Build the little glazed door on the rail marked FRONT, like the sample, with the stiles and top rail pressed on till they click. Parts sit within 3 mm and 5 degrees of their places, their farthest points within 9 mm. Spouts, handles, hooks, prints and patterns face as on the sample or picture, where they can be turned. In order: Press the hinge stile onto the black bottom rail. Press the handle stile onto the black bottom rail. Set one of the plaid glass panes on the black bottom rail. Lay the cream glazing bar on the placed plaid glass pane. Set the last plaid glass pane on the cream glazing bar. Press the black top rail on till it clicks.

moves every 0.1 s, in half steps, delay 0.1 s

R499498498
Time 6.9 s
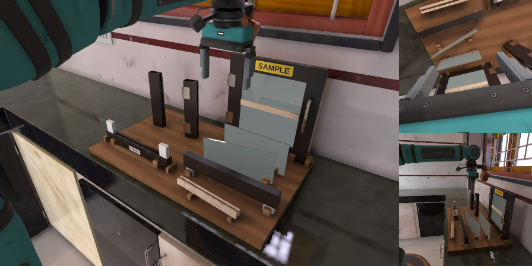C530 R515554405500600500423500564110

R493500505504498498500
R487502514510496493493
R477506532521494487500
R466510547529490481494
R457514557536488478500
R453516563540486476496
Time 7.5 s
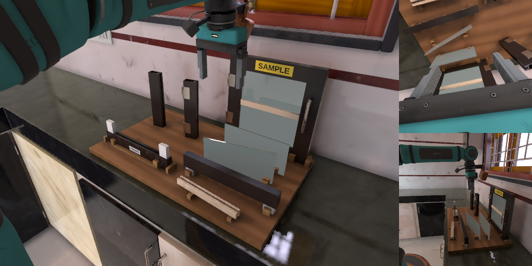C530 R512556411507599511421499561098

R451514564542486476500
R452512566542486476495
R452512566542486476500
R451512564542486476495
R449510565544486475500
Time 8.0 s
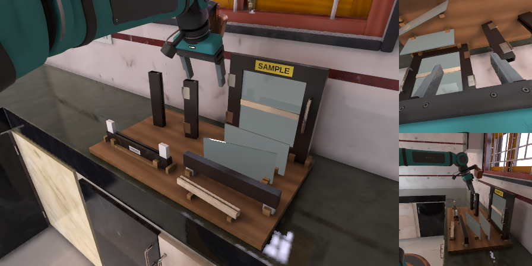C530 R503559424521590538415497553084

R449508565544486475495
R448508566542486476500
R449508563542486476500
R454508556536486478500
R461506545530488483500
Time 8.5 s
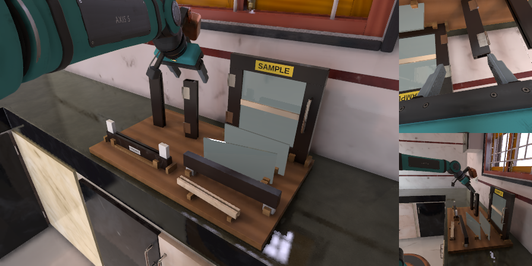C530 R493561437530571563410499544079

R473504529521492489500
R485500515
hold
hold
hold
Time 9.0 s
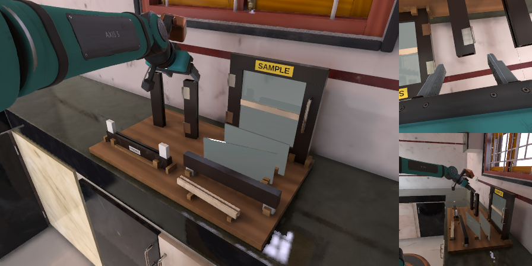C530 R489562442531562572408500540079

hold
hold
hold
R498494496
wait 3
R500500500
R505512513
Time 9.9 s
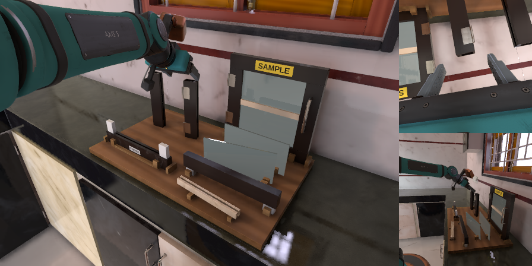C530 R489562442531562572408500540079

R513526529
R520542546
R524548555500498500478
R522544552
R519534540
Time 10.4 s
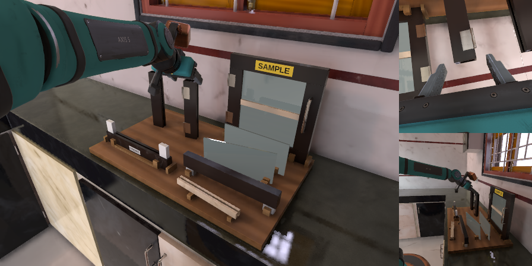C530 R492570451531562572408500539057

R512518523
hold
R501500502
R499498498500500500460
R499498498500500500460
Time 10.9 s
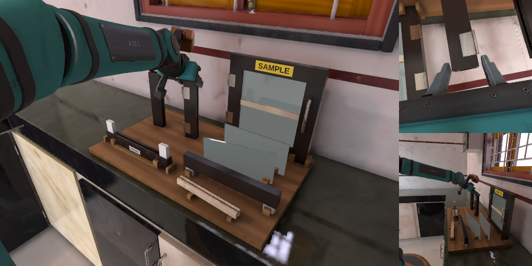C530 R494572454531562573408500539046

R499498498500500500460
R499498498500500500490
R499498498500500500490
R499498498500500500490
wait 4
R498476496
R498452496
R494424496500502500500
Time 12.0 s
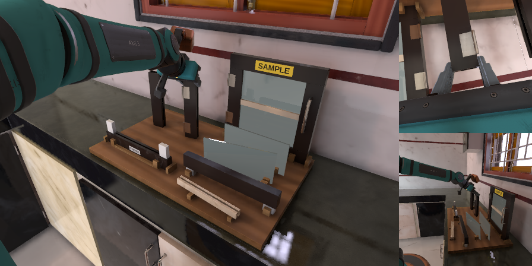C530 R494570454531562572408500539045

R482412494
R449420492502506499500
R411434486502508499500
R382450483502512499500
R368458480502512499500
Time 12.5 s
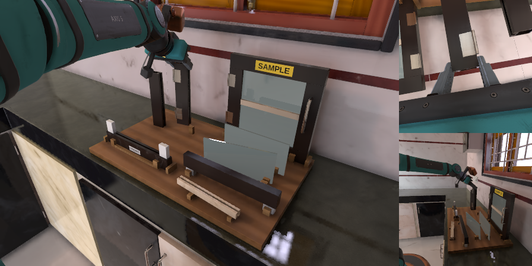C530 R482556452534562571410500543045

R365462479500514500500
R363462480500514500500
R363462480500514500500
R363464480501512502500
R363464480501512502500
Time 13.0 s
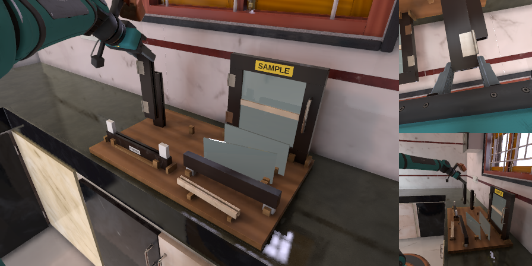C530 R455549449541561567414500552045

R365466479501512502500
R368470480500512500500
R377480483500512500500
R409504486
R448524490
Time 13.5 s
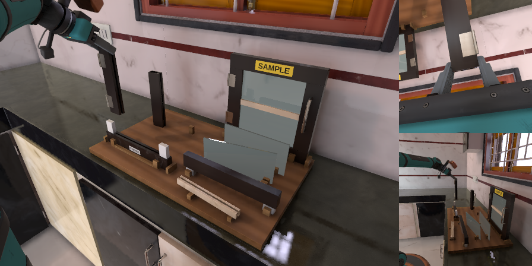C530 R430544446546561564419500558045

R480526493500502500500
hold
hold
hold
hold
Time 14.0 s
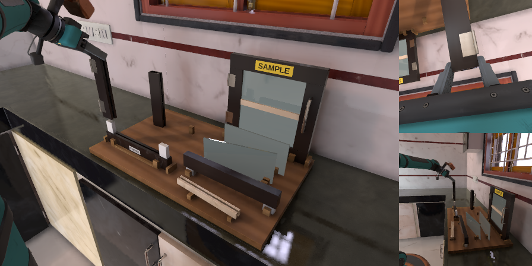C530 R427548445547561564419500559045

R500506496
R500514496
R500520496
R500518496
R500518496
R500514496
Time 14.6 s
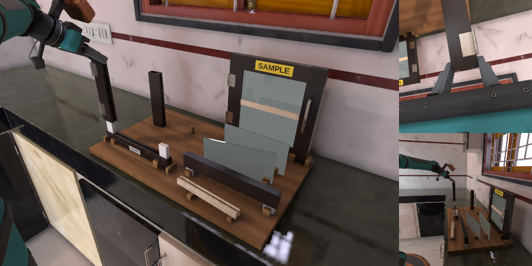C530 R427551445547561564419500559045

R501510497
hold
hold
hold
R498496496
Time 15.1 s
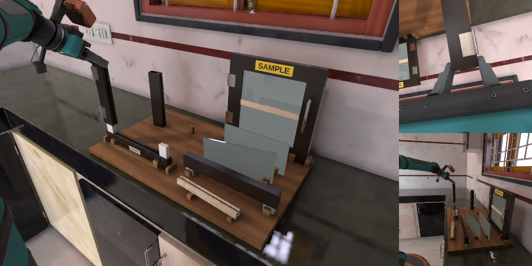C530 R427553445547562564419500559045

hold
hold
R500512496
R501528497
R501542497
R501546497
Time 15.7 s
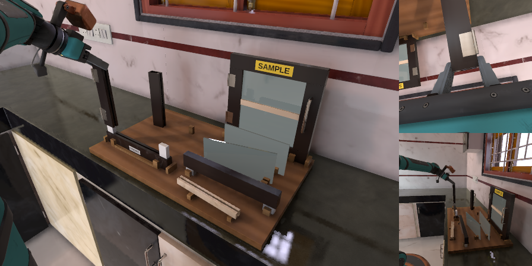C530 R427557445547561564419500559045

R501540497
R502534499
R503528501
R504530505
R505532507
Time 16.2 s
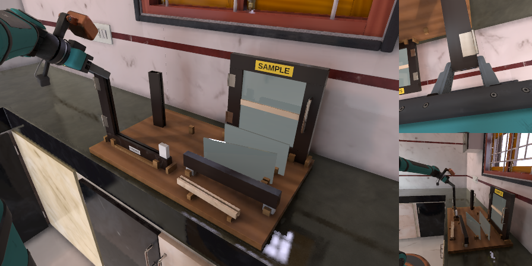C530 R427562445547561564419499559045

hold
R504526505
R503518503
R503506501
R499494498
R499484498
R500478496
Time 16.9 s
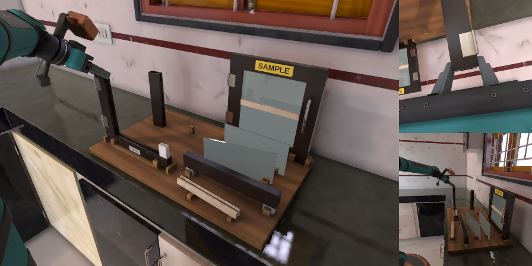C530 R427562445547561564419500559045

R500476496
hold
hold
hold
hold
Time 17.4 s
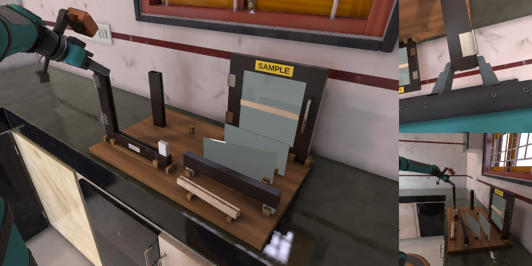C530 R427559445546561564419499559045

R498502496
R498510496
R498514496
R500512496498500501524
hold
hold
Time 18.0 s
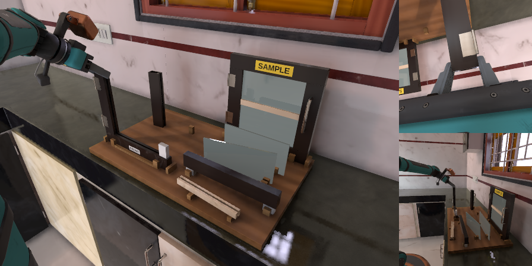C530 R427562445546561564419499559062

hold
R498496496
R488484483
R478468468
R469448452500506500500
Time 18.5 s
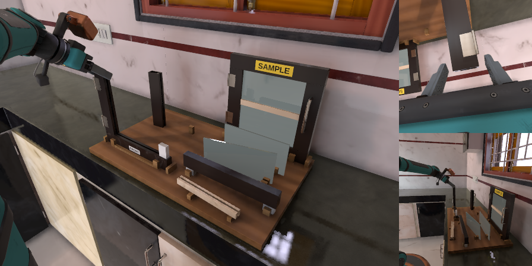C530 R426560443546562564419500559069

R469436448499514503500
R488448472496526506500
R513468505495536509500
R536486533493544509500
R545494544493546509497
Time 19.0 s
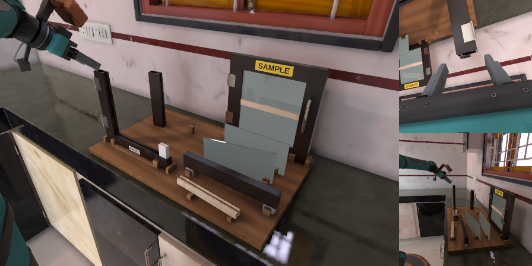C530 R425552440554565553431498572069

R547494543491548510500
R547494543493548509500
R545496544493548509500
R546498546493548509500
R544500547494548511500
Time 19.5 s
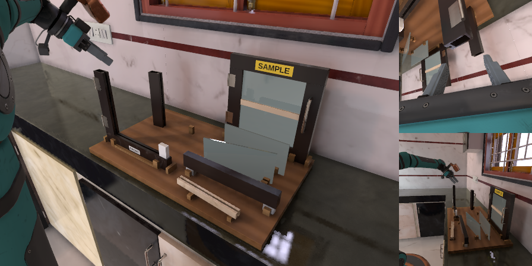C530 R434552450563572530458498591066

R544502547496548510497
R543504545496548510500
R543508545498548510500
R541512545498548512500
R539516546501548513496
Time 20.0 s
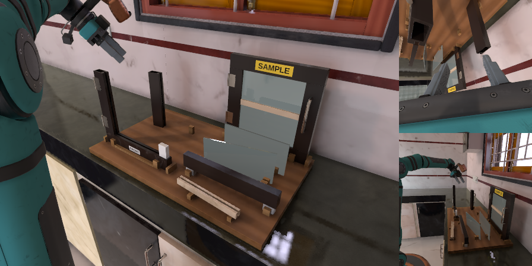C530 R442553459563578507491499600063

R539516544501548513500
R539516544503548512500
R539516544503548512500
R539518544503548512496
R537518545501546513500
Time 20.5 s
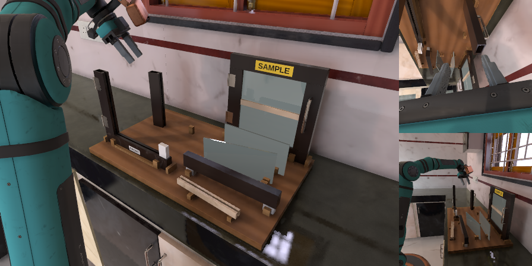C530 R451558470553584487527498596055

R536518543500544511500
R529514538499538509500
R523510527501530506500
R513504516
hold
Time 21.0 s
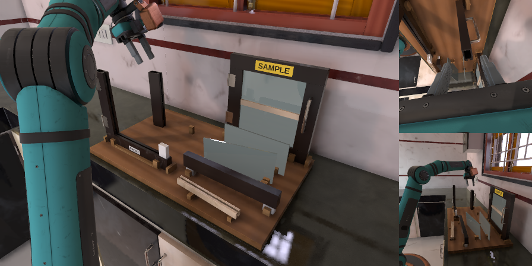C530 R456560477545586476547500588055

R502498499501504502500
hold
hold
hold
R509516492
R521534487
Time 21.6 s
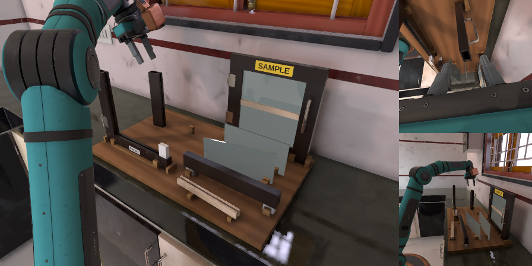C530 R456561477544587476549500587055

R531554480
R534564479500500500479
R531560480
R523548483
R515526489
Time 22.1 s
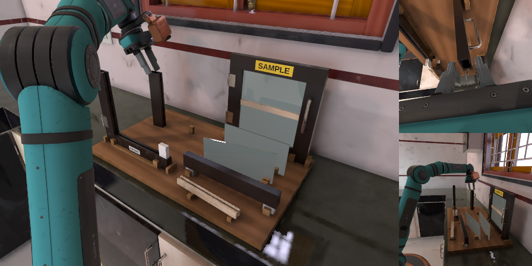C530 R461572474544586475549500587034

hold
hold
R501498497500500500466
hold
hold
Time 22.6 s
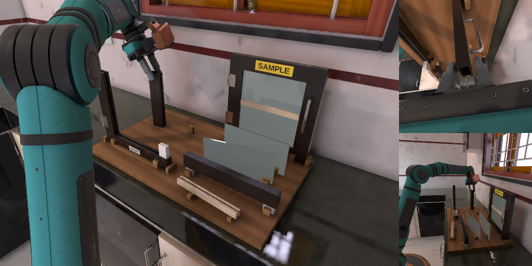C530 R463574473544586475549500587022

hold
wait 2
R500474496
R500450496
R501424493502496499500
R502412490502490499500
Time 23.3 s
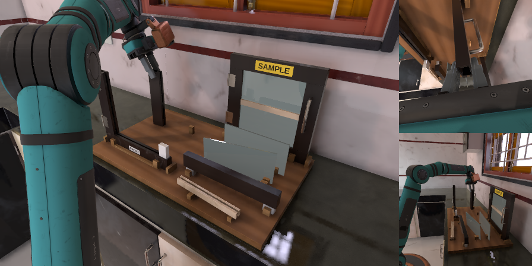C530 R463570473544586475549500587022

R506428482500476500500
R508452473500464500500
R511472465500456500500
R512480462502452499500
R512484462502450499500
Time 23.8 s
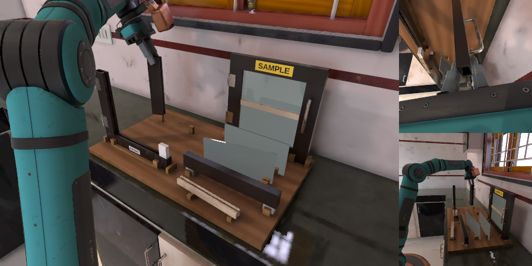C530 R464560469548586484531500595022

R511488465500448500500
R509488466500448500500
R509488466500448500500
R509488466500450500500
R509486466502450499500
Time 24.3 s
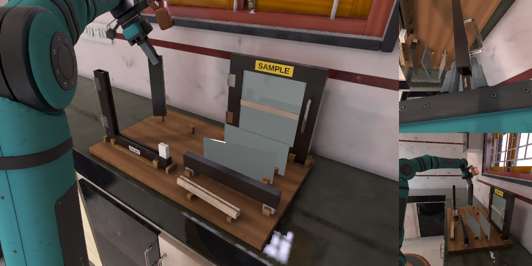C530 R466558463550586502495500600022

R507486466502450499500
R507486465501450502500
R505486465501450502500
R507486465500448500500
R505488465502448499500
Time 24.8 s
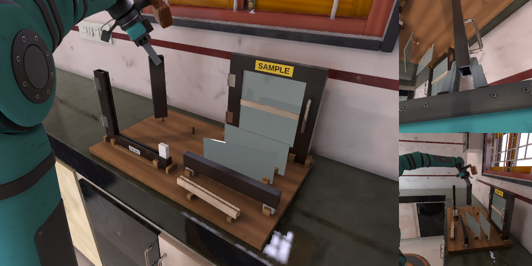C530 R468556456546587519461500592022

R506488463502448499500
R506486463500450500500
R505486461500450500500
R503486462500450500500
R505486461501450502500
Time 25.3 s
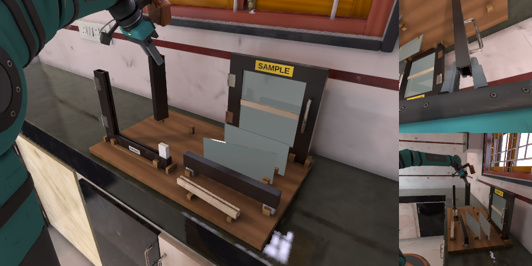C530 R469554449537586534431501573022

R506486458501450502500
R504486459501450502500
R504486459502450499500
R504486459502450499500
R504486459500448500500
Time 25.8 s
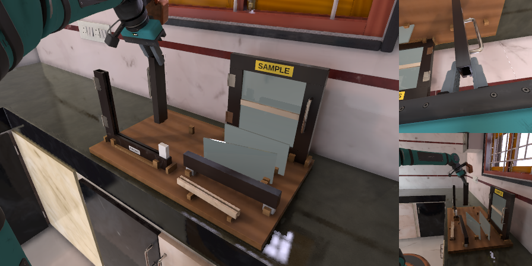C530 R470552442522586545411500545022

R504486459500448500500
R502486460500448500500
R502486460500450500500
R502486458500450500500
R502488460500450500500
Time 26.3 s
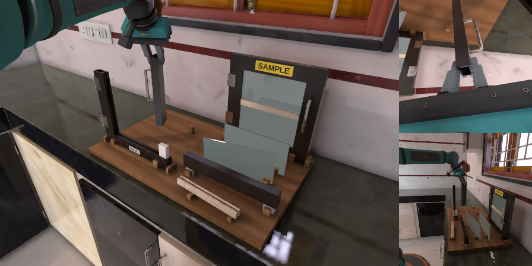C530 R470550434505587550401500511022

R502488460500450500500
R502488460501450502500
R502488458501448502500
R502488458500448500500
R502488458500448500500
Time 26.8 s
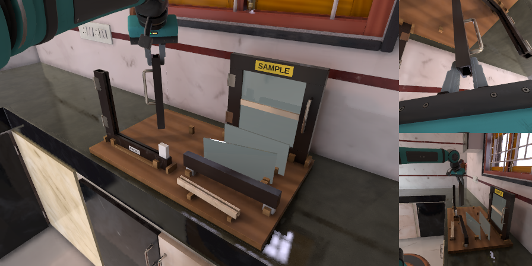C530 R471548426486586548404500472022

R502488458500450500500
R503488457500450500500
R503488455500450500500
R505486455500448500500
R505488455500448500500
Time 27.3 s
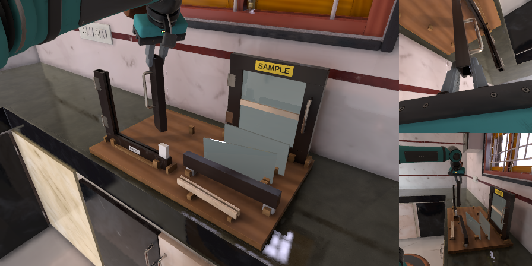C530 R471546418472586542417500444022

R505492455500450500500
R503500455500454500500
R503518466500466500500
R502532480
R501532491
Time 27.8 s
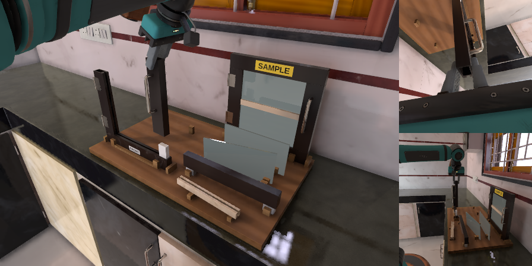C530 R472547410460586531439500421022

hold
hold
hold
hold
R500506496
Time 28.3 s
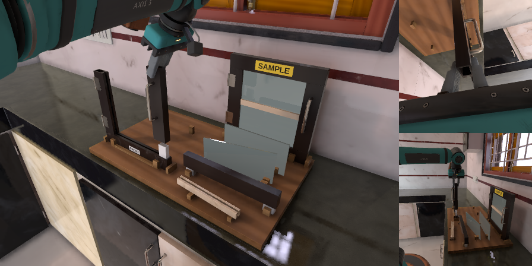C530 R472550410460586530440500420022

R500514496500498500500
R500520496
R499518498
R499516498
R499514498
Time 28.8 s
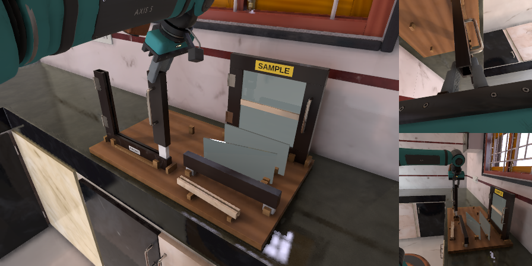C530 R472554410459586530441500419022

hold
hold
hold
hold
R499514498
R499530498
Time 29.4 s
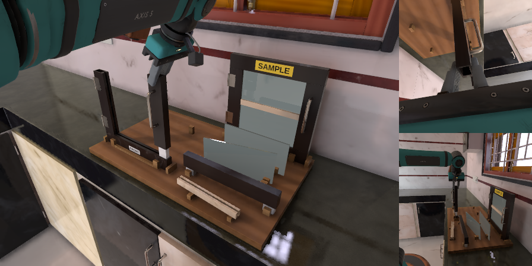C530 R472555410459586530441500419022

R498542496
R498544496
R497540499
R496534500
R496530502
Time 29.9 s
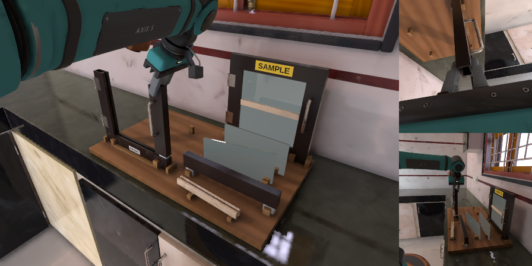C530 R472563410459586530441500419022

R494528502
R493534503
R492538506
R492540506
R492538506
R495528504
R496518502
R498506501
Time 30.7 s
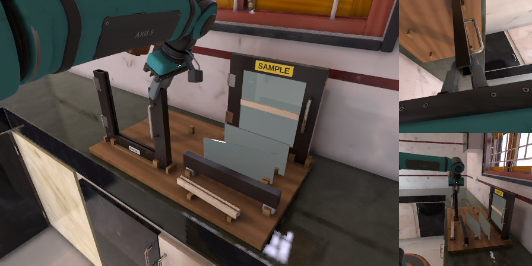C530 R472564410460586530441501419022

R500494500
R499484498
R499476498
R498476496
hold
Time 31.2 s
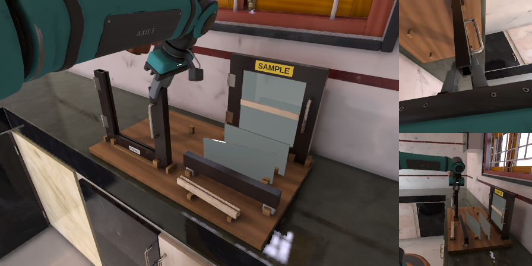C530 R472563410460587529441500419022

hold
hold
hold
hold
R500500496
R500508496
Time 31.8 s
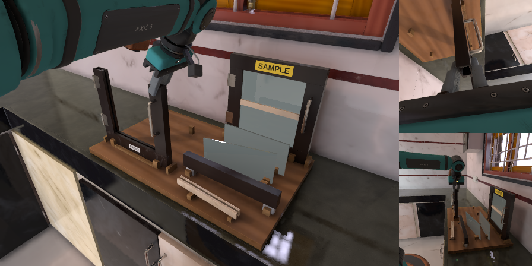C530 R472562410460587529441500419022

R500512496
R501510497501500502525
hold
hold
hold
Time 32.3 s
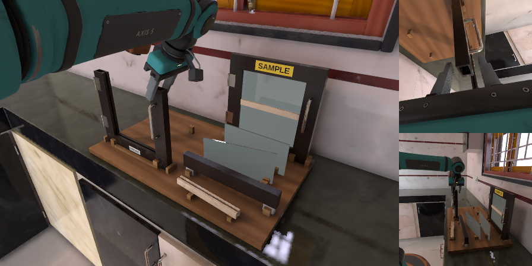C530 R473564410460587530441500419047

R501496497
R507478491
R521458482
R544438470498500496500
R570436461496498491496
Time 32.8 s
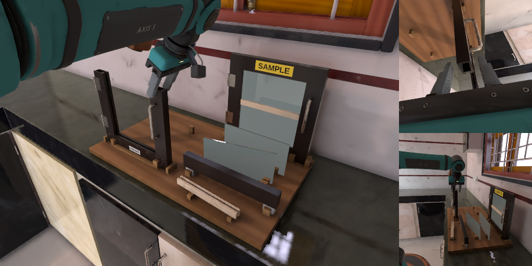C530 R475559408460587530441500419047

R596472461491494480500
R615518464487490471497
R625558466484488463500
R630574468483488460497
R631580466482488458500
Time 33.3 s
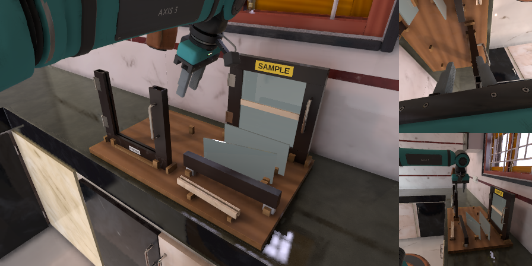C530 R497561401475595521446504416037

R632580468482488458497
R632582468482488458500
R633580469481488456500
R630578468481488456500
R626576470482488458496
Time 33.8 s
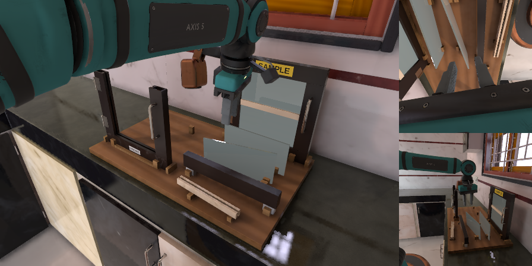C530 R524578395502600508455508411034

R607562476485490465500
R583548480488492472500
R551528487
hold
hold
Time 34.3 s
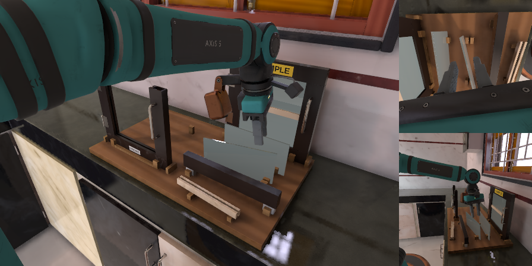C530 R539587391518598501461508408030

hold
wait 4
R497500499
hold
hold
hold
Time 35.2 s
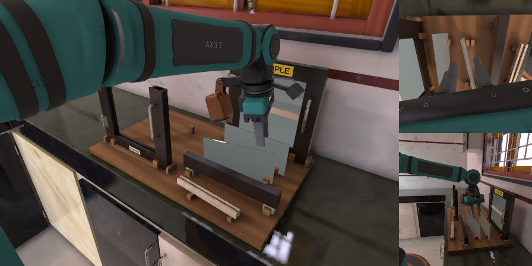C530 R540587391519598501461508408030

R500514500
R501532502
R502550504
R500558504500500500486
R500552504
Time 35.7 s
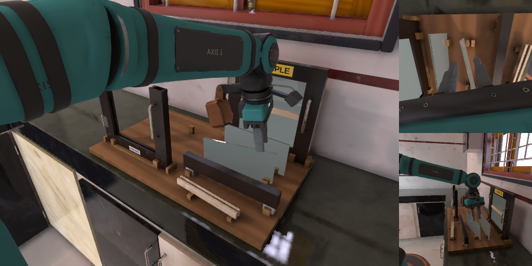C530 R540594392519598501461508408016

R499542503
R500524500
hold
hold
R500498500502500499484
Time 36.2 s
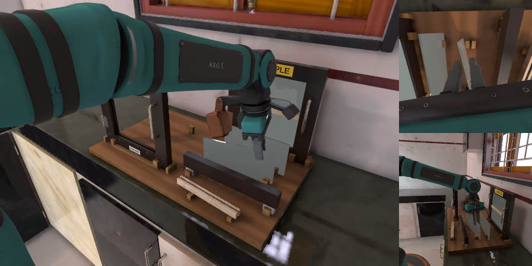C530 R540600392519598501461508408016

hold
hold
hold
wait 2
R498476496
R496452495
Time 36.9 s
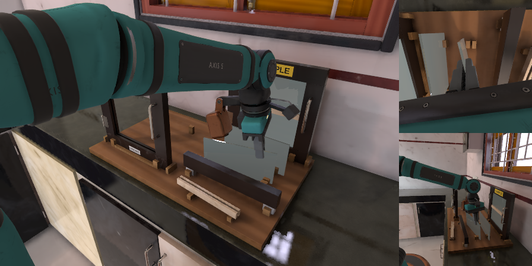C530 R540599392519598501461509408003

R491424495500500500500
R483406496
R463396505498504501500
R436394514498506501500
R417394525498508501500
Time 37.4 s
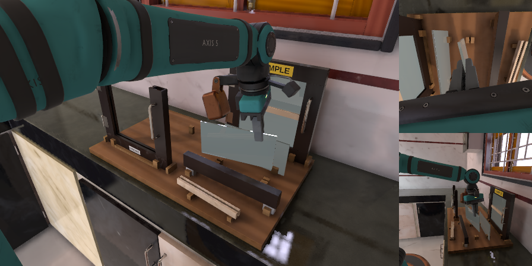C530 R535582393519598500460508409003

R406396529499508503500
R404396530497510503500
R401396529497510503500
R402396531497510503500
R402396531499510503500
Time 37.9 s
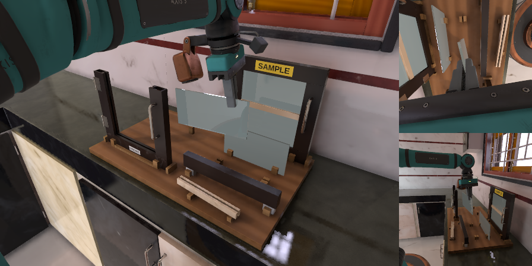C530 R516562399518598497454506411003

R402396531499510503500
R400396532497510503500
R400398530497510503500
R399402532497510503500
R393408535497510503500
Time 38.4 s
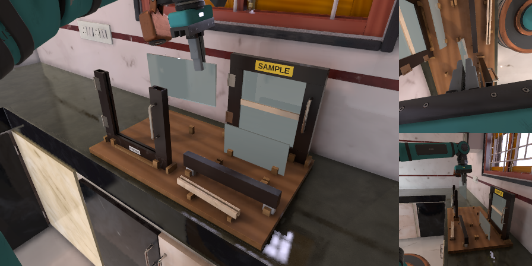C530 R497542406516598494448503415003

R388418537497510503500
R379432538497510503500
R373446539497510503500
R374466541
R381486538499508503500
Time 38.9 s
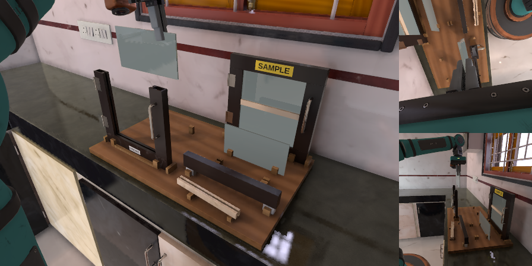C530 R473529414514599491443501418003

R411512527
R448528516
R478528505
hold
hold
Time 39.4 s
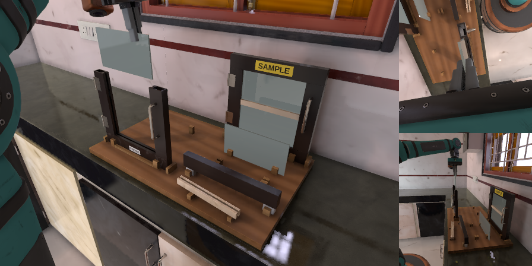C530 R462533418514599490441500420003

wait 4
R500496496
hold
hold
R502504495
R502512495
R502518495
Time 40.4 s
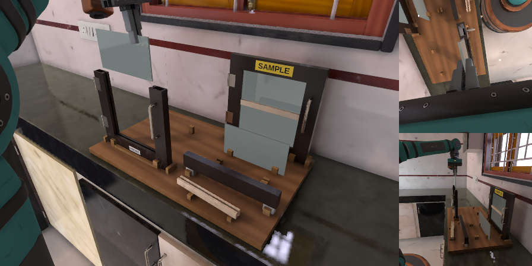C530 R462534417514599490441500420003

R500518496
R501516497
R501514497
R501508497
hold
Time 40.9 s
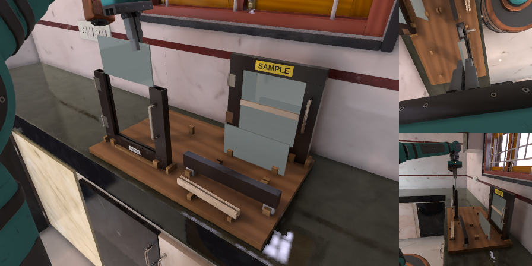C530 R462538417514599490441500420003

hold
hold
R499518498
R498544496
R498572496
R500590496
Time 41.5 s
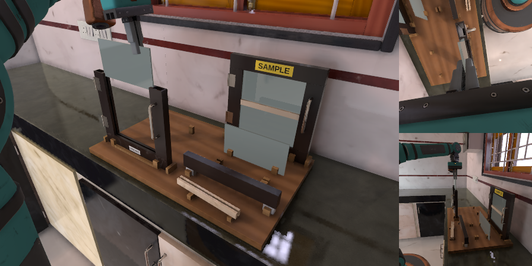C530 R462542417514599490440500420003

R501600497
R501604497
R498606496
R498606496
R498606496
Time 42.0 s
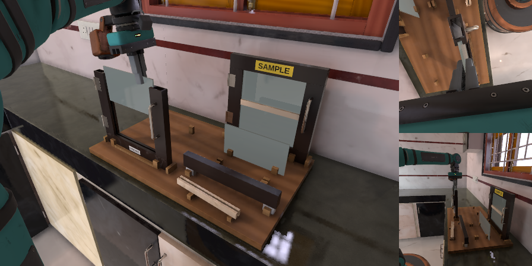C530 R462563417514599490440500420003

R499606498
R499602498
R501594497
R500572496
R500550496
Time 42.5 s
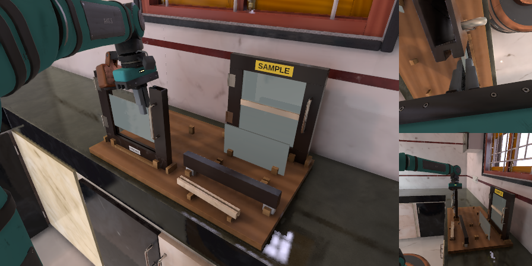C530 R462584417514599490440500420003

R499530498
R499520498
R499510498
hold
hold
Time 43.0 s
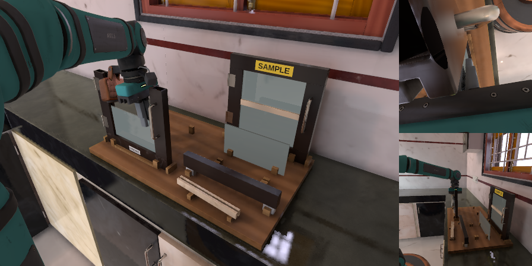C530 R462591417513599490441500420003

R501500497500500500519
hold
hold
hold
R499492498
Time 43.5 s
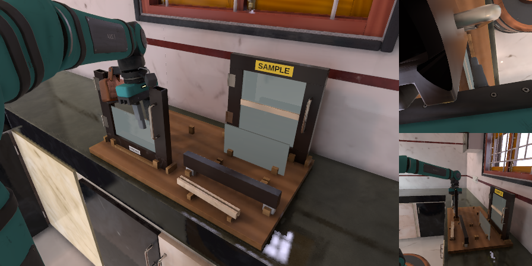C530 R462591417514599490441500420022

R499472498
R499446498
R501410497
R500380496
R502362495498502496500
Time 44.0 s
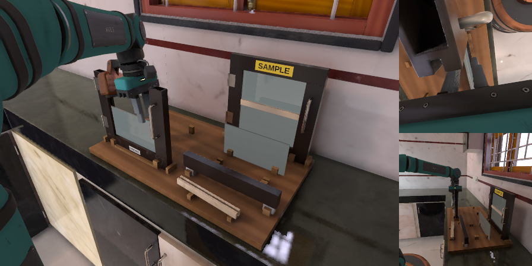C530 R462582417514599490441500420022

R507356491496502495500
R524362475495502493500
R544374455492502492503
R568404430492502492500
R588434410492504492500
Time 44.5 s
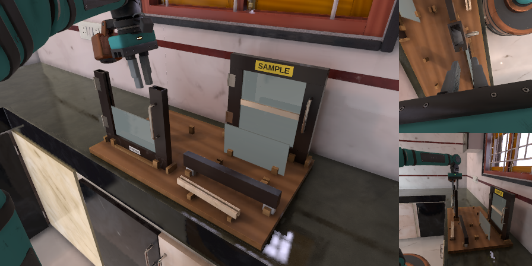C530 R466555413517598487440500420025

R598466397494504492500
R604484392494502492500
R606504392494502492500
R604520392494502492504
R598544399494502492500
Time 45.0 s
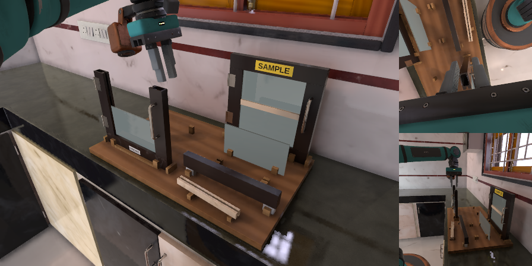C530 R486550394521596483438500421029

R591566407494502492503
R578590419493502490500
R567608428494502492500
R559620435494502492500
R556626442494502492505
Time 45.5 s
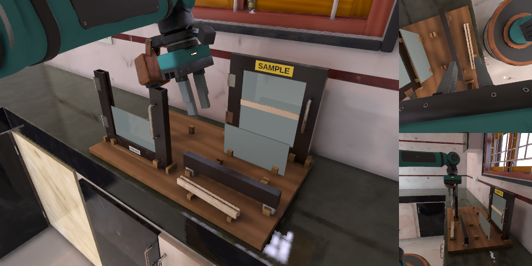C530 R503565377526594479437500422032

R554626442494502492500
R553626445495502493500
R551626446495502493500
R550622448495502493503
R541602454495502493500
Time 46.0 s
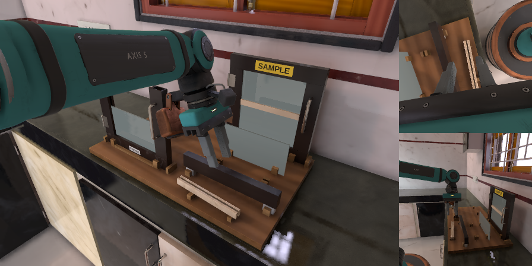C530 R514591366530592475436500423040

R531578465
R517546478
R508522488
hold
hold
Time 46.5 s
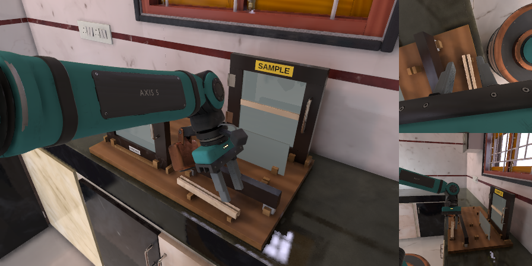C530 R519604360532591473435500424040

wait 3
R498498501
hold
R498498501
hold
hold
R499516498
R499532498
R499552498
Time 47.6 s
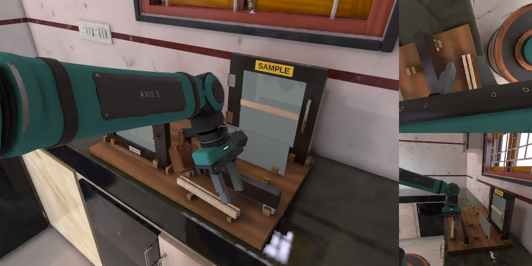C530 R519606361532591473435500424040

R499558498500500500490
R497554499
R497542499
hold
R499510498
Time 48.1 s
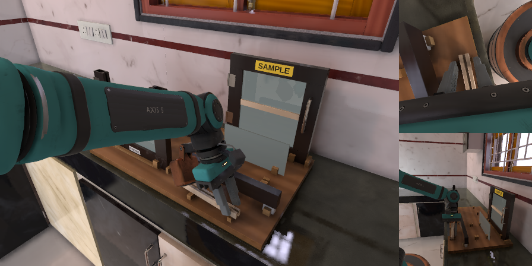C530 R519616361532591473435500424030

hold
R499500498500500500470
hold
hold
hold
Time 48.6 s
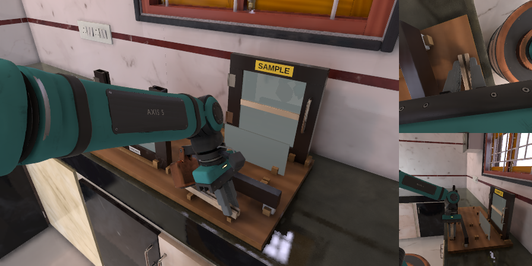C530 R519616361532591473435500424017

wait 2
R500474500
R498446501
R495410504
R491382508
R484364513500498500500
R481354517
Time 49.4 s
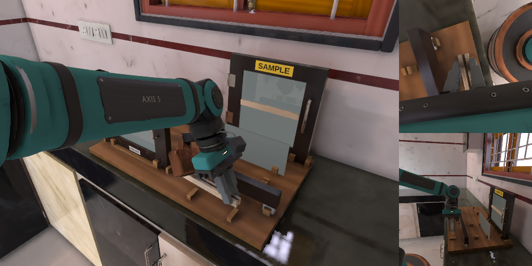C530 R518603362532591473435500424017

R479350518
R479348518500498500500
R478346520
R476348521500498500500
R466354532
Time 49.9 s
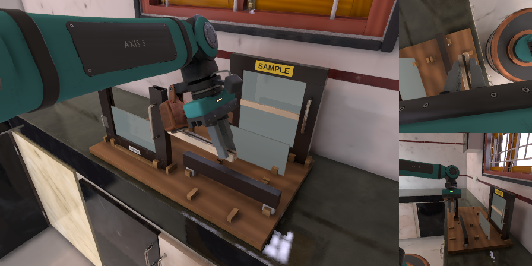C530 R514573366532591474437500423017

R453366544499498498500
R434392565499498498500
R416420584500496500500
R402450596
R394474604
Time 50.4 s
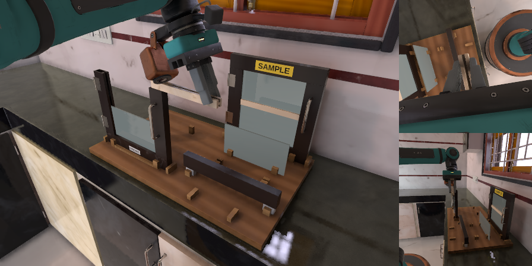C530 R503550377533591474438500421017

R391488607500498500500
R390496610
R388496609500498500500
R388498609
R391502605501498502500
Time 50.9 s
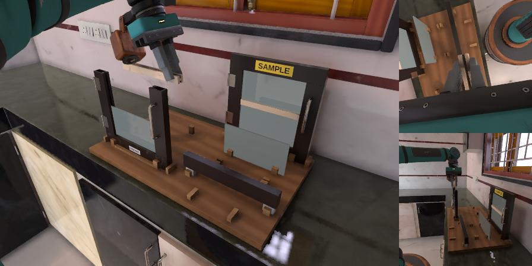C530 R482547399534591475439500421017

R399510600501498502500
R427526573
R455538543
R481534517
hold
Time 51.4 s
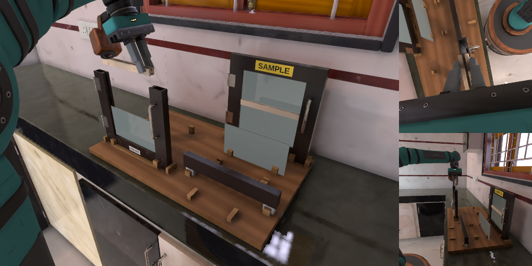C530 R466552414534591475440500420017

hold
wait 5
R500498496
hold
hold
R500506496500498500500
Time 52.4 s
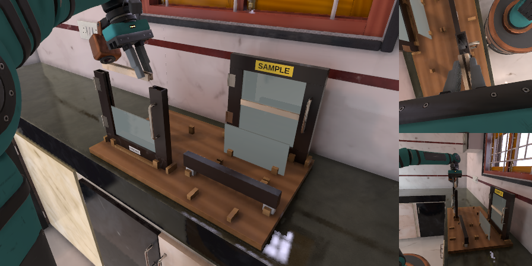C530 R466553415533591475440500420017

R502514495
R502518495
R500518496
R500516496
R499516498
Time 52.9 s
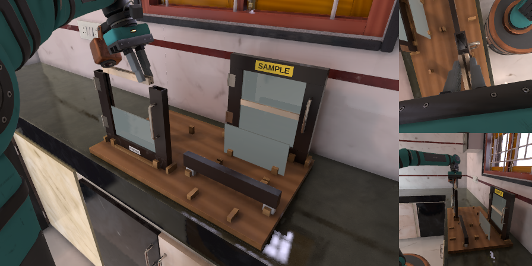C530 R466557414534591475441500420017

hold
hold
hold
R500498496
hold
hold
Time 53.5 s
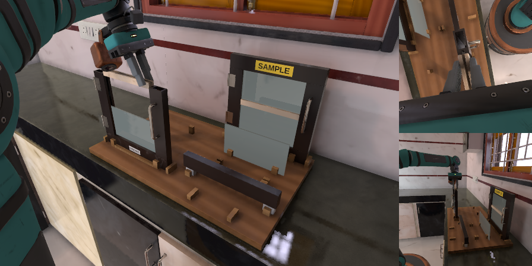C530 R466559415534591475441500419017

R500520496
R501546497
R501576497
R501594497
R500602496
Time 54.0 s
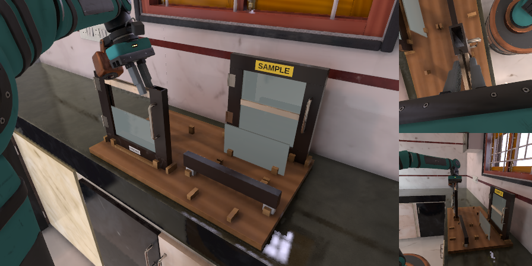C530 R466568415534591475441500420017

R498600496
R498580496
R501556497
R501536497
R501522497
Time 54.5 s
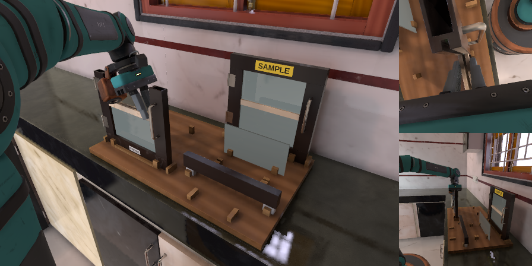C530 R466584415534591475441500420017

R501514497
hold
hold
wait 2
R501500497500500500516
hold
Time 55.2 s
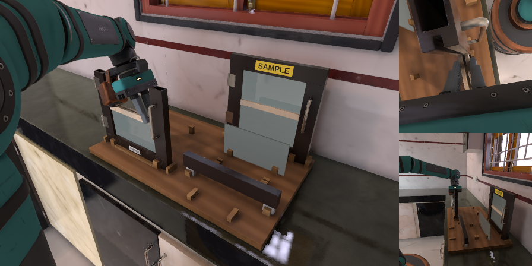C530 R466586415534591475441500420021

hold
R498496496
R498482496
R498458496
R499424498501500502500
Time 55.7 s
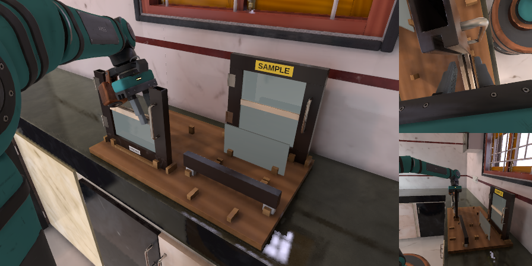C530 R466584415534591475441500420033

R499390498503500503500
R499364498508500509500
R497352499514500518500
R503354501520500526500
R510366504525500533500
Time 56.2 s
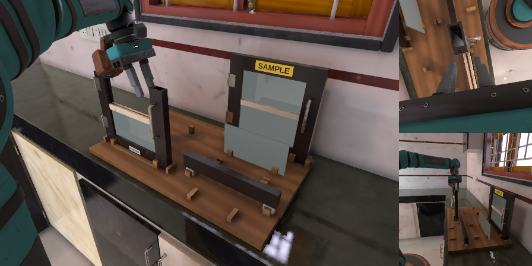C530 R465559415526595481441500420033

R531398502529500538500
R557440502533500540500
R582488500533500540500
R602532500532500539500
R615560499531500537500
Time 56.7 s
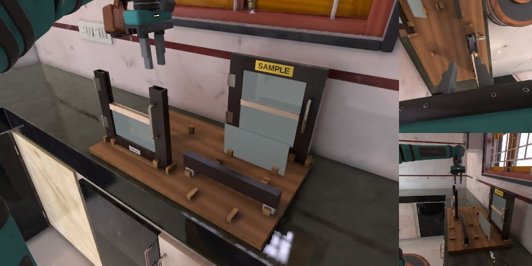C530 R476549416499600501441500419033

R618574497530500535500
R619578495529500533497
R619580495528500534500
R620580497528500534500
R620578497528500534500
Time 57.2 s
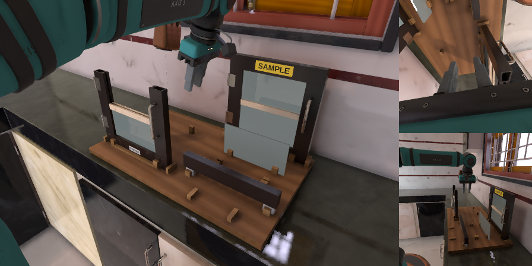C530 R500565416474594520441501419030

R620578497527500532500
R619578495527500532500
R619576495527500532500
R620576497527500532500
R610568497525500528500
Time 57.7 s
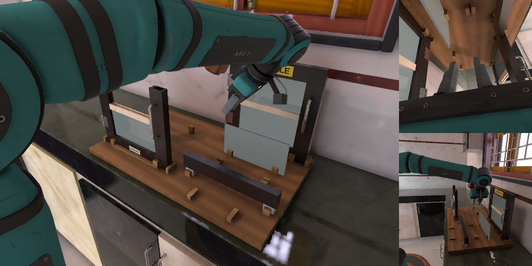C530 R524580415454580537441503420030

R588556497521500524500
R559538496513500516500
R532518497
hold
hold
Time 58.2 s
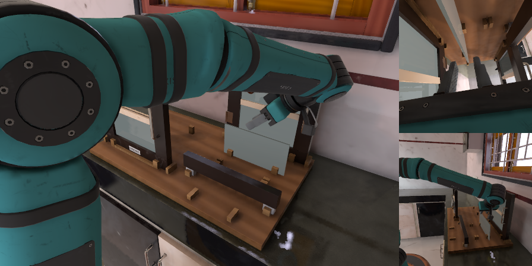C530 R537588415445571544440503420030

R497498499500500500500
hold
R497502499
R498516501
R500534500
R501550502
R501558502500500500486
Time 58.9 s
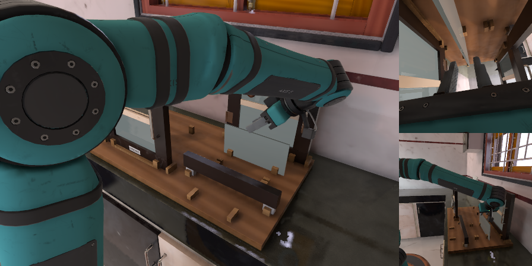C530 R537593415445571544440503420030

R498554501
R498542501
R497524499
hold
hold
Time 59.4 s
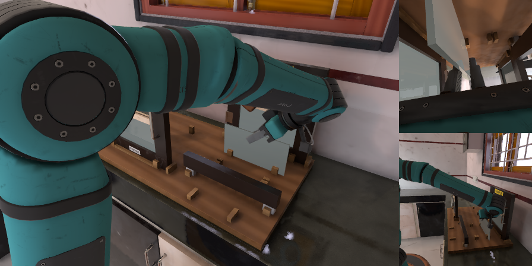C530 R537601415445571544440503420016

R499498498500500500484
hold
hold
hold
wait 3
R497476499
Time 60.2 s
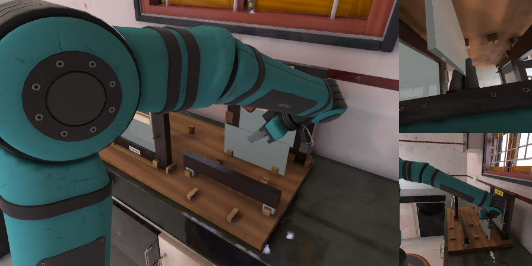C530 R537601415445571544440503420003

R495450498
R490420498
R480404498
R451398503
R421402510
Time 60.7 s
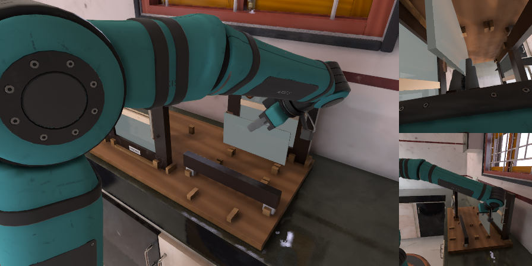C530 R535588415445571544440503420003

R395406514
R383408515
R380410514499500503500
R380410514
R381410516
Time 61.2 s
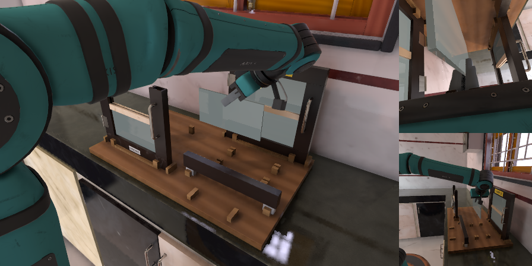C530 R513570419444571544440502420003

R379410517
R379408517
R378408515
R380408514501500502500
R380410514499500503500
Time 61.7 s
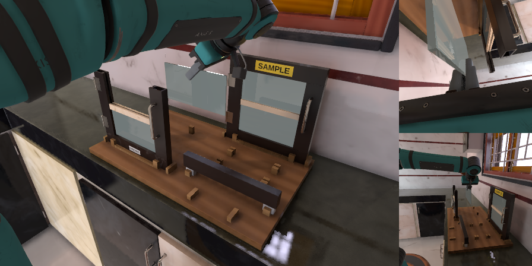C530 R489552422444571543440502420003

R380410514
R379412517
R376414516
R374420517
R372434516501498502500
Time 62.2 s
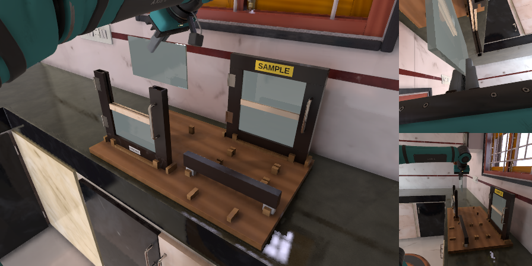C530 R464535426444571543440501420003

R378454515
R410486512499500503500
R446514506
R479524502
hold
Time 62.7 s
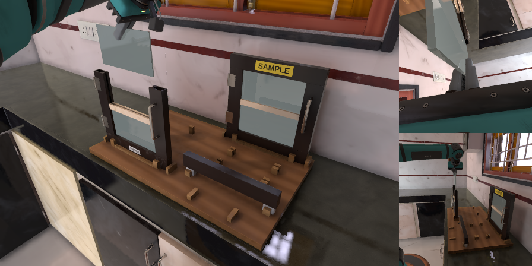C530 R448533428443571542440499420003

hold
hold
hold
R498506496
R498514496
R498520496
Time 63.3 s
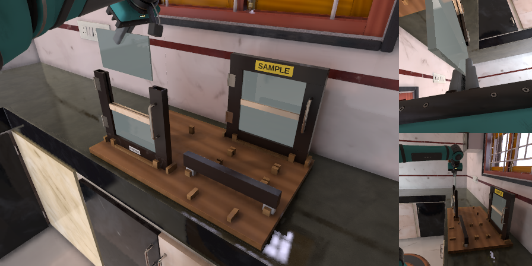C530 R447535428443571542440499420003

R501518497
R501516497
R501514497
R499510498
hold
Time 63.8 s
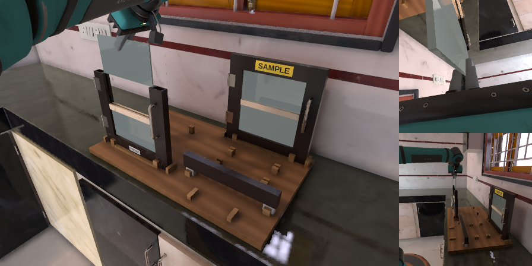C530 R447539428443571542440499420003

hold
hold
hold
R500518496
R500540496
R500568496
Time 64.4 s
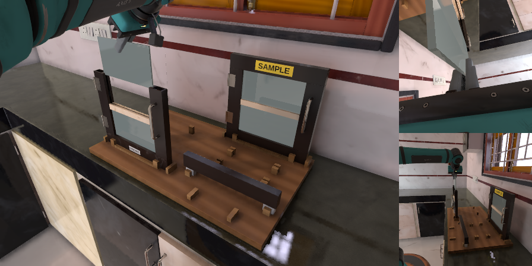C530 R447541428443571542440500420003

R499586498
R499592498
R499588498
R500566496
R500546496
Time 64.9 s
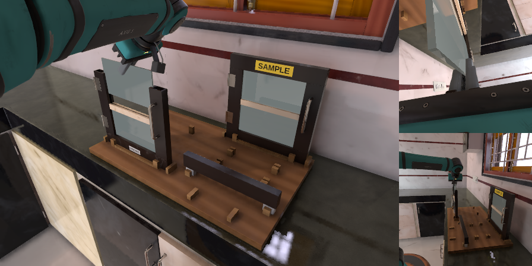C530 R447558428443570542440499420003

R500528496
R501518497
R499510498
hold
hold
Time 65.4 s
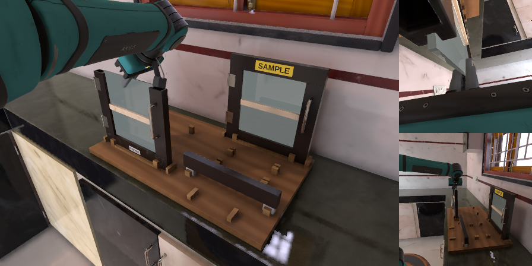C530 R447564428443571542440500420003

hold
hold
R501498497500500500519
hold
hold
R499498498
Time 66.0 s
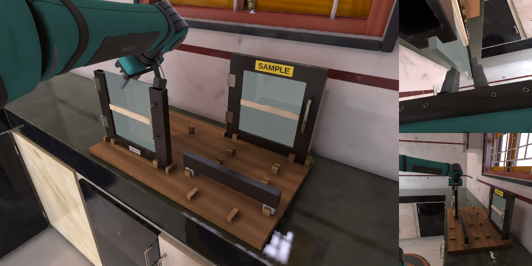C530 R447564428443571542440500420022

R499494498
R499472498
R504448494
R528428479
R559426460499500498500
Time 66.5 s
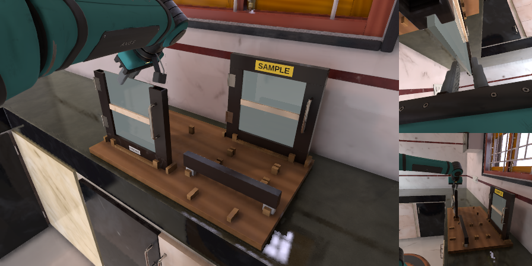C530 R448558428443571542440500420022

R591442439
R613466428498500496503
R624488419
R628506417497500497500
R628526417497500497500
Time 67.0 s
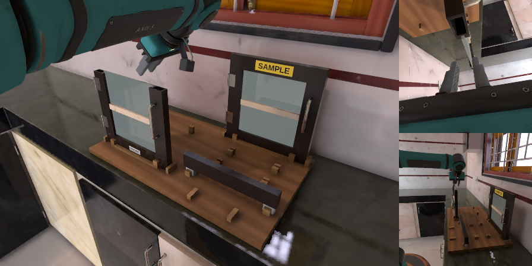C530 R470551414444572542440500420025

R623548421496500495506
R614572425
R604592432496500495504
R593608438496500495500
R589616443496498495503
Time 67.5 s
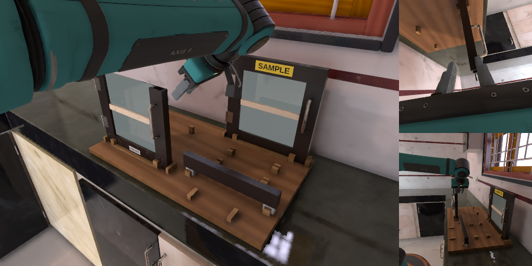C530 R492565400446573541440500420035

R587618443
R584620442496500495504
R582620443
R579618447496500495500
R569600453
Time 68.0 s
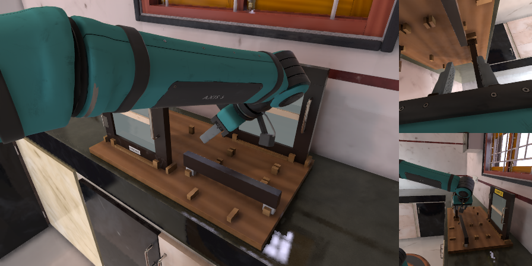C530 R509588389447575539440500420042

R554578464
R531548476
hold
R504508494
R501502497499500498500
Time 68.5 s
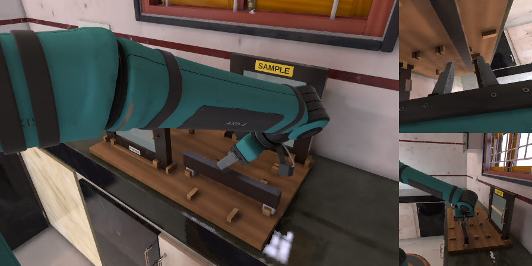C530 R516598385448576538441500420042

hold
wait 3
R496498502
hold
hold
hold
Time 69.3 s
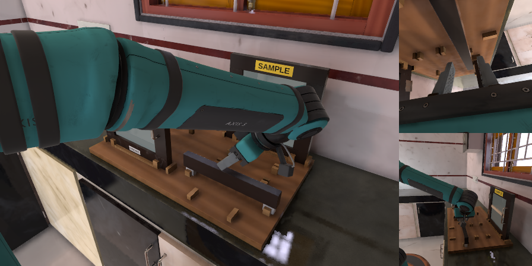C530 R516599385448576538441500420042

hold
R499514498
R499532498
R499552498
R500558500500500500492
R499554498
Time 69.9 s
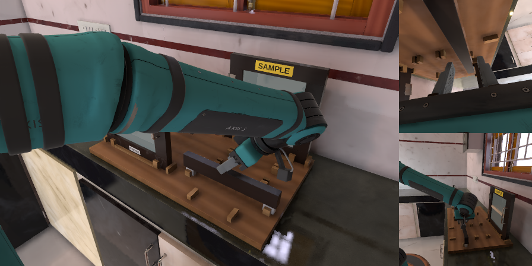C530 R516604385448576538441500420042

R497542499
R499524498
hold
hold
R497500499500500500466
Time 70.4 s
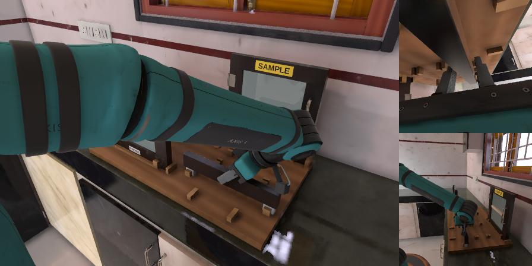C530 R516611385448576538441500420034

hold
hold
hold
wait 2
R497476499
R497450499
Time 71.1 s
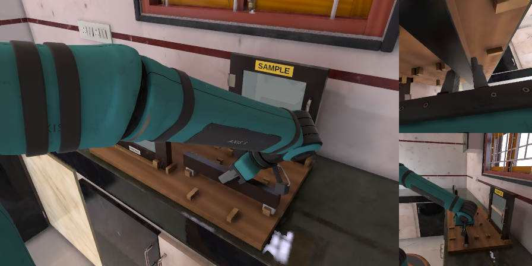C530 R516611385448576538441499420022

R499418498
R499392498
R500372500
R500358500
R500352500
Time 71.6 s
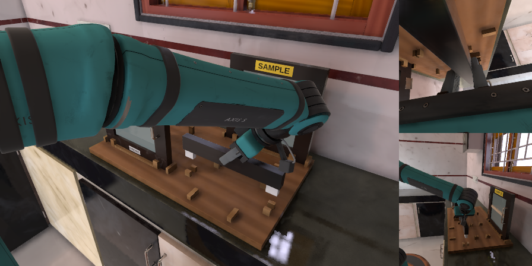C530 R516591385448577538441499420022

R499348498
R499348498
R497348499
R493350503
R483354507
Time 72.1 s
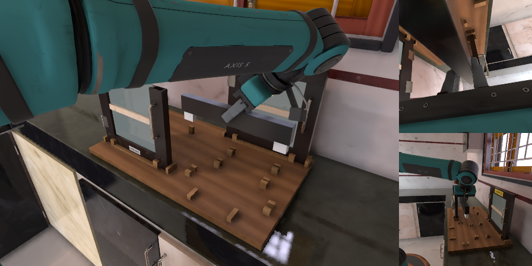C530 R516561385448577538441499420022

R461368521
R435386536
R408418554
R389448567
R377472574
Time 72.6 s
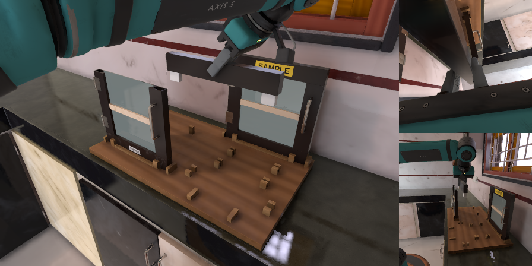C530 R504540393448577538441499420022

R374486576
R372492576
R372494576
R371494575
R371494575
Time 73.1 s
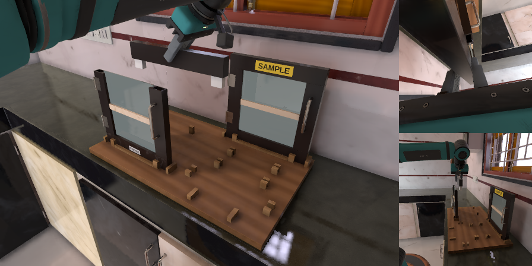C530 R479539409448577538441499420022

R373494574503500501500
R374496576
R377500574
R387508568
R418522548
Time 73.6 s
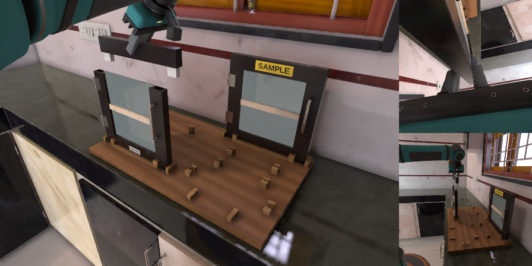C530 R454539424448577538440500420022

R451534527
R478530509
hold
hold
hold
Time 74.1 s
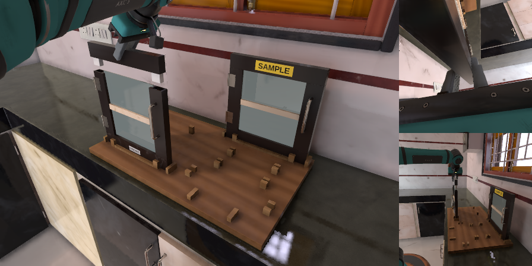C530 R448544428448576538441500420022

hold
hold
hold
R500496496
R502496495
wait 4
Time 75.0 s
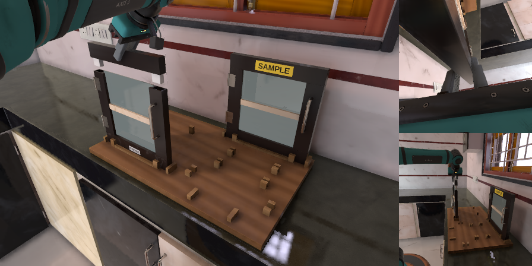C530 R448544428448576538441500420022

R498504496
R498514496
R500518496
R500518496
R500516496
R500514496
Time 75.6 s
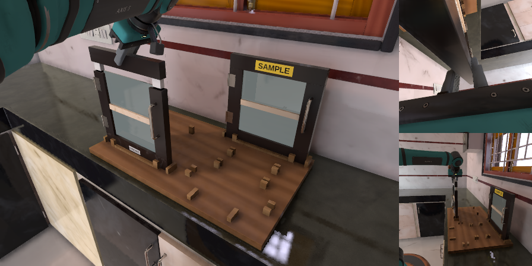C530 R448548427448576538441500420022

hold
hold
R499500498
hold
hold
hold
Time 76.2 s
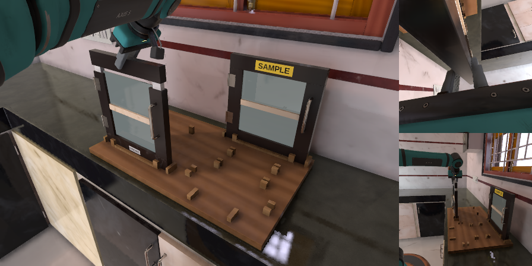C530 R448550427448576538441500420022

R499512498
R499526498
R497534499
R496532500
R494530501
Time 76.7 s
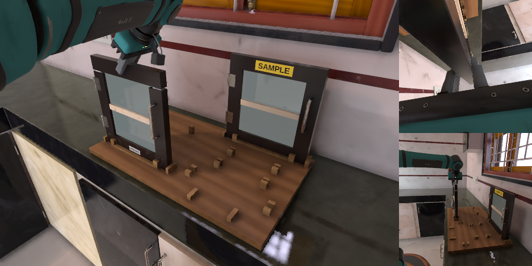C530 R448554427448576538441500420022

R493530503
R492534506
hold
R493530505
R495524504
R499510503
R500496500
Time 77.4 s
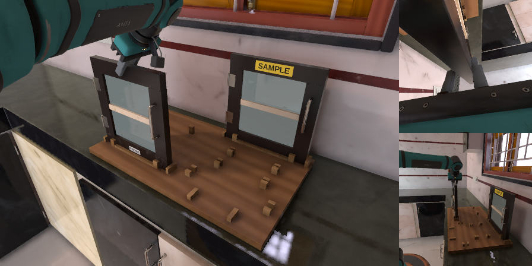C530 R448554427448576539441500420022

R502486499
R498478496
R498476496
R499476494
hold
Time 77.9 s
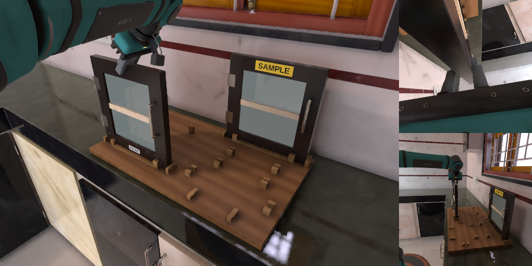C530 R448553428448577538441500420022

hold
hold
hold
R502498495
R500506496
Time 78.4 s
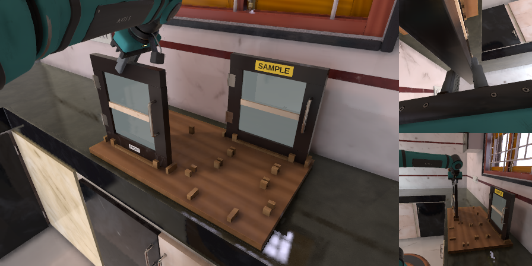C530 R448552428448576538441500420022

R502510495
R501508497500500500514
hold
R499500498
hold
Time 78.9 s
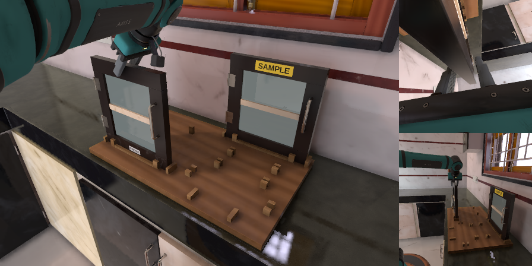C530 R448554427448576539441500420036

R501498497
R501478497
R500456496
R501426482
R504408464
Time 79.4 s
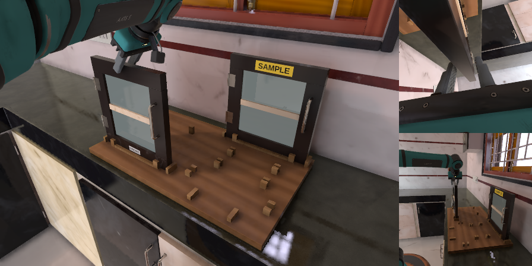C530 R448549427448576538441500420036

R510406433
R515416407
R518428390
R518436390
R516448406
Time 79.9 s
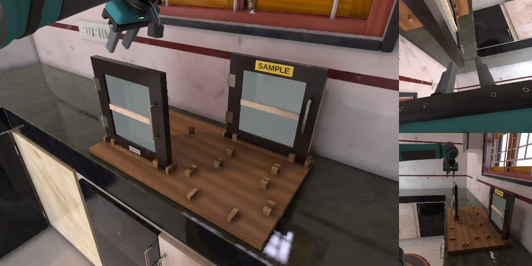C530 R452532408448576539441500420036

R511462428
R507478456
R503488477
hold
hold
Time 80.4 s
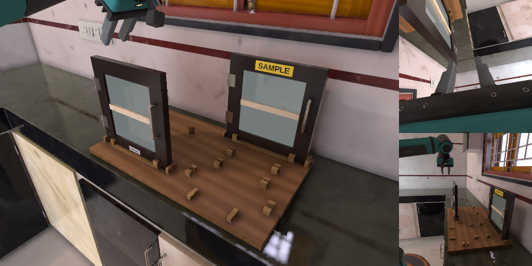C530 R453528401448576539441500420036

hold
hold
hold
hold
hold
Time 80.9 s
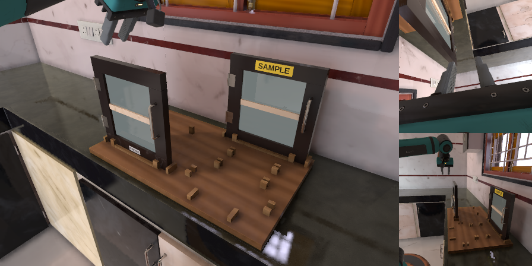C530 R453528401448576538441500420036

hold
hold
hold
hold
hold
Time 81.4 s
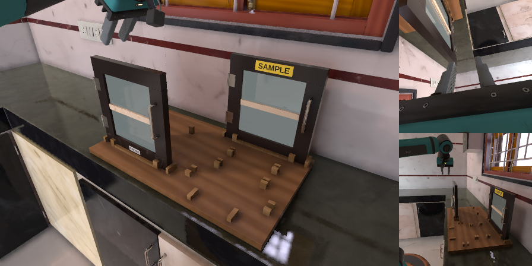C530 R453528401448576538441500420036

done
